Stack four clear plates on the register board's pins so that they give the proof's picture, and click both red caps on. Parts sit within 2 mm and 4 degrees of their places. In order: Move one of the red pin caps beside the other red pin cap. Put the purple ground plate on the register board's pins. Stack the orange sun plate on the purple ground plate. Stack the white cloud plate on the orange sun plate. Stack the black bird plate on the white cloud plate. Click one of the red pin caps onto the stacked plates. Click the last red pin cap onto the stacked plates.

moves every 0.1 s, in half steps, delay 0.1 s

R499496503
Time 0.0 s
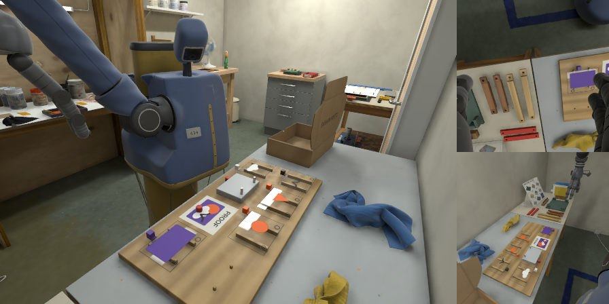C525 R420535335500600500571500570152t500408677i515590678m485590678e356457426

B499503500
B497512500
B493523500
B489535500
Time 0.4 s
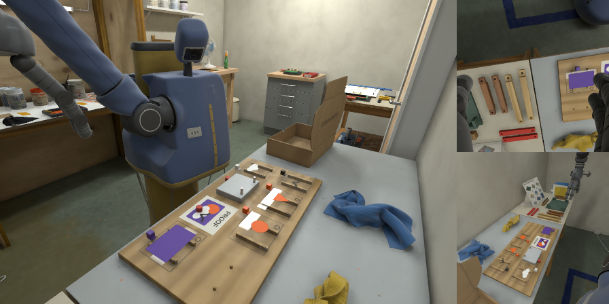C525 R422535339500600500571500570152t500408677i515590678m485590678e359456431

R503494510 B486545500
B484553500
R501498502 B483560501
B481564501
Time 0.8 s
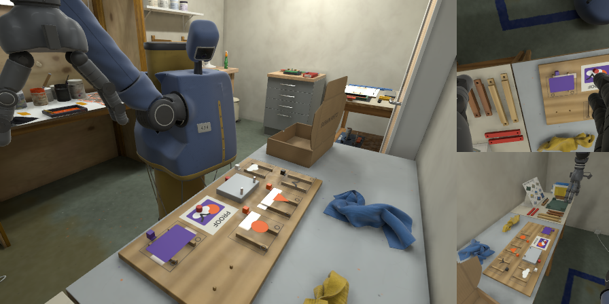C525 R431535356500600500571500570152t500408677i515590678m485590678e366456444

B481565500
B481565500
B482562500
B483556500
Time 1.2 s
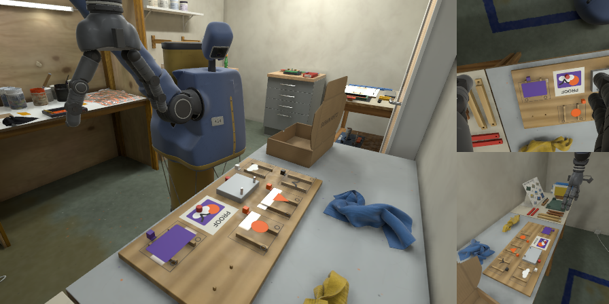C525 R445535381500600500571500570152t500408677i515590678m485590678e380456468

B485548500
B488539501
B492528501
B495516500
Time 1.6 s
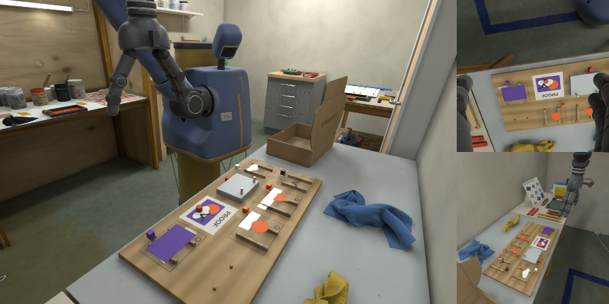C525 R455534399500600500571500571152t500408677i515590678m485590678e391457489

hold
hold
hold
hold
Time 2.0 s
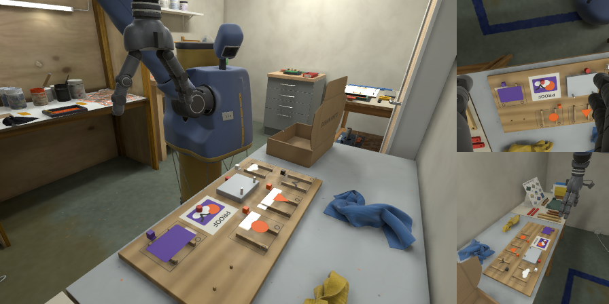C525 R455535399500600500571500571152t500408677i515590678m485590678e392457490

hold
hold
hold
hold
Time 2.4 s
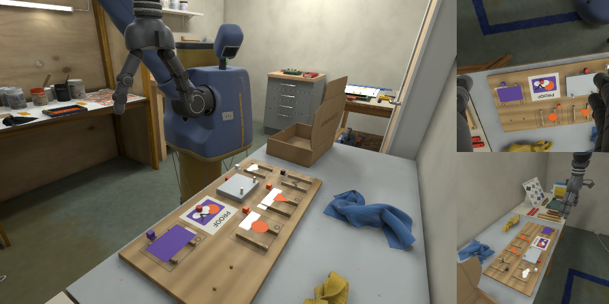C525 R455535400500600500571500571152t500408677i515590678m485590678e392457491

R515512512500496500500t500507500i500493500m500493500e501498502
R532530527500492500500t500512500i500488500m500488500e501498506
R550550540500486500500t500511500i500489500m500489500e490508494
R561562545502482499500t500509499i500490499m500490499
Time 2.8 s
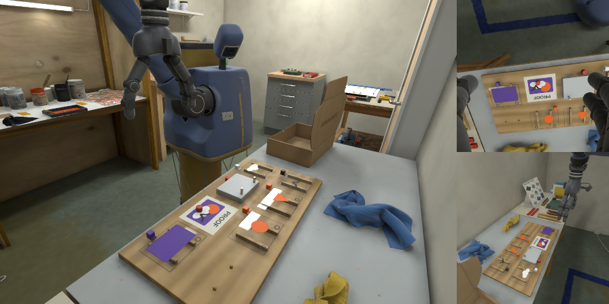C525 R460539403499600500568500573140t500418677i515580679m485580679e392456492

R567570547503480496500t500507499i500489499m500489499
R568574548503478496500t500506500i500489500m500489500
R569572550503478496500t500506500i500488500m500488500e475546439
R569570552503478496500t500507500i500488500m500488500e482546435
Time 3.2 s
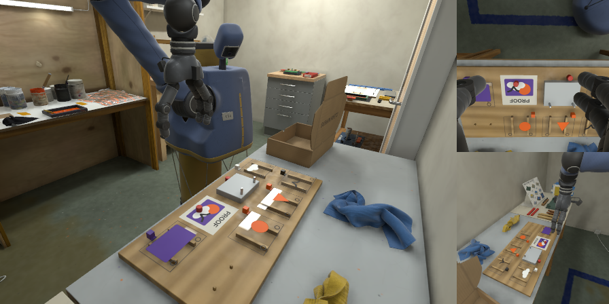C525 R475556413499600502555499583116t500427677i515566678m485566678e389462482

R569574550503478496500t500508500i500488500m500488500
R566574549503478496500t500508500i500488500m500488500
R565576548503478496500t500509500i500488500m500488500
R561580545503478496500t500509500i500488500m500488500
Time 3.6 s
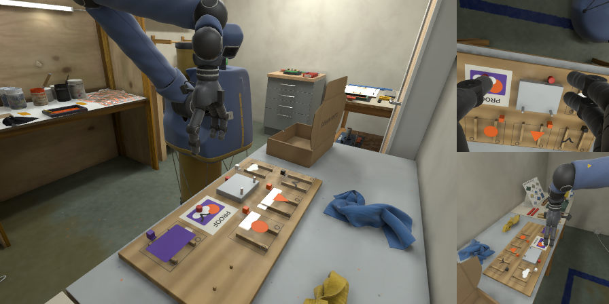C525 R487570422500600503543497590094t500436677i515552678m485552678e389467474

R555584541503478496500t500510500i500488500m500488500
R547586534502480495500t500510500i500488500m500488500
R530574523502484495500t500510500i500488500m500488500
R515554512500490496500t500512500i500488500m500488500
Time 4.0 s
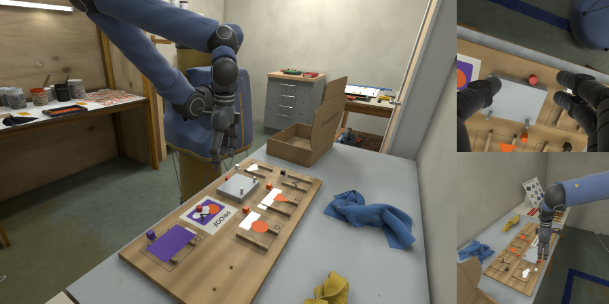C525 R498588429500600504529496596067t500448677i515538678m485538678e395471463

R505528506501494497500t500512500i500488500m500488500
Rt500512500i500495500m500495500
R499498503t500512500i500495500m500495500
Rt500512500i500497500m500497500
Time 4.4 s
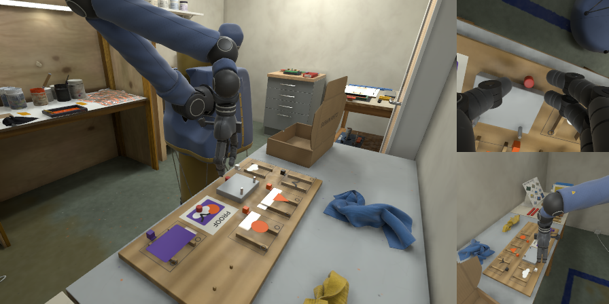C525 R499594430501600505526495597042t500463677i515527678m485527678e396474458

Rt500502499
Rt500509497i500491497m500491497
R501496502t500503500i500499500m500499500
R500494504t500510498i500494498m500494498
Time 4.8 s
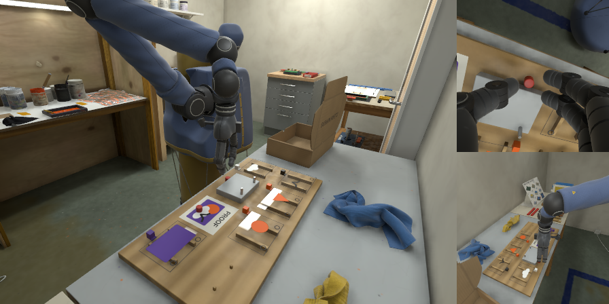C525 R499594430501600505526495597024t500474675i515520677m485520677e396475458

Rt500499501i500503501m500503501
Rt500502500i500499500m500499500
Rt500498501i500504501m500504501
Rt500500501i500503501m500503501
R502508499498502501500
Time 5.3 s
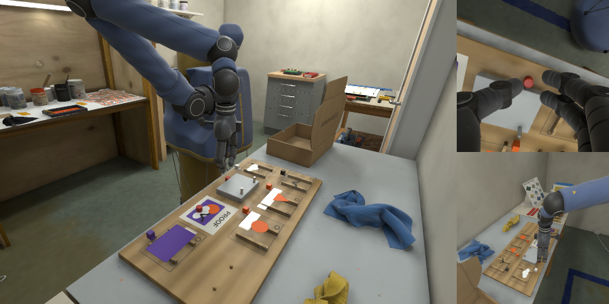C525 R499593430501600505526495597025t500475676i515522678m485522678e396474458

R503526496496504502500
R504538495496504502500
R502536499
R501530502499502498500
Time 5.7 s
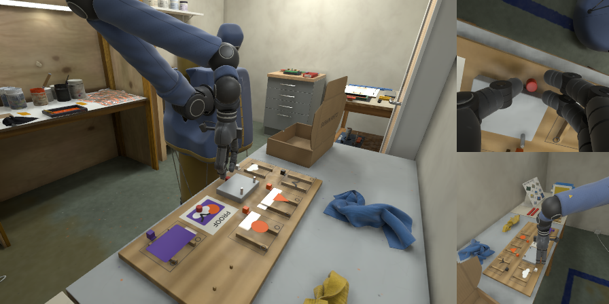C525 R499600428500600503528497596026t500475676i515523678m485523678e398476455

R500524504
R499514503
R499504503
hold
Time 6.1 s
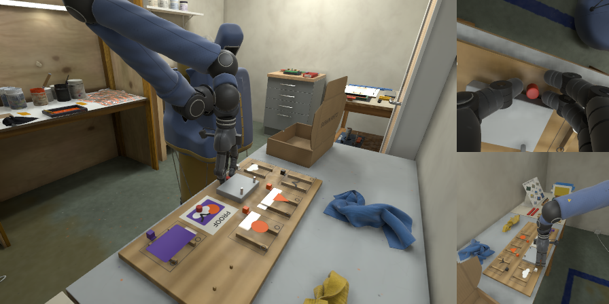C525 R499604428501600503528497596025t500476676i515523678m485523678e398478453

Rt500503501i500496500m500496500
Rt500504500i500495500m500495500
Rt500504500i500495500m500495500
Rt500505500i500495500m500495500
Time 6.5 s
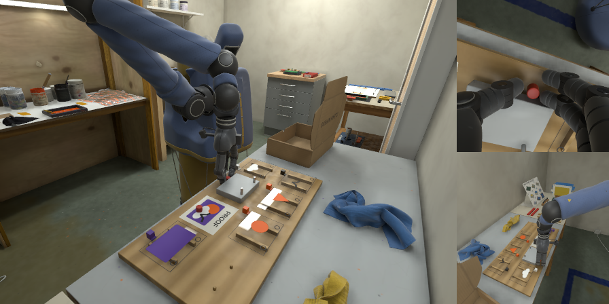C525 R499603428501600503528497596020t500477677i515520678m485520678e398478453

Rt500505500i500495500m500495500
Rt500505500i500495500m500495500
R501504506t500506499i500495500m500495500
Rt500507499i500495500m500495500
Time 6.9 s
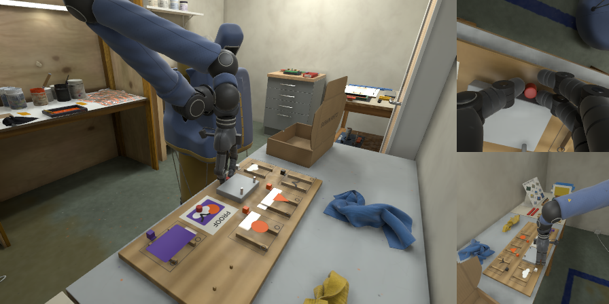C525 R499603428501600502529498596014t500478678i515514678m485514678e398477453

Ri500495500m500494500
Ri500495500m500494500
Rt500504499i500499500m500498499
Rt500507498i500498499m500496498
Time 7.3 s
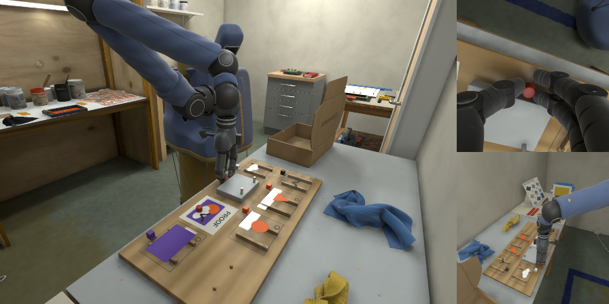C525 R499603428501600502528498596009t500478678i515509678m485511679e398477453

Rt500510496i500497498m500494497
Rt500512496i500496498m500493497
hold
Ri500498499m500493497
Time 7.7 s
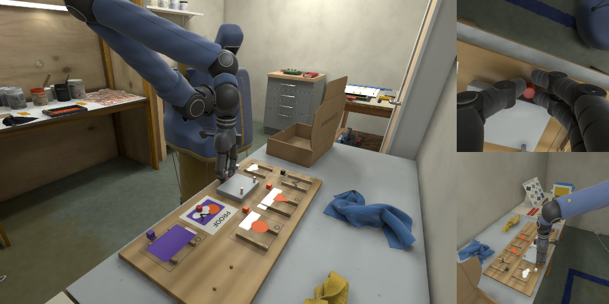C525 R499603428501600502528498596005t500480677i515505676m485511678e398478453

hold
Rm500492497
hold
R502500504
R502488504
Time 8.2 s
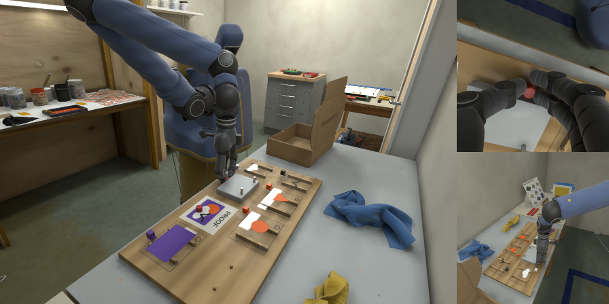C525 R499603428501600502528497596005t500480677i515505676m485511678e398478453

R501474502
R495458494
R487452480
R473462456t500506498m500489496
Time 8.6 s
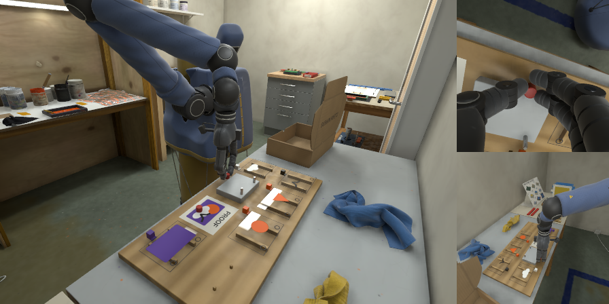C525 R498597426501600503528497596004t500482676i515505676m485513679e396476456

R461478432
R454492420
R453500421
R454508423
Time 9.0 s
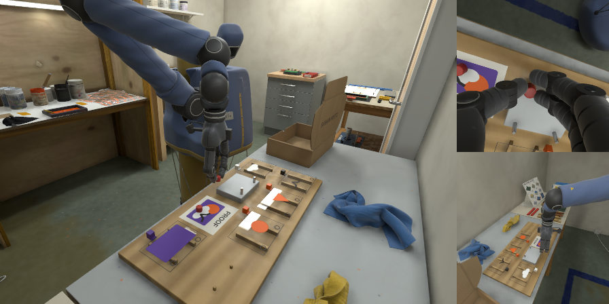C525 R491594413502600504528496596004t500482677i515505676m485512679e393477457

R457516430
R472528454
R487536480
R496532497
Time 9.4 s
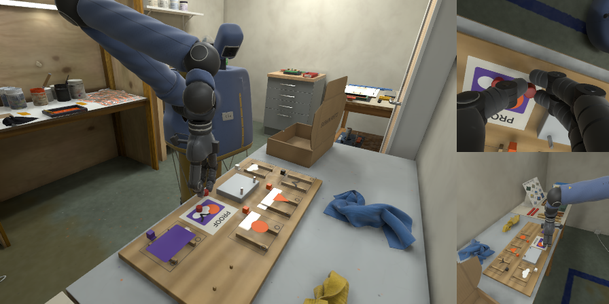C525 R483600400502600504528495596001t500484676i515504676m485509678e392481454

R499520503t500507497i500498499m500494497
R500512504i500498500
Rm500498500
hold
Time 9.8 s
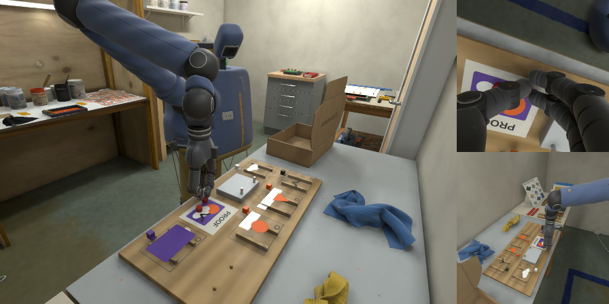C525 R483602400502600503529496596000t500487675i515503676m485505675e391482453

Rt500504499
hold
R501502502t500499500i500506501m500504502
R501494502t500489501i500518502m500516503
R502486504t500482502i500523502m500517502
R502478504t500483502i500522502m500521502
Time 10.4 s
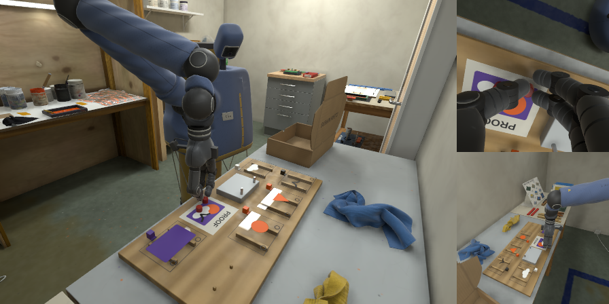C525 R483601400501600504528496596009t500481675i515513677m485513677e391482453

R500480504i500513501
R500490504
hold
hold
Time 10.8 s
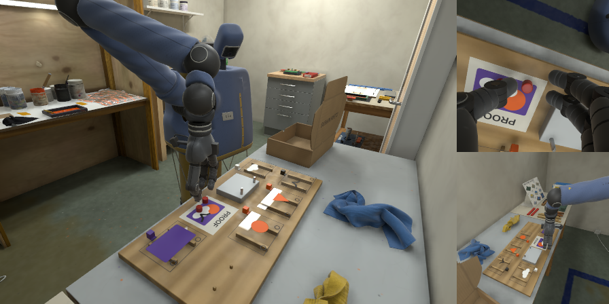C525 R483599400501600503528496596039t500468677i515530679m485530678e392480454

R500476500t500497500i500504500m500504500
R499458498t500489500i500512500m500512500
R496450488498494501500t500481500i500520500m500520500
R493460477498488501500t500475500i500525500m500525500
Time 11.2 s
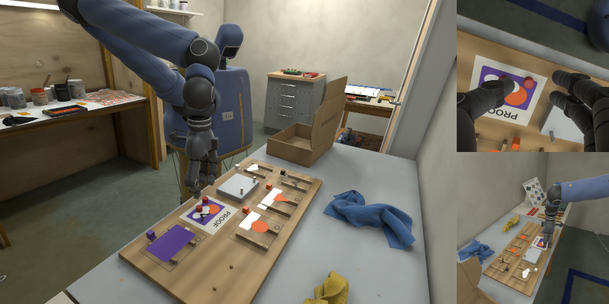C525 R483593399501600503527497596060t500458677i515541679m485541679e393477457

R489470465498478501500t500473499i500527499m500527499
R486480460499470498500t500480499i500520499m500520499
R486484455497464499500e511504490
R486490455497464499500e504518478
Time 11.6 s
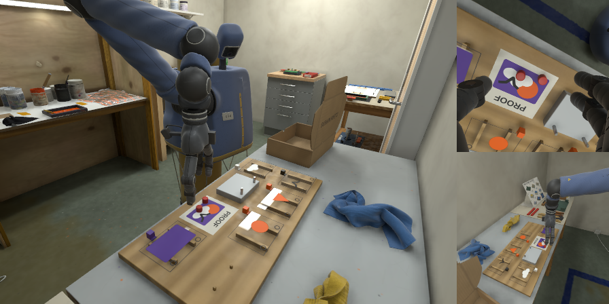C525 R481588392501600503511497599111t500432676i515566678m485566678e395475458

R486494455498462501500m500502500e509514478
R486496455498462501500e517502485
R486496455497462499500e522494491
R486496455497464499500e523494493
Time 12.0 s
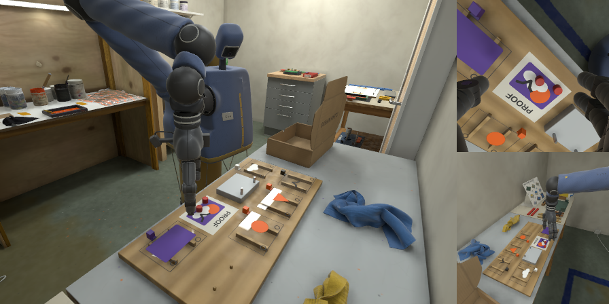C525 R478588382501600503483497599116t500430676i515568678m485569678e397476455

R484496456496464500500e521498489
R486496455496462500500e514510479
R486498455497462499500e508520471
R486498455497462499500e512518476
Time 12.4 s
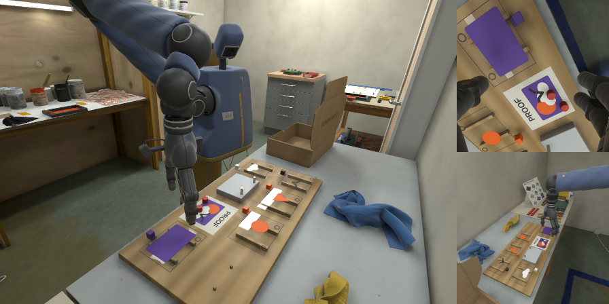C525 R475587372500600502457499590116t500430676i515568678m485569678e401475454

R484498456498464501500e522506482
R485496458498464501500e528500485
R486498455496462502500e520510478
R486502455496462500500e510524472
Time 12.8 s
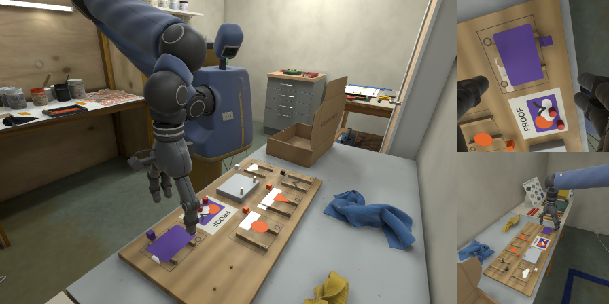C525 R472588362500600501435499576116t500430676i515568678m485569678e405476450

R484506456497466499500e512522471
R485510458498468501500e521514476
R491516469498476501500e520512478
R494522480498484501500
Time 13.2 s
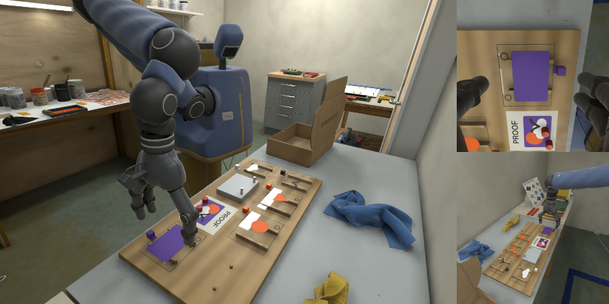C525 R469591352500600501417500556116t500430676i515568678m485569678e410479445

R496516493
hold
hold
hold
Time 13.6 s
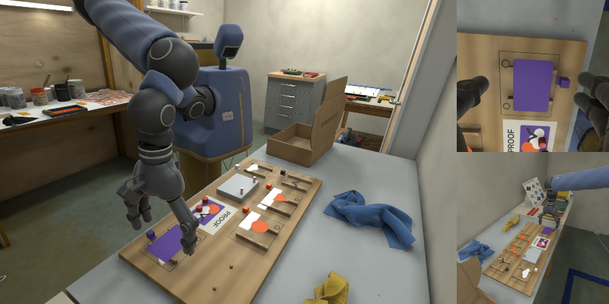C525 R468593351500600500416499554116t500430676i515568678m485569678e410480444

hold
hold
R501514506
R502530508
R502540508
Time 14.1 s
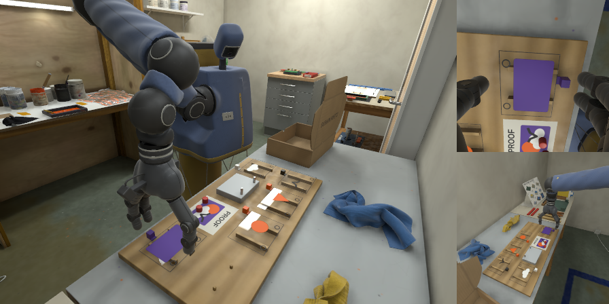C525 R469595351499600500416500554116t500430676i515568678m485569678e409482443

R500538504499500498500
R500530504
R500520504
R502510504
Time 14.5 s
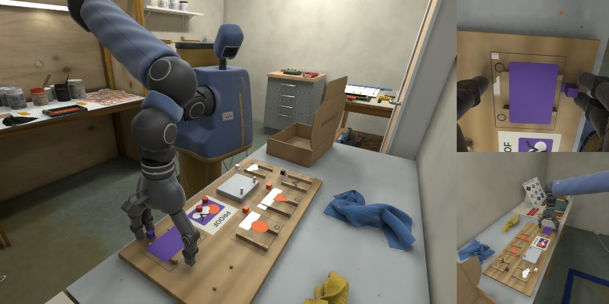C525 R469602352500600500416500554116t500430676i515568678m485569678e407484442

hold
R499500503t500510500i500491500m500491500
Rt500513500i500487500m500487500
Ri500487500
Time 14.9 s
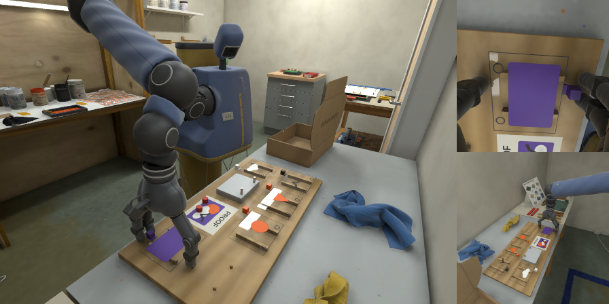C525 R469604352499600500416499554109t500435676i515567678m485567678e408485441

Rt500498501i500498501m500498501
Rt500503501i500495501m500495501
Rt500510501i500490501m500490501
Rt500513501i500488501m500488501
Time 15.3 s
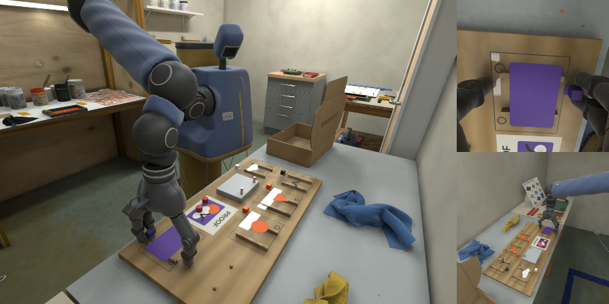C525 R469604352499600500416499554106t500436677i515564678m485564678e408485441

Rt500515500i500485501m500485501
Ri500486500m500486500
Rt500512499i500487500m500487500
Rt500511499
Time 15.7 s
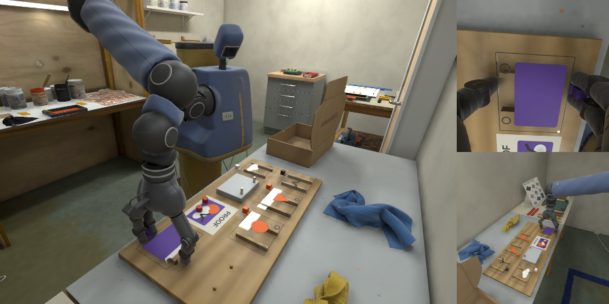C525 R469603352499600500416500554092t500444677i515558678m485559678e408485441

R501490502t500512499i500487500m500487500
R501468502t500513499i500486500
R504446507t500514498i500486499m500487499
R508430516
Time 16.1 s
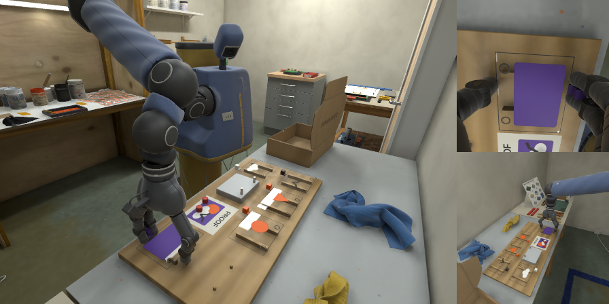C525 R469600352500600500416500554091t500443677i515557678m485557678e408482443

R523432536500500500500
R541446562
R554468583t500516500i500489500m500490500
R558482592
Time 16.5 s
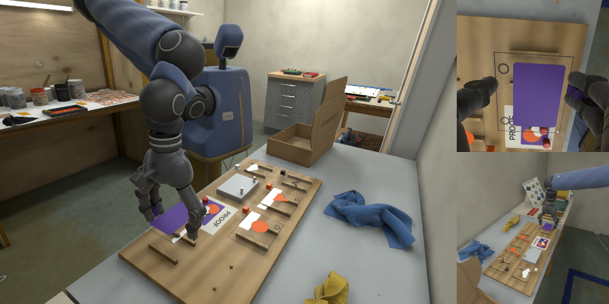C525 R473589358500600500416500554091t500442676i515555678m485556678e408477448

R560492595
R561496597504500500500e490502503
R560498595e493504499
R560498595
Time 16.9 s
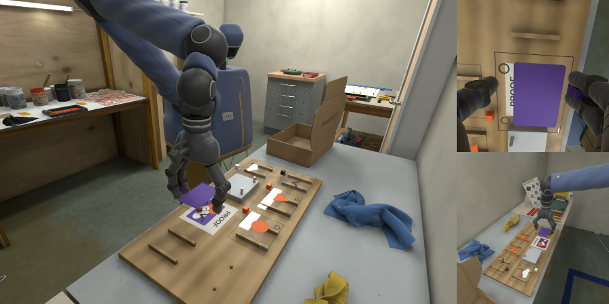C525 R485587377500600499416500554091t500443677i515556678m485556678e406475452

R562498594e492514488
R562496594e490526476
R559502593504500498500e498522479
R558508592
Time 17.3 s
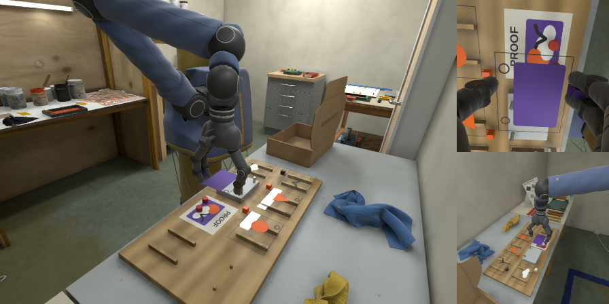C525 R498588396499600500416499554091t500443677i515556678m485556678e405476451

R548518576
R532528549
R514528522
R504516507
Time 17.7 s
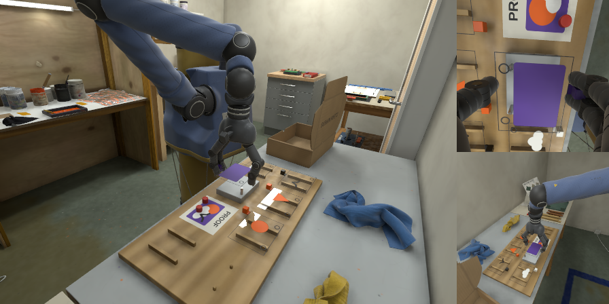C525 R508592412499600501416499554091t500443677i515556678m485556678e408477449

hold
hold
hold
hold
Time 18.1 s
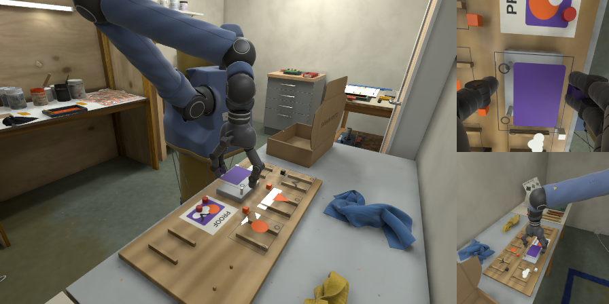C525 R508594412500600501416499554091t500443677i515556678m485556678e407478448

hold
R499502503
R498504505
R498506505500498500500
R500506504
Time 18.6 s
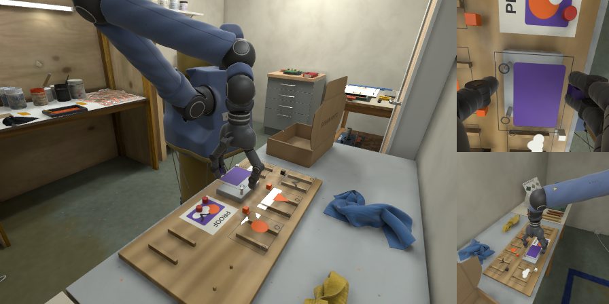C525 R508595412500600501416499554091t500443677i515556678m485556678e407478448

R500506504
R499504503
R499504503
R499504503
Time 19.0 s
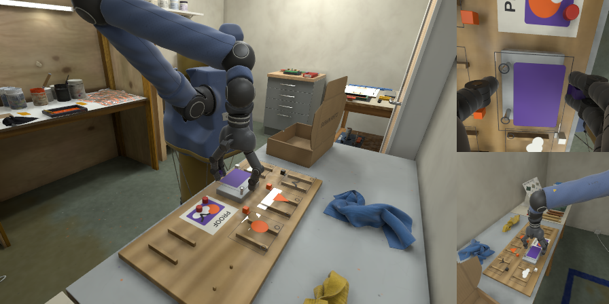C525 R508597412500600502415499553091t500443677i515556678m485556678e407479447

R499506503
R501508502
R501508502
R501508502
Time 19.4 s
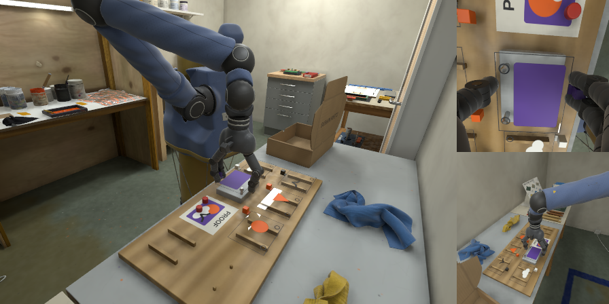C525 R508599412500600502415499553091t500443677i515556678m485556678e407480446

R499508503
R499508503
R499508503
R501508502
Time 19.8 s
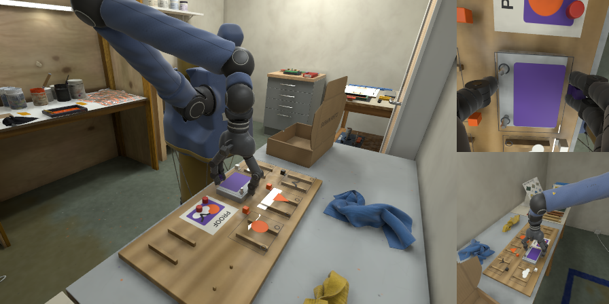C525 R508601412500600502415499553091t500443677i515556678m485556678e407480445

hold
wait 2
R497500504t500512500i500491500m500491500
Rt500504500i500497500m500497500
R496498505t500499500i500501500m500501500
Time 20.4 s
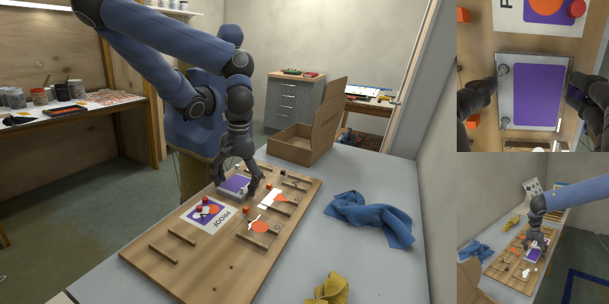C525 R507602412500600501415499553091t500442677i515556678m485556678e407481445

R494498505t500498500i500503500m500503500
R492498506t500498500i500504500m500504500
R492498506t500497500i500506500m500506500
R492500506t500489500i500516500m500516500
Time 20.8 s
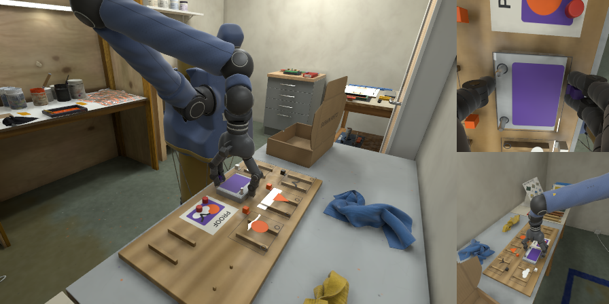C525 R507602413500600501415499553094t500438677i515555678m485555679e407481445

R492500506t500488499i500519499m500519499
Rt500492499i500521498m500522498
Rt500499500i500515498m500517497
Ri500501499m500502499
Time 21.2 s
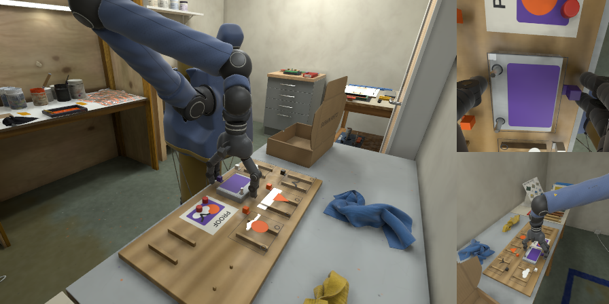C525 R506602413500600502415499553125t500428676i515575677m485575677e406481445

R502496504500500500500i500495501m500495501
R500492504i500493501m500493501
R499474503
R500454500
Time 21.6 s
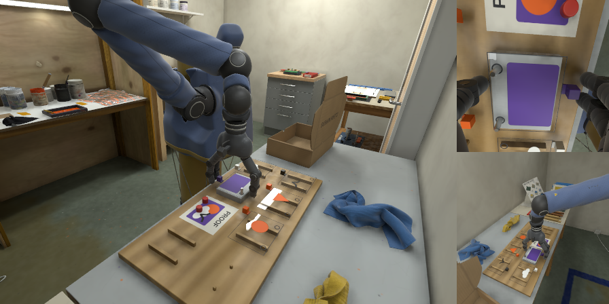C525 R506600413500600502415499553118t500429677i515570678m485570678e405481446

R508438489
R517438471m500499500
R533452442
R546470418498500501500e564494476
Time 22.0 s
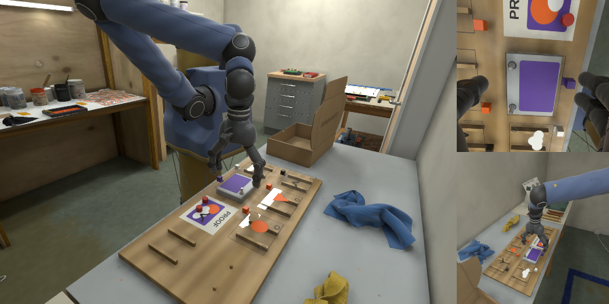C525 R509589407500600502415499553118t500429677i515569678m485569678e410475449

R551486406e567522450
R550496405e567528447
R550506405497502499500e575520457
R547510413e577514465
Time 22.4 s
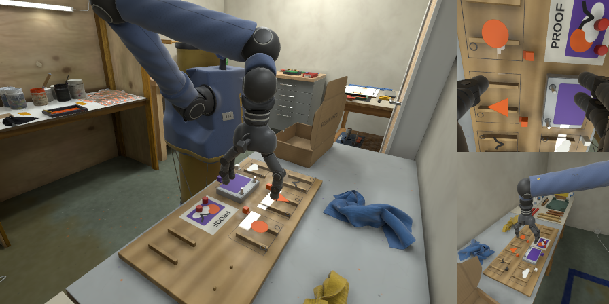C525 R520588387500600502416499554117t500429677i515569678m485569678e426478441

R535520437496500500500e550530461
R519526463e519544459
R506520486e501536470
hold
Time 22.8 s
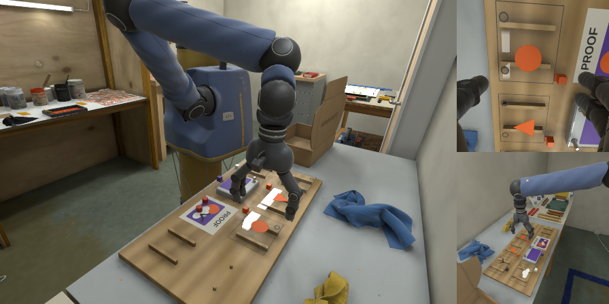C525 R525592377499600501416499554117t500429677i515569678m485569678e433482435

R500496504
hold
R501500502
R502514504
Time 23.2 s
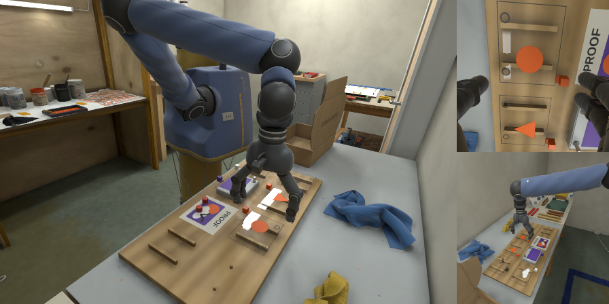C525 R525593377500600500416500553117t500429677i515569678m485569678e432484434

R502528508
R502536508
R500536504
R499530503
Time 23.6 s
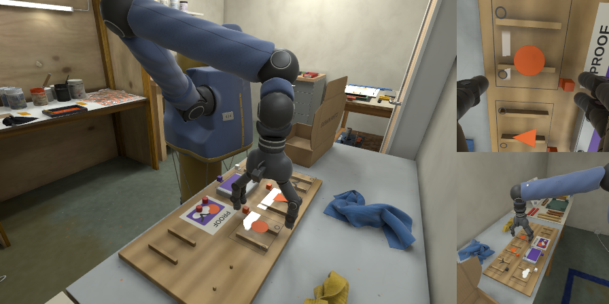C525 R526599378500600500416500554117t500429677i515569678m485569678e432486432

R500520504
R502508504
hold
hold
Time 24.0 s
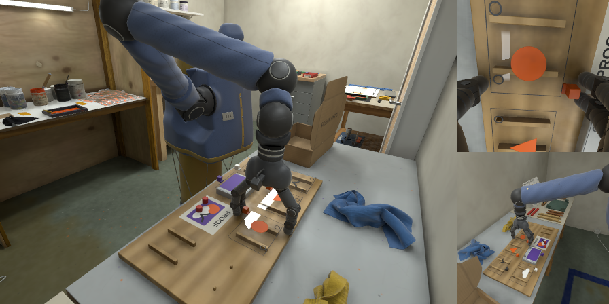C525 R526603378500600500415500553117t500429677i515569678m485569678e432488431

Rt500504500i500496500m500495500
Rt500511500i500488500m500487500
Rt500511500m500487500
R499496503t500505500i500497500m500487500
Rt500498500i500498500m500498500
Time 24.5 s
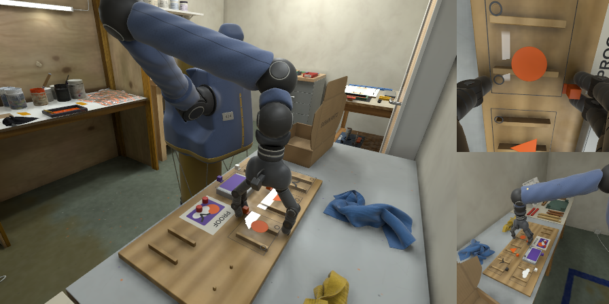C525 R526603378500600500415500553104t500435677i515563678m485561678e432488431

Rt500505501i500493501m500496501
Rt500512501i500488501m500494501
Rt500515500i500488500m500492500
Rt500517499i500484499m500488499
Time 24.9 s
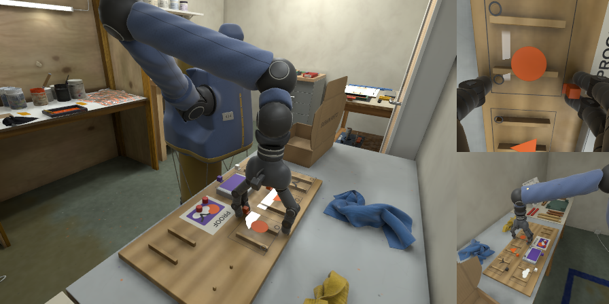C525 R526603378500600500416500553099t500436677i515561678m485555678e432488431

Rt500515499i500486499m500488499
Rt500514499i500488499m500487499
Rt500515499m500486499
Rt500516499i500488500
R499494503
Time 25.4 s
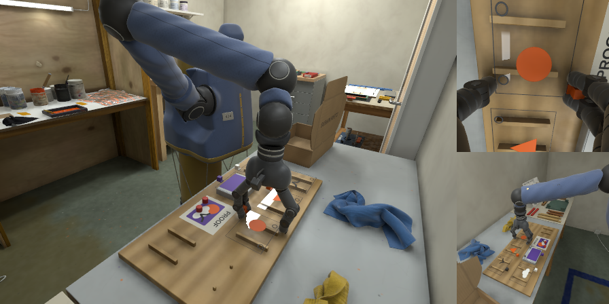C525 R526603378500600500415500553089t500441677i515554678m485553678e432488431

R499476503
R500454504
R498436514
R496432531e486478521
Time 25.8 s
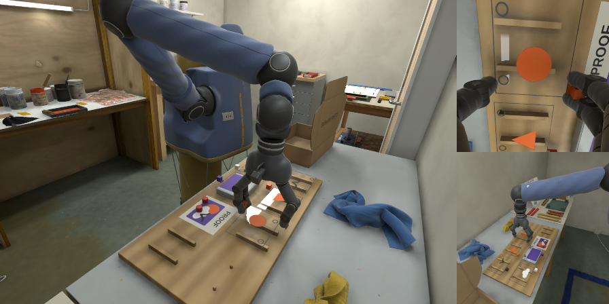C525 R525598378500600500416500554089t500442677i515554678m485553678e432486432

R491442561e468484521
R485460589
R480478605
R480490609
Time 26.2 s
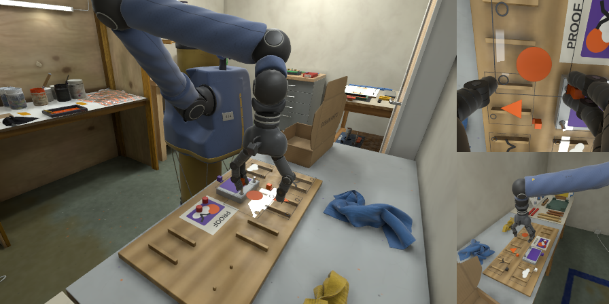C525 R522588394500600499416500554089t500442677i515554678m485553678e422481439

R480496609
R480500609503498501500
R480504609e454514503
R482512601504500500500e461518498
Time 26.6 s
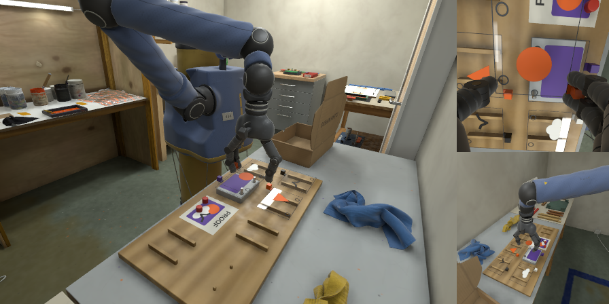C525 R518588416500600499415501553089t500442677i515554678m485553678e412481442

R487524572
R493532539
R499524516
R499508507
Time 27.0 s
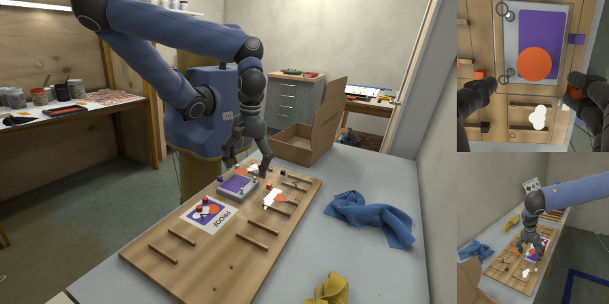C525 R516593426500600500415500553089t500442677i515554678m485553678e409483442

hold
hold
R501498502
R501502502
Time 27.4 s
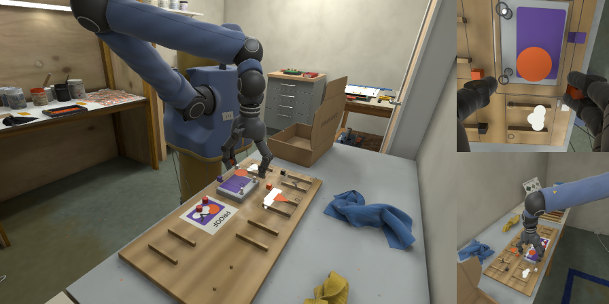C525 R516593426500600501415499553089t500442677i515554678m485553678e409484441

R501506502498500501500
R499508503
R499508503
R499506503
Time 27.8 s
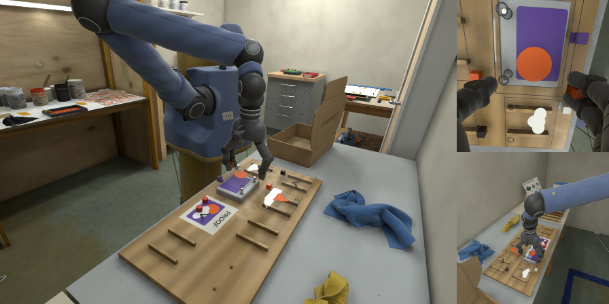C525 R516596426500600500415499553089t500442677i515554678m485553678e410484441

R501504502
R502504504
R500504504
R499506503
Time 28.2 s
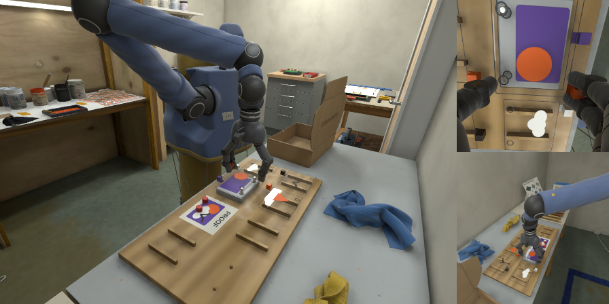C525 R516597426500600500415499553089t500442677i515554678m485553678e410485440

R499508503
R501508502
R501508502
R501508502
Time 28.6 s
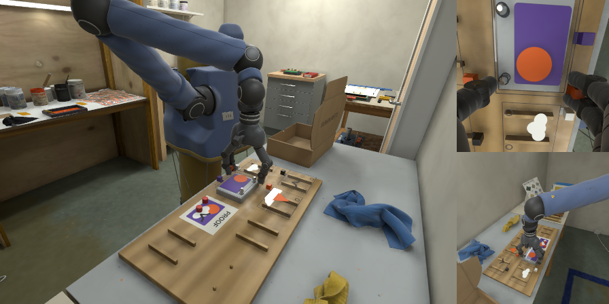C525 R516600426500600501415499553089t500442677i515554678m485553678e411485439

R499508503
R499504503
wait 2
R499500503t500507500i500494500m500493500
R497500504t500500501i500499500m500499500
R496500505t500499500i500502500m500502500
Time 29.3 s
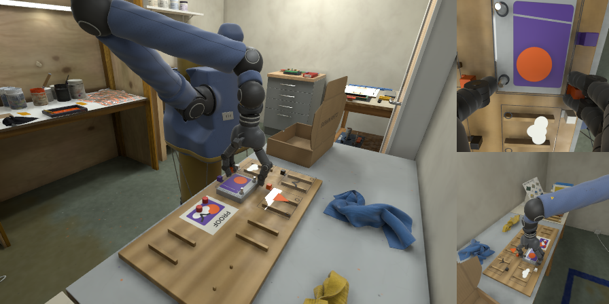C525 R516601426500600500415499553089t500442677i515554678m485553678e411486439

R494500505t500498500i500503500m500503500
R495498507t500497500i500505500m500505500
R495498507t500493500i500511500m500512500
R493498508t500487499i500519499m500521499
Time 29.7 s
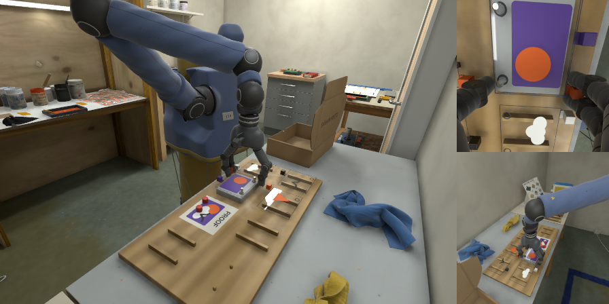C525 R516601426500600500415500553093t500437677i515554678m485553678e410486439

R491498509t500492500i500522499m500523499
Rt500497500i500523498m500524498
Ri500516497m500516497
Ri500499500m500499500
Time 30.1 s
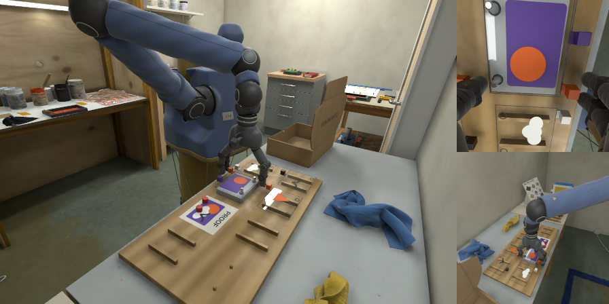C525 R514601427500600500415500553126t500429677i515577677m485578677e409486439

Ri500493501m500492501
Ri500492501
Rm500495501
R499486503
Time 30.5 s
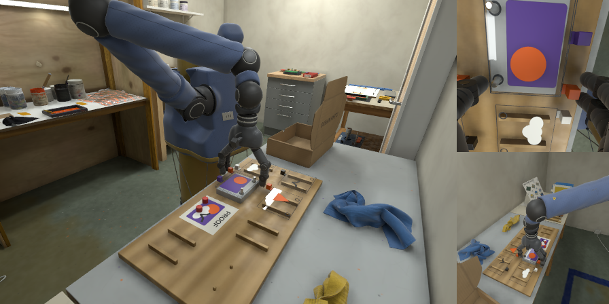C525 R514601427500600500415499553119t500429677i515571678m485571678e409486439

R501468502
R503450505e493490513
R505438511e496484518
R515446528e505480518
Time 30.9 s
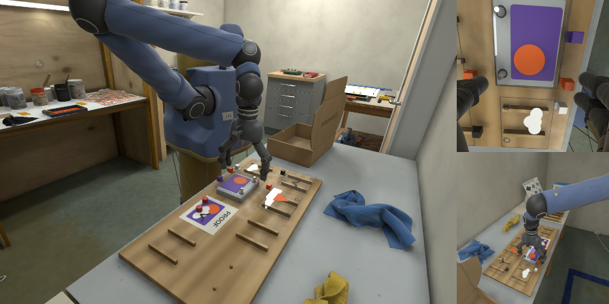C525 R515594427500600500415500553118t500429677i515570678m485569678e408484441

R532468553e522478511
R535498559e529486499
R523522540500500500500e519502488
R509526518e505514484
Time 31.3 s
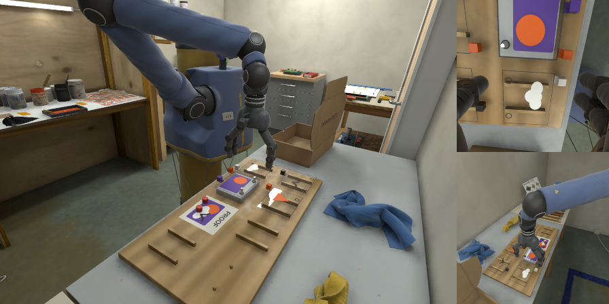C525 R520590437499600500415500553118t500429677i515570678m485569678e412479444

hold
hold
hold
hold
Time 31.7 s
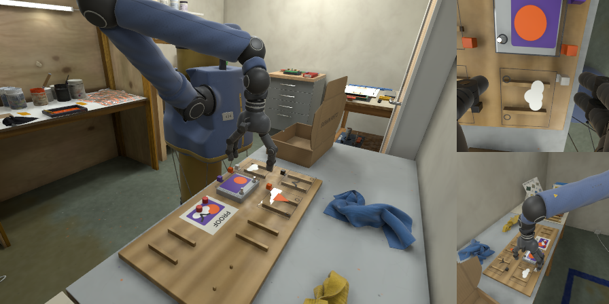C525 R521593437500600500415500553118t500429677i515570678m485569678e413481443

hold
R499516503
R499534503
R499544503
R501540502
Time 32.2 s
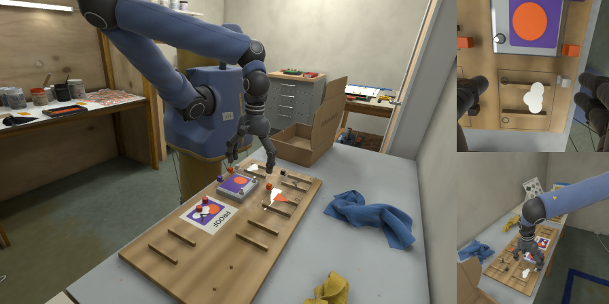C525 R521598437500600500415500553118t500429677i515570678m485569678e415483440

R500532504
R500522504
R500510504
hold
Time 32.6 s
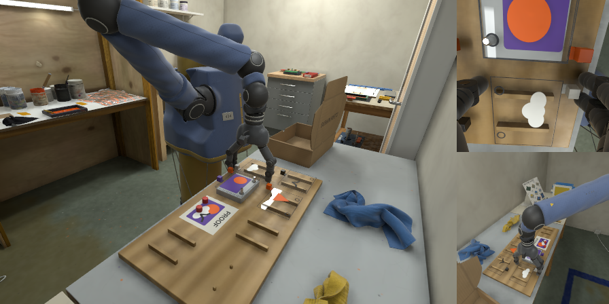C525 R521604438500600500415500553118t500429677i515570678m485569678e416484438

Rt500502501i500496501m500497501
Rt500508501i500491501m500493501
Rt500514501i500487501m500488501
Rt500516501i500486501m500487501
Rt500514500i500488500m500487500
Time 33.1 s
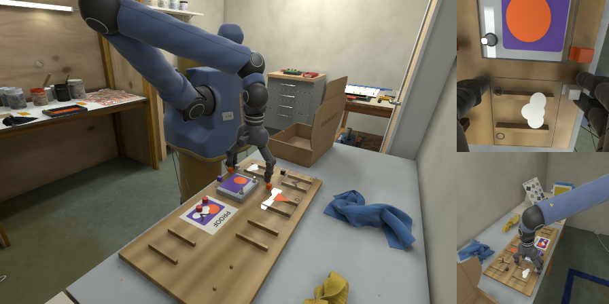C525 R521604438500600500415500553107t500435677i515563678m485565679e416484438

Rt500513500i500488500m500488500
Rt500513500i500488500m500488500
Rt500513499i500488500m500488500
Rt500513499i500488500m500487500
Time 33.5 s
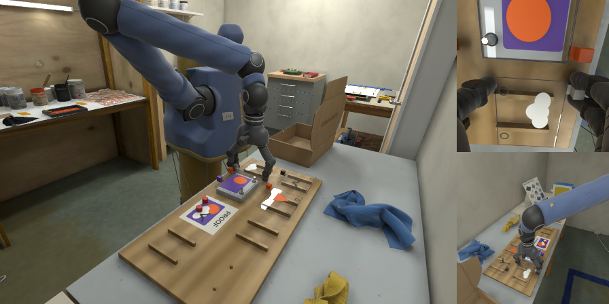C525 R521604438500600500415500553095t500441677i515558678m485559678e416484438

R501500502t500513499i500487500m500487500
Rt500514499i500486500
R501498502m500486499
Rt500514499
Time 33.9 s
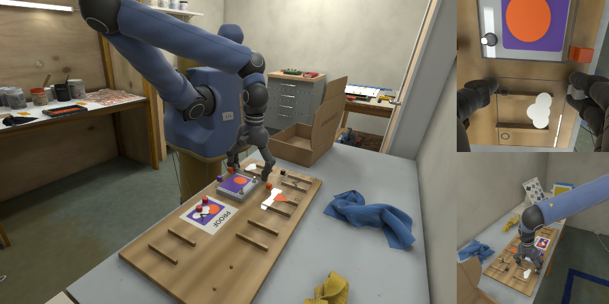C525 R521604438499600500415499553093t500442677i515557678m485557678e416484438

hold
hold
R501478502
R500454500
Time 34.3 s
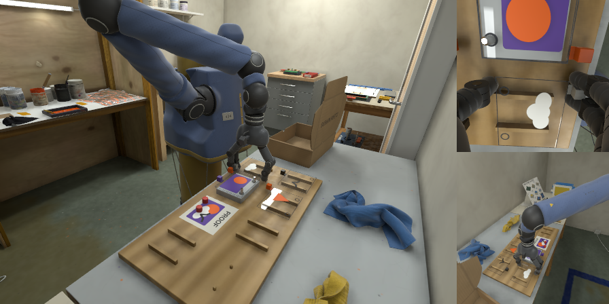C525 R521604438499600500415499553092t500442677i515557678m485556678e416484438

R497436495e475490517
R490432485e472492516
R475444456
R461456428
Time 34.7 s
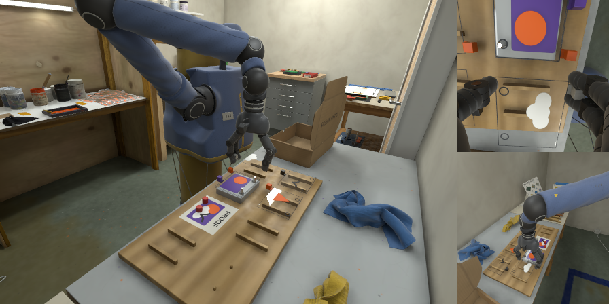C525 R519591435500600500415500553091t500442677i515556678m485556678e412481442

R451476413
R448490408e472496516
R449504409500498500500e481494516
R453512416e486506503
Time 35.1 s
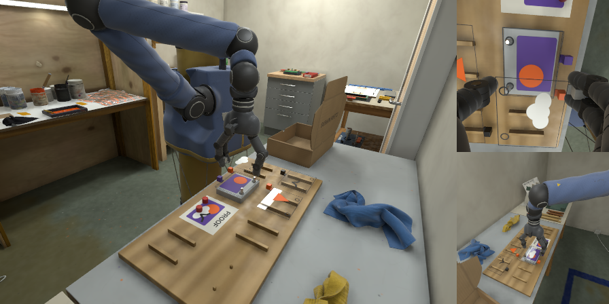C525 R509588416501600501415500553091t500442677i515556678m485556678e405482445

R467526440e491522487
R482534469e497522481
R493524490e502514486
R498506501498500501500e501506493
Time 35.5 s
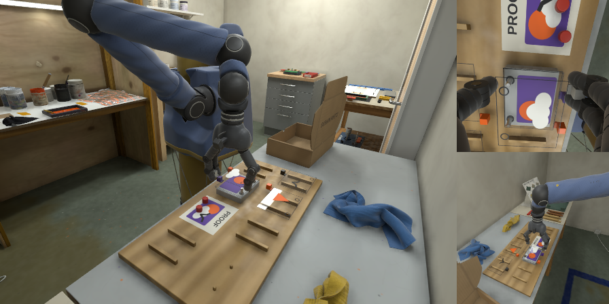C525 R503593405501600502415500552091t500442677i515555678m485556678e402484444

Re501504497
hold
hold
R501500502
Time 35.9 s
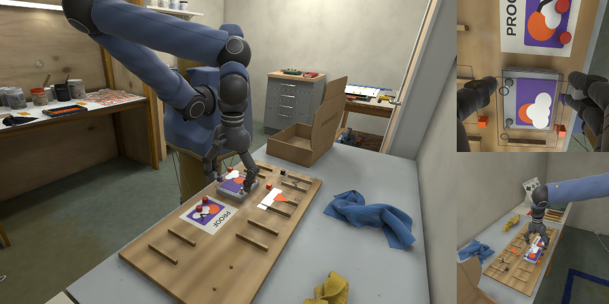C525 R503594406500600501415500552091t500442677i515555678m485556678e402485444

R499504503
R499508503
R499508503
R500506504
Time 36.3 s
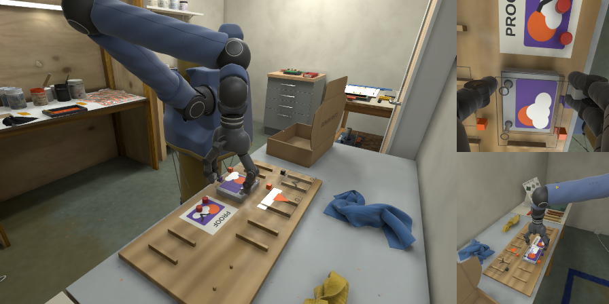C525 R503596405500600501415500552091t500442677i515555678m485556678e402485443

R500504504
R501502502
R501502502
R499504503
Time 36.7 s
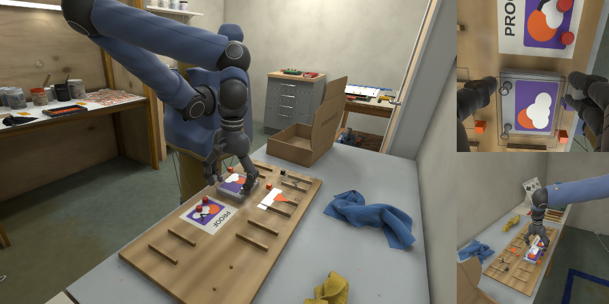C525 R503597406500600501415500552091t500442677i515556678m485556678e402486443

R499508503
R501510502
R501508502
R499508503
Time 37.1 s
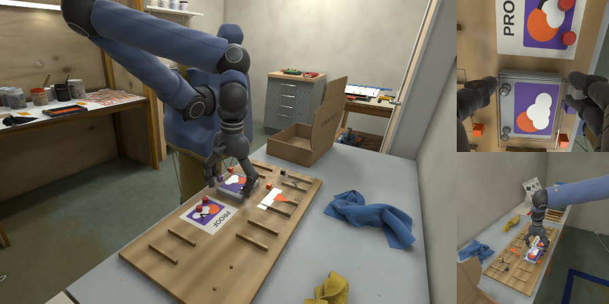C525 R503599406500600502415500552091t500442677i515555678m485556678e402487442

R499508503
hold
hold
R499500503498500501500t500511500i500492500m500491500
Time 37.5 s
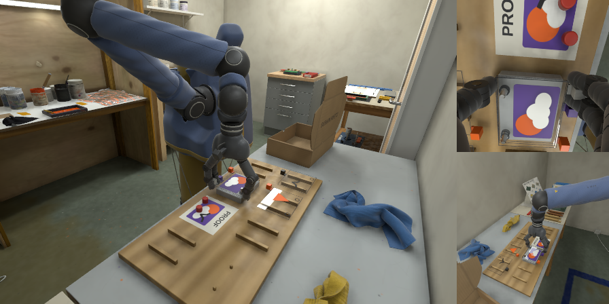C525 R503600406500600502415500552091t500442677i515555678m485555678e402487441

R497498504t500504500i500497500m500497500
Rt500499500i500501500m500501500
R496500505t500498500i500502500m500502500
R494498505t500497500i500504500m500504500
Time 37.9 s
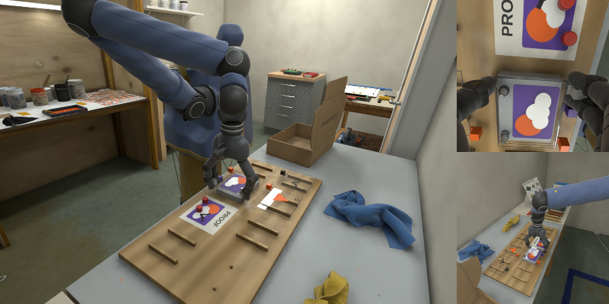C525 R503600406500600501415500552093t500440677i515555678m485556678e402487442

R494498505t500497500i500506500m500506500
R492500506t500488500i500516500m500516500
Rt500490500i500519500m500519500
Rt500494500i500521499m500521499
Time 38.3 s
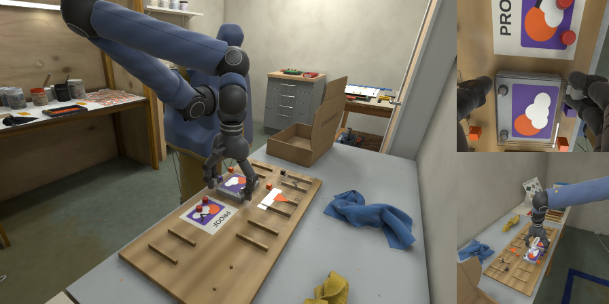C525 R503600406500600501415500553103t500432677i515558679m485557678e402487442

R494498505i500517498m500520498
Rt500501500i500504499m500507499
Ri500495500m500496500
Ri500493501m500493501
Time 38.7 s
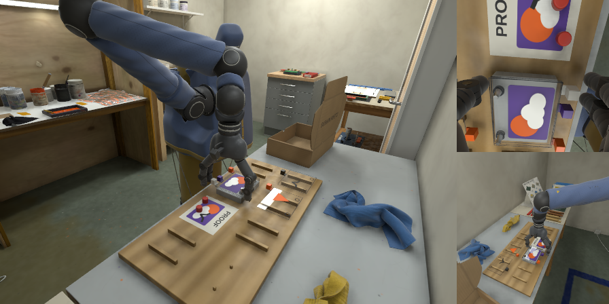C525 R501600407500600501415500553124t500430677i515576678m485577677e401487442

Rm500494501
Ri500497500
Rm500498500
R502496504
hold
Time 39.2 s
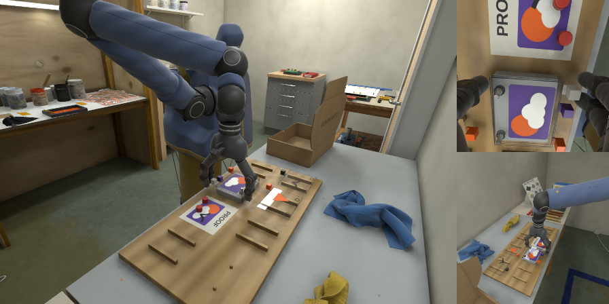C525 R502600407500600501415500552117t500430677i515569678m485569678e401487442

hold
hold
R499476503
R504454503
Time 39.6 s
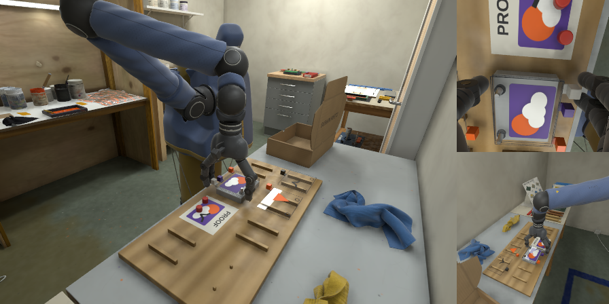C525 R502599407500600501415499552116t500430677i515569678m485569678e401487443

R521440510
R542444521
R569458530e555472499
R587474538
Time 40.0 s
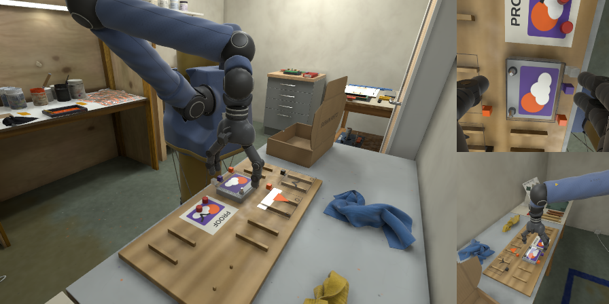C525 R508589409500600501415500552116t500430677i515569678m485569678e405481446

R596488543500502500500
R599494544
R600498545e578502473
R600498545e575518462
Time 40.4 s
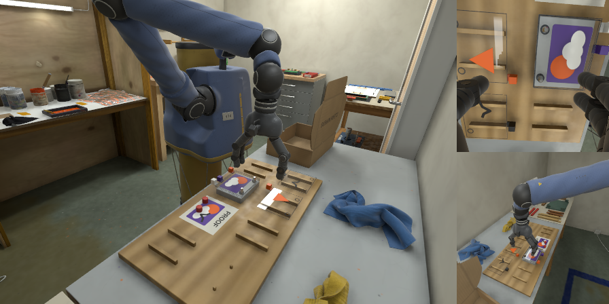C525 R528587417499600500415499553116t500430677i515569678m485569678e421475445

R598500542e577518467
R600498541e581522465
R597504545e581522470
R591510541499502498500e578516478
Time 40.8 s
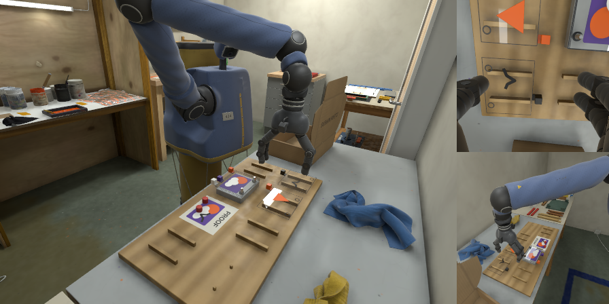C525 R549587426499600500415499553116t500430677i515569678m485569678e439477439

R565520530e559526474
R537526519e531540464
R513520507e509536469
hold
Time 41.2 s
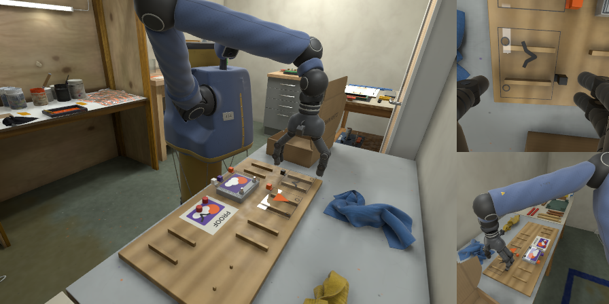C525 R561592431499600500416500554116t500430677i515569678m485569678e452481434

hold
hold
R502514504
R502532504
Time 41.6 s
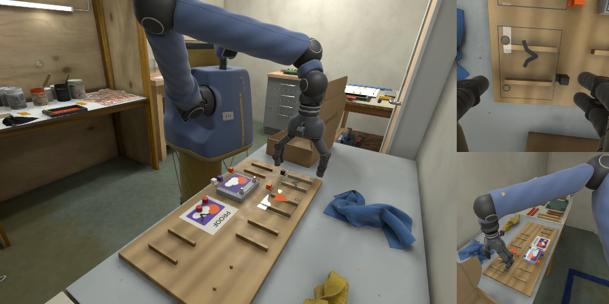C525 R561593431500600500416500554116t500430677i515569678m485569678e453483432

R502542504
R500538504
R500530504
R499522503
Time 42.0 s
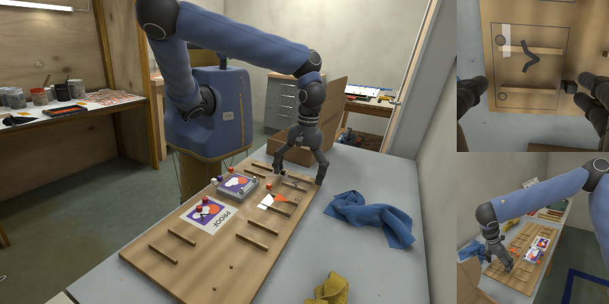C525 R561601431500600500416500554116t500430677i515569678m485569678e454486430

hold
hold
hold
Rt500507500i500492500m500492500
Rt500511500i500488500m500488500
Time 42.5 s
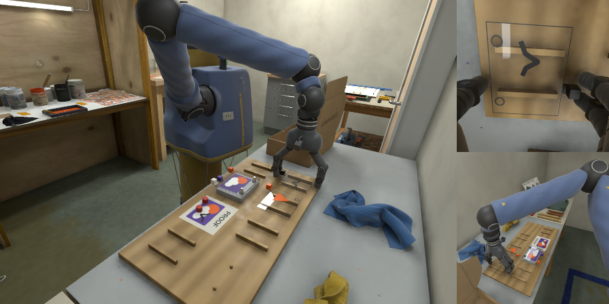C525 R561604431500600500416500554116t500430677i515569678m485569678e455487429

Rt500510500i500488500m500488500
Rt500498500i500499500m500499500
Rt500504501i500496501m500496501
Rt500511501i500491501m500491501
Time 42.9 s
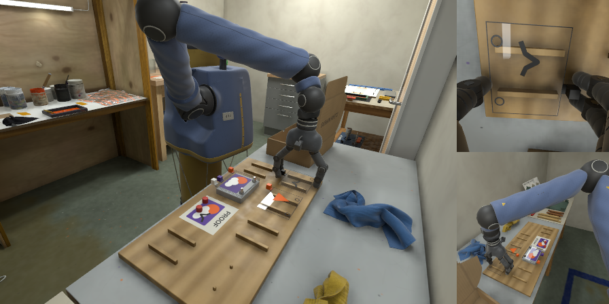C525 R561604431500600500416500554106t500433677i515562678m485562678e455487429

Rt500514500i500489500m500489500
Rt500517500i500487500m500486500
Rt500516499i500487499m500487499
Rt500514499i500488499m500488499
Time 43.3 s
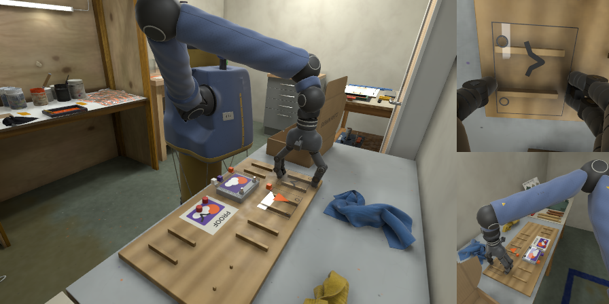C525 R561604431500600500416500554092t500441677i515555678m485555678e455487429

Rt500515499i500488499
R499486503
R499464503e493496504
R495444503
R484432499
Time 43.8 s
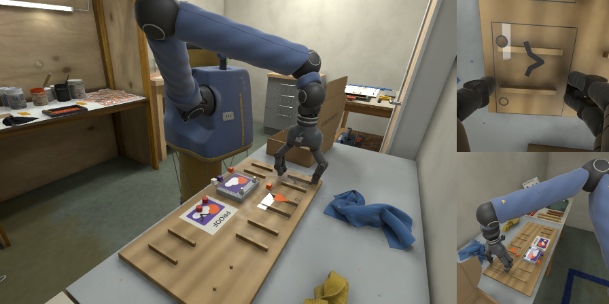C525 R560598431500600500416500554091t500441677i515554678m485554678e453485431

R460436491
R426450484500498500500
R401470479e401514499
R392486477e393528494
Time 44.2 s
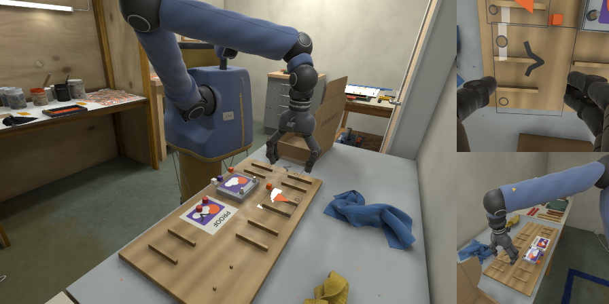C525 R550588428501600500415501553091t500441677i515554678m485554678e443482434

R393496476503500501500
R393498476
R392500479
R394506478e401546499
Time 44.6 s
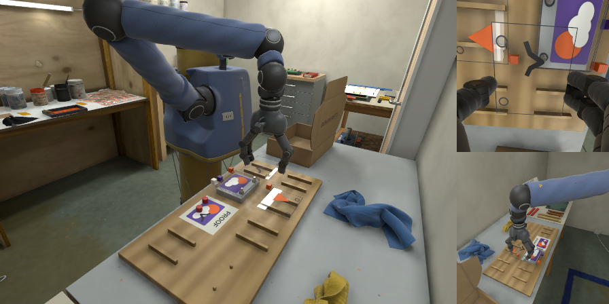C525 R527587423501600501415500553091t500441677i515554678m485554678e420488433

R412518482e421540500
R446530487501500502500e456516507
R476528497e485496510
hold
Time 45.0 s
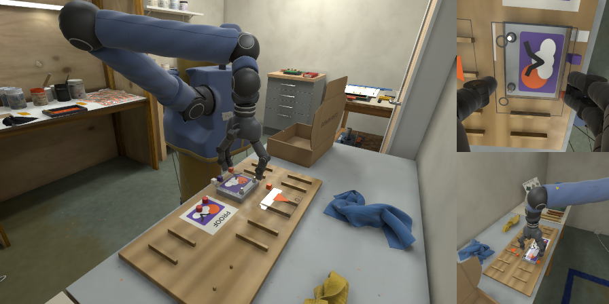C525 R512592419502600502415500553091t500441677i515554678m485554678e404495435

R499500503
hold
hold
hold
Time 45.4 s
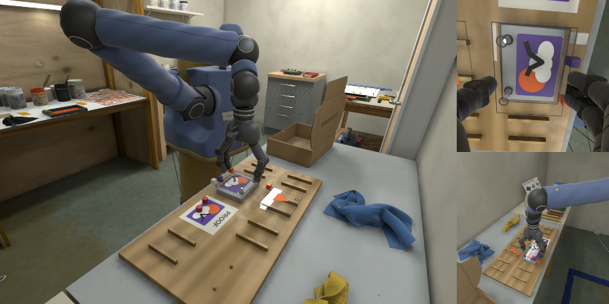C525 R512593419501600502415500553091t500441677i515554678m485554678e404494436

hold
R501502502e499498503
R499506503498500501500e501492506
R500508504e502488508
R500506504e502488508
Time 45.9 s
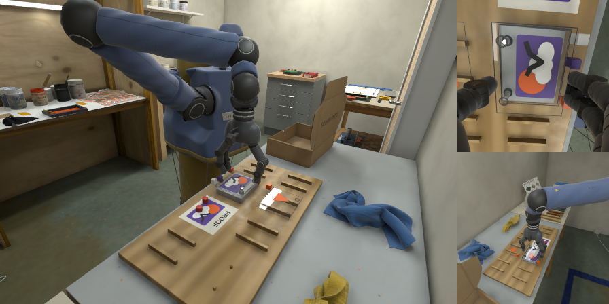C525 R511594419501600502415500553091t500441677i515554678m485554678e404493436

R499506503e500488509
R501504502e500488509
R501504502e501486511
R501504502e502488508
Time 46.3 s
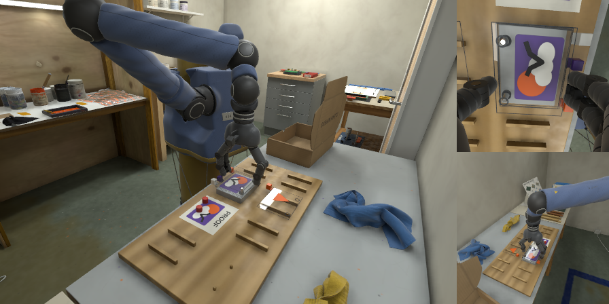C525 R511596419500600501415500553091t500441677i515554678m485554678e405489439

R499504503e499496503
R499508503
R499510503
R501508502
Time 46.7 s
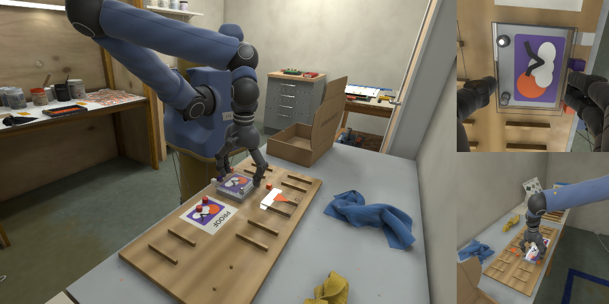C525 R511598419500600501415500553091t500441677i515555678m485554678e406487440

hold
hold
hold
R499500503t500511500i500491500m500491500
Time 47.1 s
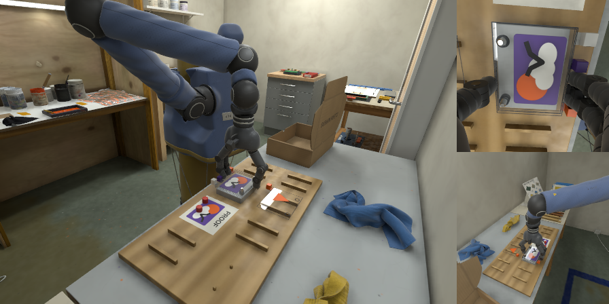C525 R512599419500600501415500553091t500441677i515555678m485555678e406487440

R497500504t500504500i500497500m500497500
R496498505t500499500i500501500m500501500
R496498505t500498500i500502500m500502500
R496498506t500497500i500504500m500504500
R495498507t500497500i500506500m500506500
Rt500488500i500517500m500517500
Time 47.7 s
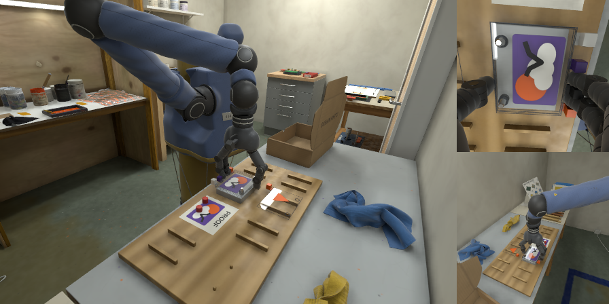C525 R511599420501600501415500553094t500437677i515554678m485554678e405488440

R494498505t500490500i500520500m500520500
Rt500495500i500520499m500520499
Rm500511498
Ri500499500m500499500
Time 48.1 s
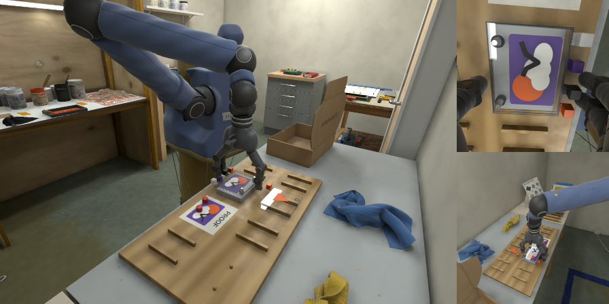C525 R510600420500600501415500553123t500428677i515574678m485574678e405488440

Rt500501500i500494500m500494500
R499492503
R499474503
R496454500t500501500i500495500m500496500
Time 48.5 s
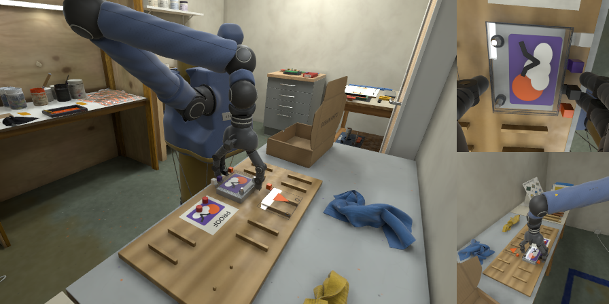C525 R510599420500600501415500553118t500430677i515570678m485571678e405488440

R481444485t500509500i500488500m500488500e484478526
R461446464501500502500i500487501m500487501e483464542
R439462442500500504500t500509500i500487501m500487501e480474535
R427482427500500504500t500506500i500487500m500488500e483478533
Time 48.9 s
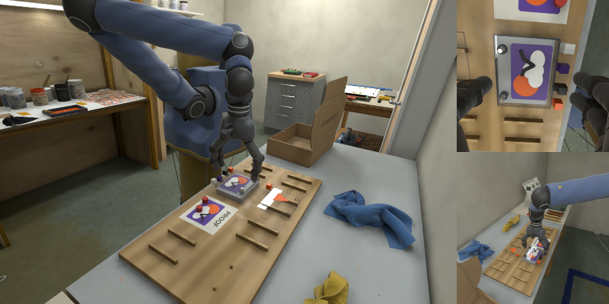C525 R506590416500600502415499553101t500436677i515560678m485561678e402482446

R420504424500500504500t500505500i500488500m500489500e487482527
R425516428500500504500t500506500i500488500m500488500
R446528451498500505500t500508500i500488500m500488500
R471536474498500505500t500509500i500488500m500488500
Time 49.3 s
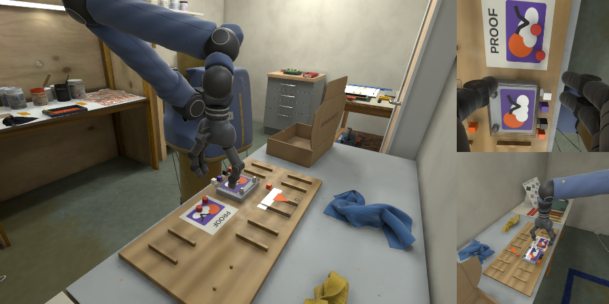C525 R491589401498600503415497553081t500443677i515546678m485547678e398479452

R489526492t500511500i500488500m500488500
Rt500512500i500488500m500487500
Rt500512500i500489500m500488500
Rt500512500i500494500m500494500
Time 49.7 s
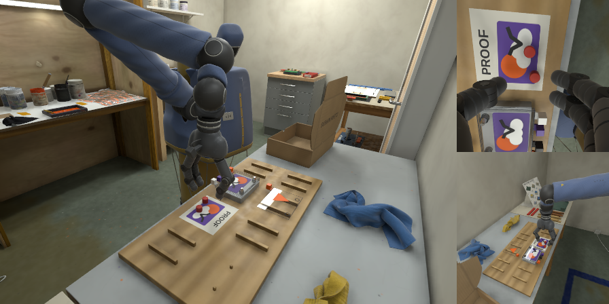C525 R487595397496600503415495553053t500456677i515531678m485532678e398481450

Rt500512500i500496500m500495500
Ri500499500m500499500
Rt500503499i500496499m500495499
Rt500502500i500499500m500499500
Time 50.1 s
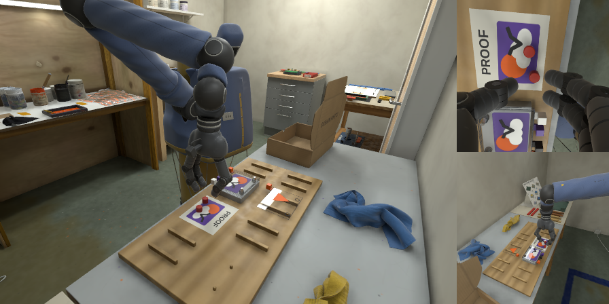C525 R487595397496600503415495553032t500470677i515524678m485524678e398481450

R500500504t500503499i500498499m500498499
R500512504t500508498i500495498m500495498
R498526505t500503500i500501500m500501500
R497534504t500502500i500498500m500499500
R499530503t500499501i500503501m500503501
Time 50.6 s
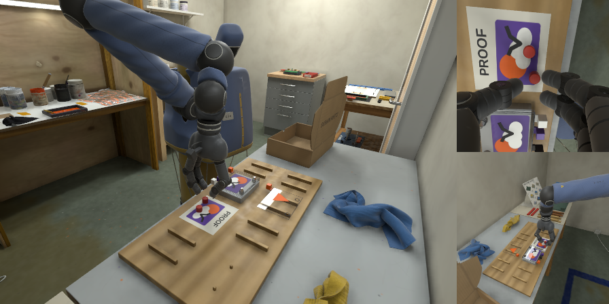C525 R487597398496600503415495553022t500476675i515520677m485520677e398482449

R501522502
R501514502
hold
hold
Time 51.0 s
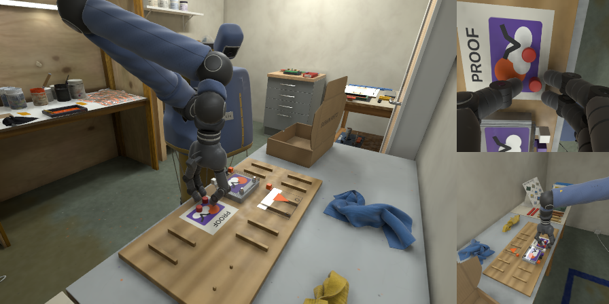C525 R486603397496600503415495553025t500475676i515523678m485523678e398485446

Rt500504500i500496500m500496500
hold
Ri500496500m500495500
Rt500504500i500496500m500495500
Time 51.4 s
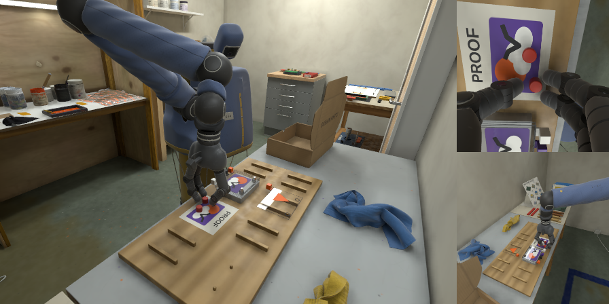C525 R487603397496600502415495553020t500478676i515520678m485520678e397485446

Rt500504500i500496500m500496500
Rt500504500i500496500m500495500
Rt500505500i500496500m500495500
Rt500505500i500496500m500495500
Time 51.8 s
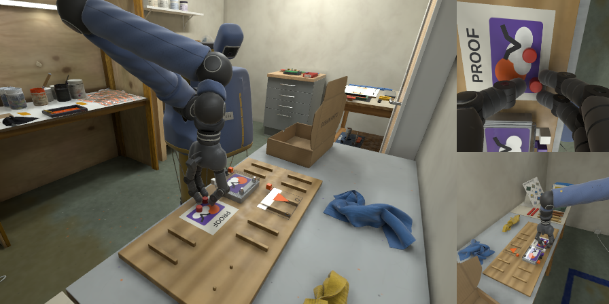C525 R487603397496600502415495553012t500480677i515516678m485515678e397485446

Rt500505500i500496500m500495500
Rt500506500i500496500m500495500
Rt500501499i500495500m500495500
Rt500504498i500498499m500498499
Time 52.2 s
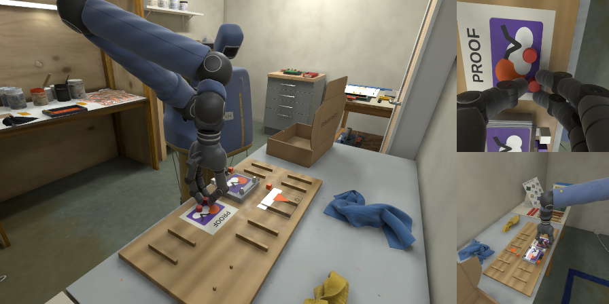C525 R487603397496600502415496553005t500483678i515512678m485510679e397485446

Rt500508496i500496497m500496497
Rt500513495i500494497m500494497
Ri500493497m500493497
R500498504
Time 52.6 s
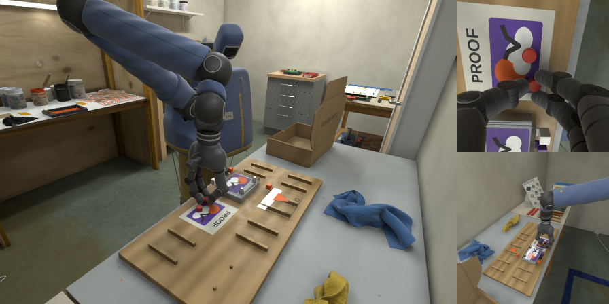C525 R486603397496600502415495553002t500485676i515511677m485508677e397485446

Ri500492497
hold
hold
R499494503
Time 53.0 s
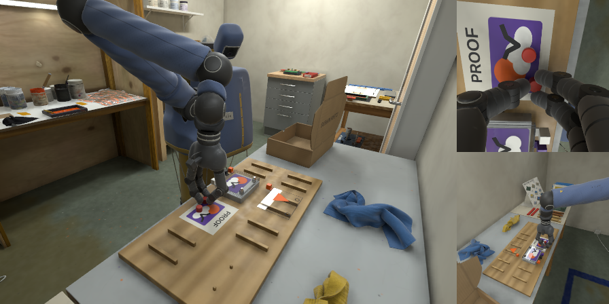C525 R486603397496600502415495553002t500485676i515511677m485508677e397485446

R499492503
R501488502
R501484502
hold
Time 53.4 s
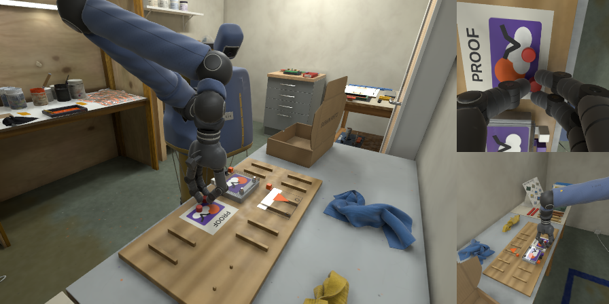C525 R486602397496600503415495553001t500486676i515511677m485508677e397484447

hold
hold
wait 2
R513496500
R527496495
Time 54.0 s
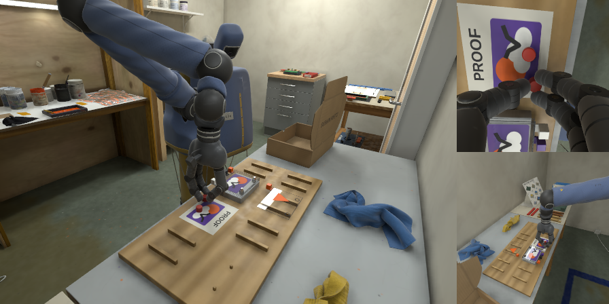C525 R486601397496600503415495553001t500486676i515511677m485508677e397484447

R536496491
R533496490
R531496491
R529496492
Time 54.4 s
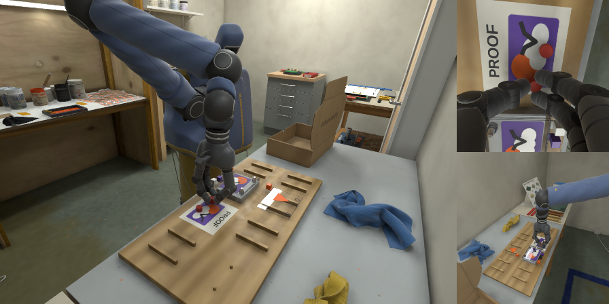C525 R493601395495600503415495553001t500486676i515511677m485508677e404482445

R519496497
hold
hold
hold
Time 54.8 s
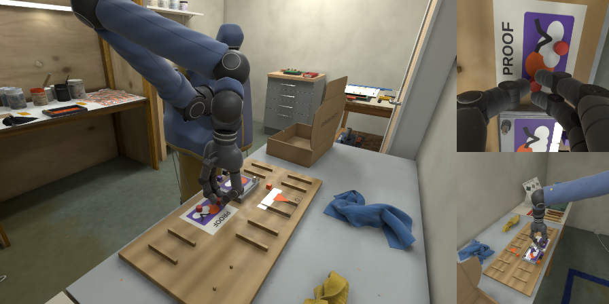C525 R497601394496600503415495553001t500486676i515511677m485508677e408481444

R501476502
R504452503
R514434509
R529434517
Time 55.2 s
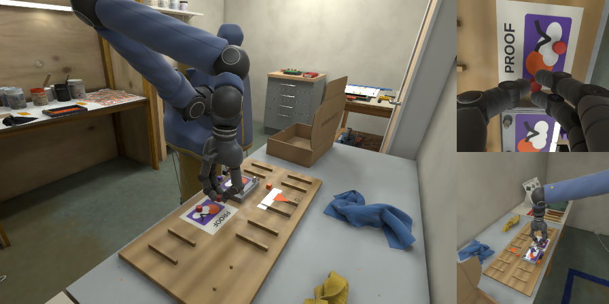C525 R497595394496600503415495553001t500486676i515511677m485508677e408478447

R558454529t500509496i500491496
R576482538
R569506534
R544518525
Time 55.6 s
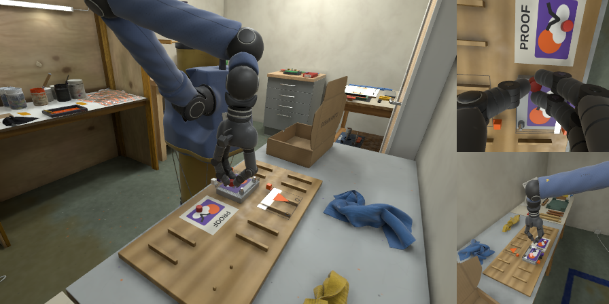C525 R507588399496600502415495553001t500486676i515511677m485508677e416474448

R518514513
hold
hold
hold
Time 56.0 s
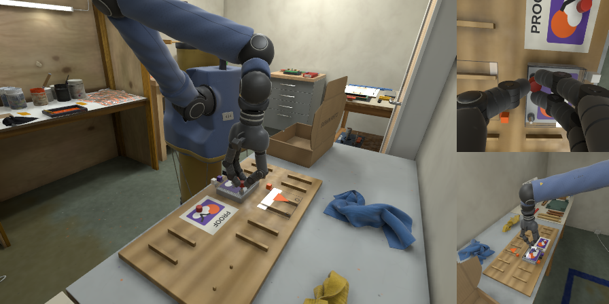C525 R513591402495600502415495553001t500485676i515511677m485508677e420474447

hold
R501500502
R502504504
R500506504
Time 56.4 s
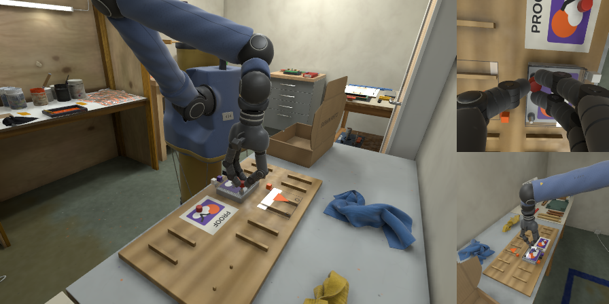C525 R513591402496600502415495553001t500485676i515511677m485508677e420474446

R500506504
R499506503500502500500
R499508503
R499508503
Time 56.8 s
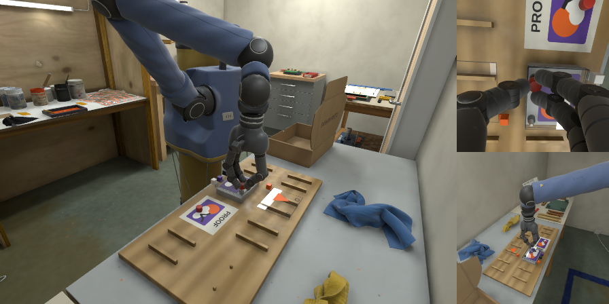C525 R513593402496600503416495554001t500485676i515511677m485508677e420475446

R500506504
R501504502
R501502502
hold
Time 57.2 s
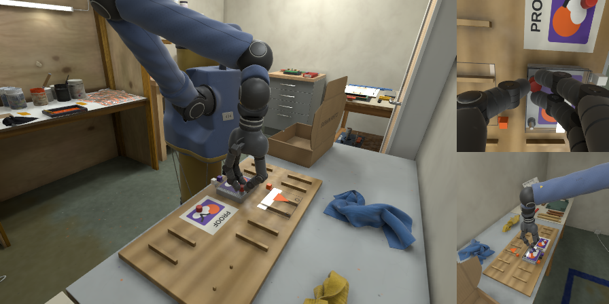C525 R513595402496600503416495554001t500486676i515511677m485508677e420476445

hold
hold
R501502502e496518484
R499506503e492528475
R499510503e491532473
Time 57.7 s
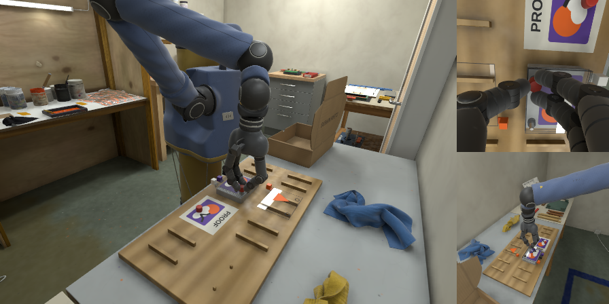C525 R513595402496600503416495554001t500486676i515511677m485508677e419478443

R499514503e493530474
R499518503e498526479
R499522503
Rt500510496i500493498
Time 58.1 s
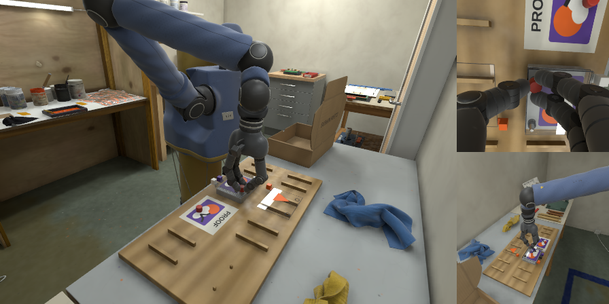C525 R513596402496600502416495554001t500486675i515511676m485507677e418480441

hold
hold
R499510503
R499502503
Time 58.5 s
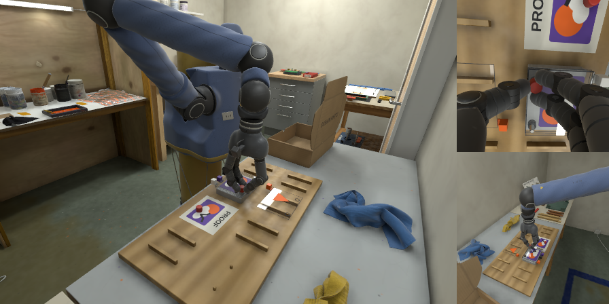C525 R513596402496600502416495554001t500486675i515512676m485507676e418481440

R499496503
R499492503
R499492503
hold
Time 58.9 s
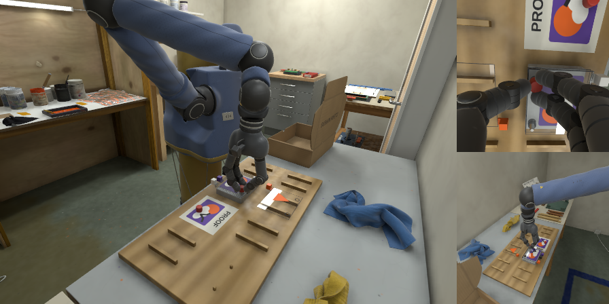C525 R513595402496600503416495554001t500486675i515512677m485508677e418480441

hold
R499492503t500505499i500496499m500497499
Rt500501500i500501500m500501500
R499492503t500499500i500502500m500502500
R499490503t500498499i500503500m500503500
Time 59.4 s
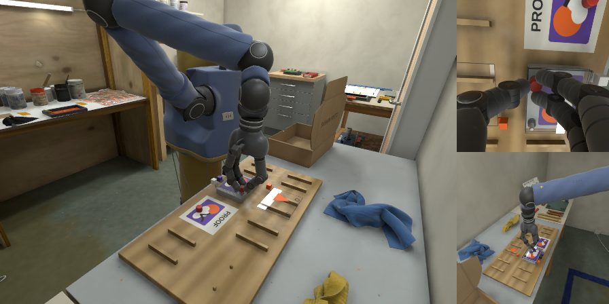C525 R513595402496600503416495554003t500485676i515513678m485509678e418480441

Rt500497499i500504500m500504500
Rt500492500i500508500m500512500
Ri500508500m500513500
Rt500494501m500509500
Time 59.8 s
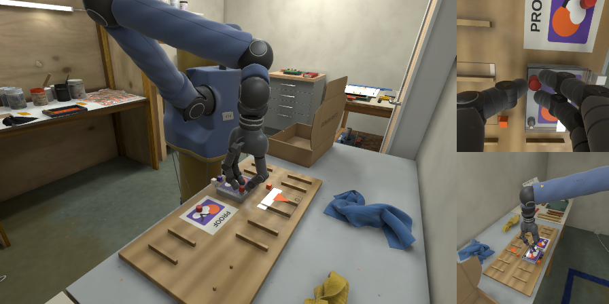C525 R513594402496600503416495554012t500481676i515517678m485514678e417480442

R501498502
R498492501
R489476497
R471464488
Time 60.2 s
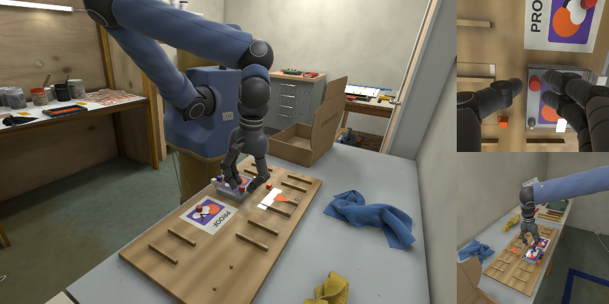C525 R513594402496600503416495554025t500476676i515523678m485523678e418480442

R446464474
R425474464
R414488459
R413500457e465492525
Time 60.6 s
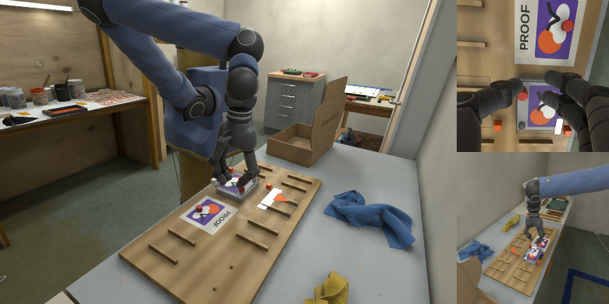C525 R503588397496600503416495554025t500476676i515523678m485523678e410479445

R415512458
R430520469499498503500
R454530481
R479530490
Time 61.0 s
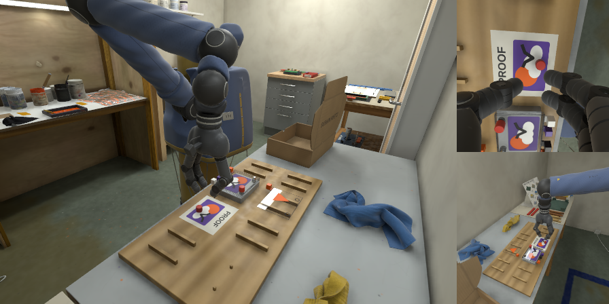C525 R486590388496600503415495553025t500476676i515523678m485523678e402480449

hold
hold
hold
R499498503
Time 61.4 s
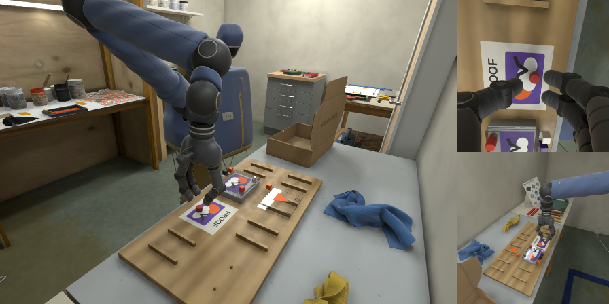C525 R483594387495600503415494553025t500476676i515523678m485523678e400481448

hold
hold
hold
R499498503
hold
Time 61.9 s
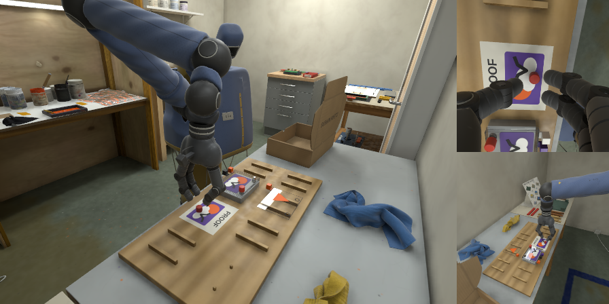C525 R483595387495600503415494553025t500476676i515523678m485523678e400481448

hold
hold
R501518506
R502538508
R499542507
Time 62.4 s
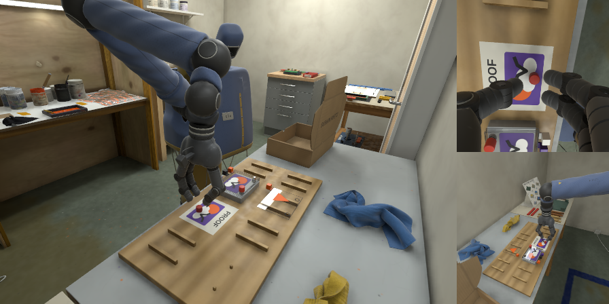C525 R483598387495600503415494553025t500476676i515523678m485523678e400483446

R500530504
R499514503
hold
hold
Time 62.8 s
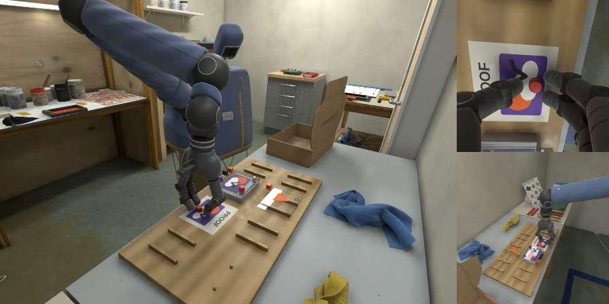C525 R483603387495600503415495553025t500476676i515523678m485523678e399485445

Rt500503500i500496500m500497500
Rt500504500m500496500
Ri500496500m500496500
Rt500505500i500496500m500496500
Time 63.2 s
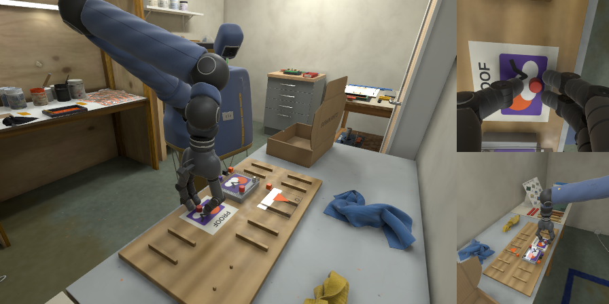C525 R483603387496600503415495553021t500477677i515520678m485520678e399486445

Rt500505500i500496500m500496500
Rt500505500i500496500m500496500
Rt500506499i500496500m500496500
Rt500507499i500496500m500496500
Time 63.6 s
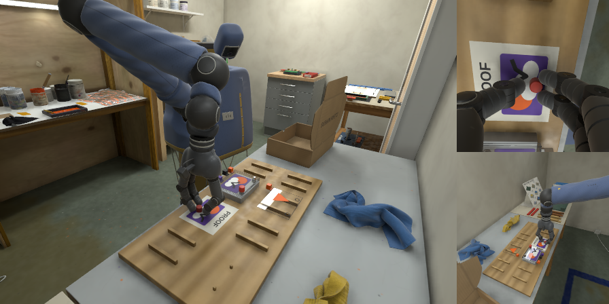C525 R483603387496600503415495553014t500479677i515516678m485516678e399486445

Ri500496500m500496500
Rt500505500i500495500m500496500
Rt500502500i500495500m500495500
Rt500501500i500498500m500499500
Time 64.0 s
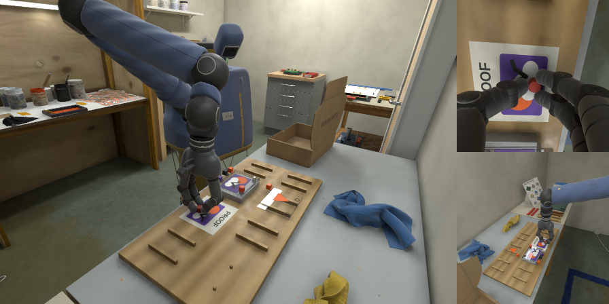C525 R483603387496600503415495553006t500483677i515511678m485512678e399486445

Rt500505498i500498499m500498499
Rt500510496i500495497m500495497
Rt500513494i500493496m500492496
Rt500512495m500493497
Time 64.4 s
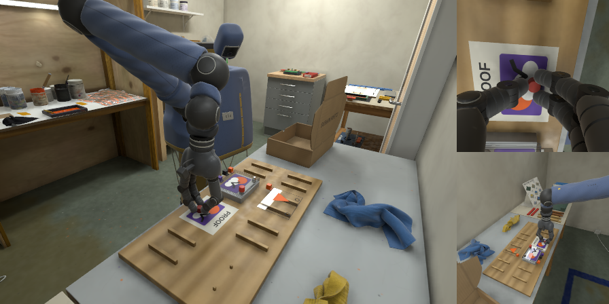C525 R483603387496600503415495553003t500484677i515510678m485511678e399486445

Ri500493497m500493497
hold
hold
R500476504
R500452504
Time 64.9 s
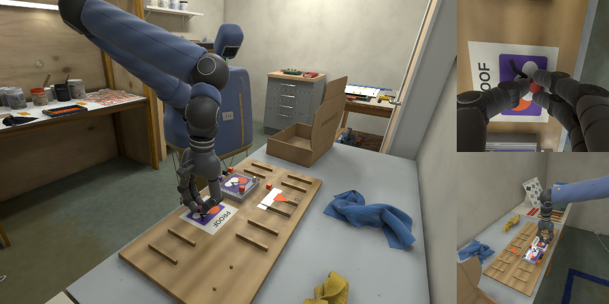C525 R483603387496600503415495553002t500485676i515509677m485510677e399486445

R506434508
R517434516
R544444534
R568458553
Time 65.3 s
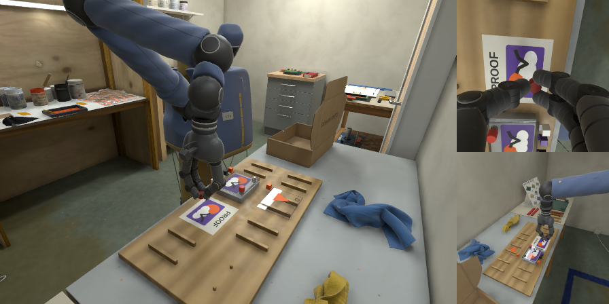C525 R486591389496600503415495553002t500486676i515509677m485511677e401480449

R583478565
R587490570
R588496572
R588496572e546496485
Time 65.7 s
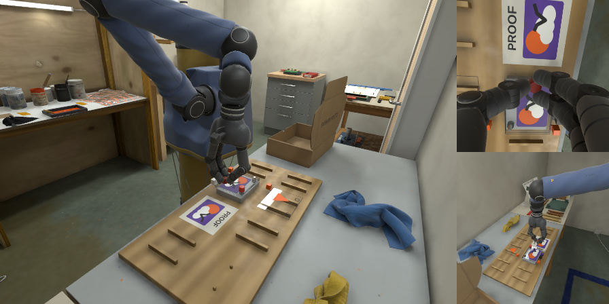C525 R503587402495600502415494553002t500486676i515509677m485511677e410474450

R588500572e547504478
R581506566e541522461
R562512551e529528460
R540518534e518524470
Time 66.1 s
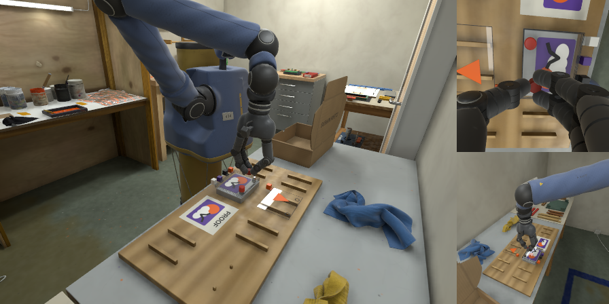C525 R521589417494600502415494553002t500486676i515509677m485511677e422475445

R519512519
hold
hold
hold
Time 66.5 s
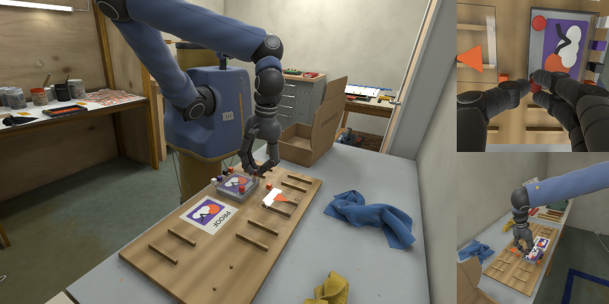C525 R524591419495600503415495553002t500486676i515509677m485511677e424476444

R501498502
R501502502
R500504500500502500500
R498506501
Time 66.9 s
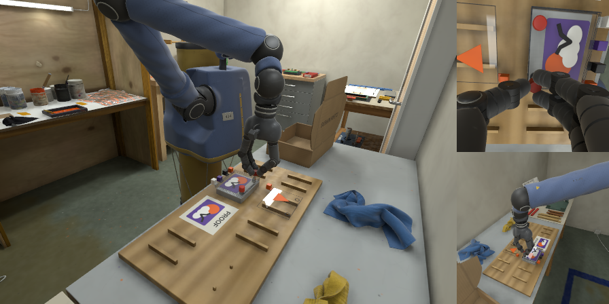C525 R524591419495600503416494553002t500486676i515509677m485511677e424476443

R499508503
R500508504
R501506502
R501506502
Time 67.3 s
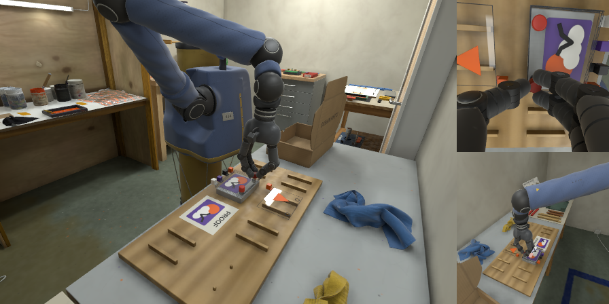C525 R524593419495600503416494554002t500486676i515509677m485511677e424477442

R499506503
R499504503
hold
hold
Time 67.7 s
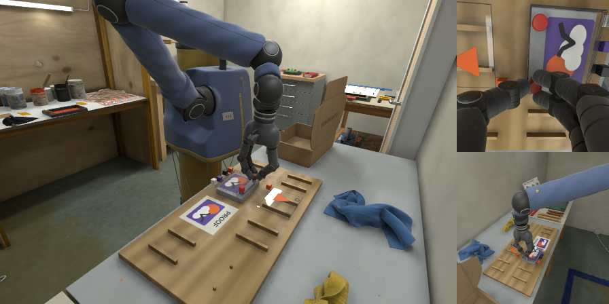C525 R524595419495600503416494554001t500486676i515509677m485511677e424478442

R501502502t500507497i500496498m500495498
R501508502i500496499
R499512503
R499514503t500508497m500494498
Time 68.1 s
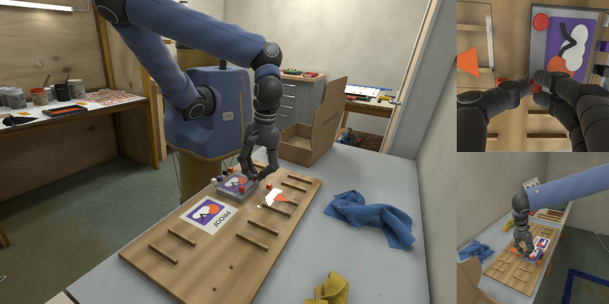C525 R524595419495600503416495554002t500486676i515509677m485511677e424478441

R499518503t500509497i500494498m500493498
R498520501t500510497m500492498
hold
Ri500494498
Rt500509496
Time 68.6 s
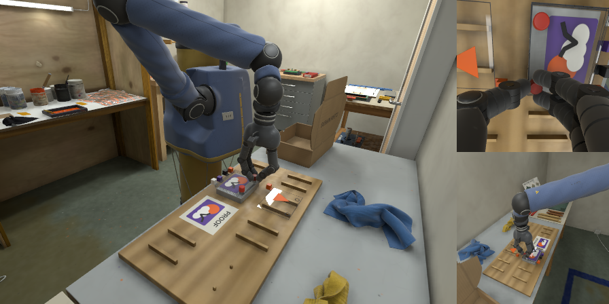C525 R524596419496600503416495554001t500487676i515509677m485511677e424478441

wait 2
R498510501
R498502501
R499496503
R497492504
R499492503
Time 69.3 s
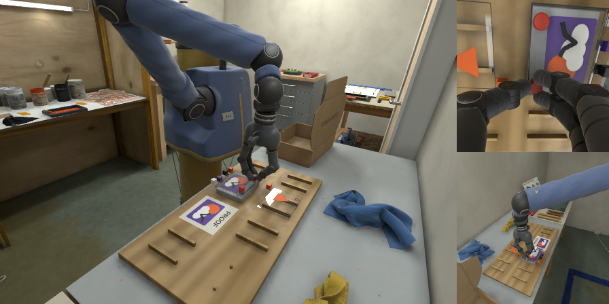C525 R524595419495600503416494554001t500486675i515509677m485511678e424478441

R499492503
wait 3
R498492501t500505498i500499499m500497498
R498490501t500496500i500508500m500506499
R499488503t500496501i500507501m500505500
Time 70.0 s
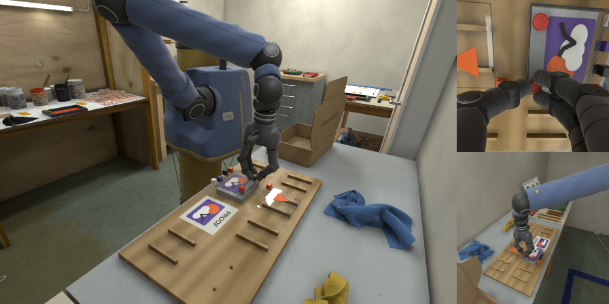C525 R524595419495600503416495554004t500485676i515510677m485513678e424478442

R499478503t500487501i500516501m500514500
R501466502t500480501i500521501m500521501
R501444502i500518500
R501426502i500511500m500511500e494478523
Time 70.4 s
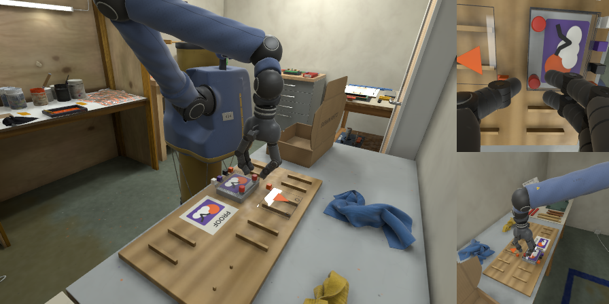C525 R524588418496600503416495554042t500467677i515531678m485532678e423475445

R499412503e495472530
R501406502e500468536
R501412502
R501424502
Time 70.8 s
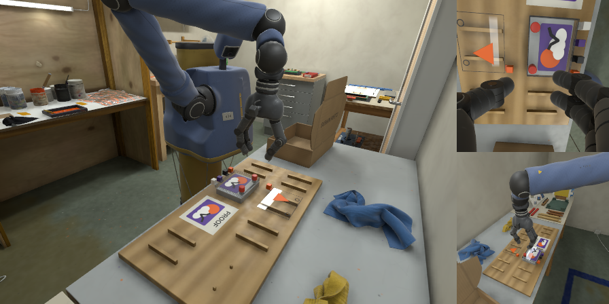C525 R524572419496600503416495554049t500463677i515535678m485536678e422470450

R501446502
R499464503
R499484503
hold
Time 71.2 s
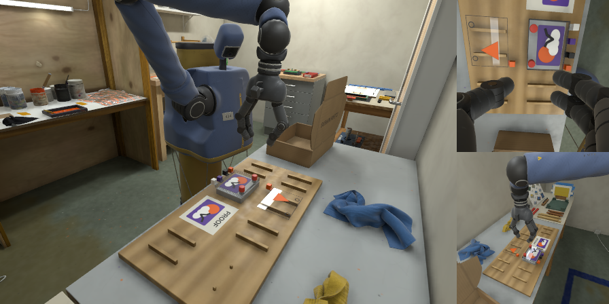C525 R524562419496600503416495554049t500463677i515535678m485536678e423464456

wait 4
R502496504
hold
R500496504
hold
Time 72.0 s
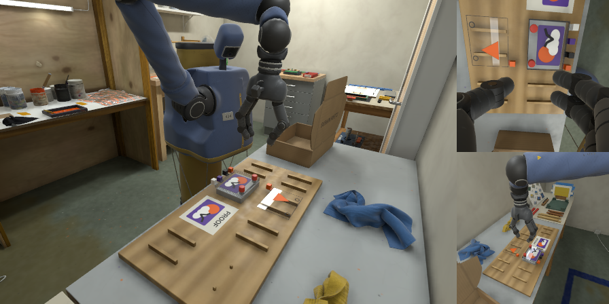C525 R524562419495600503416495554049t500463677i515535678m485536678e424464457

hold
hold
hold
hold
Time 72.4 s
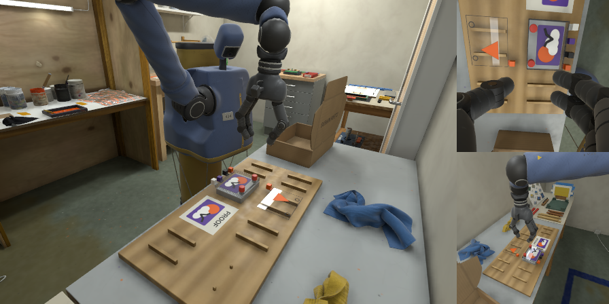C525 R524562419495600503416495554049t500463677i515535678m485536678e424464457

hold
hold
hold
hold
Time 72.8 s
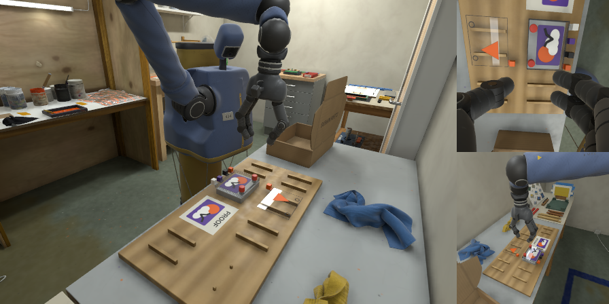C525 R524562419495600503416495554049t500463677i515535678m485536678e424464457

hold
hold
hold
hold
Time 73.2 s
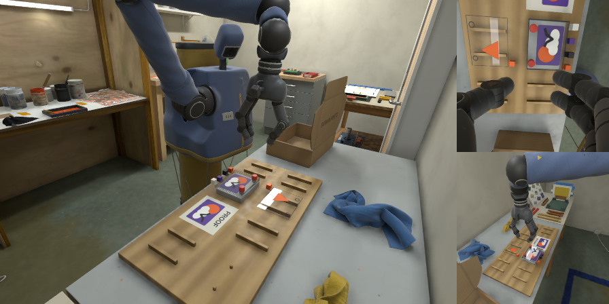C525 R524562419495600503416495554049t500463677i515535678m485536678e424464457

done
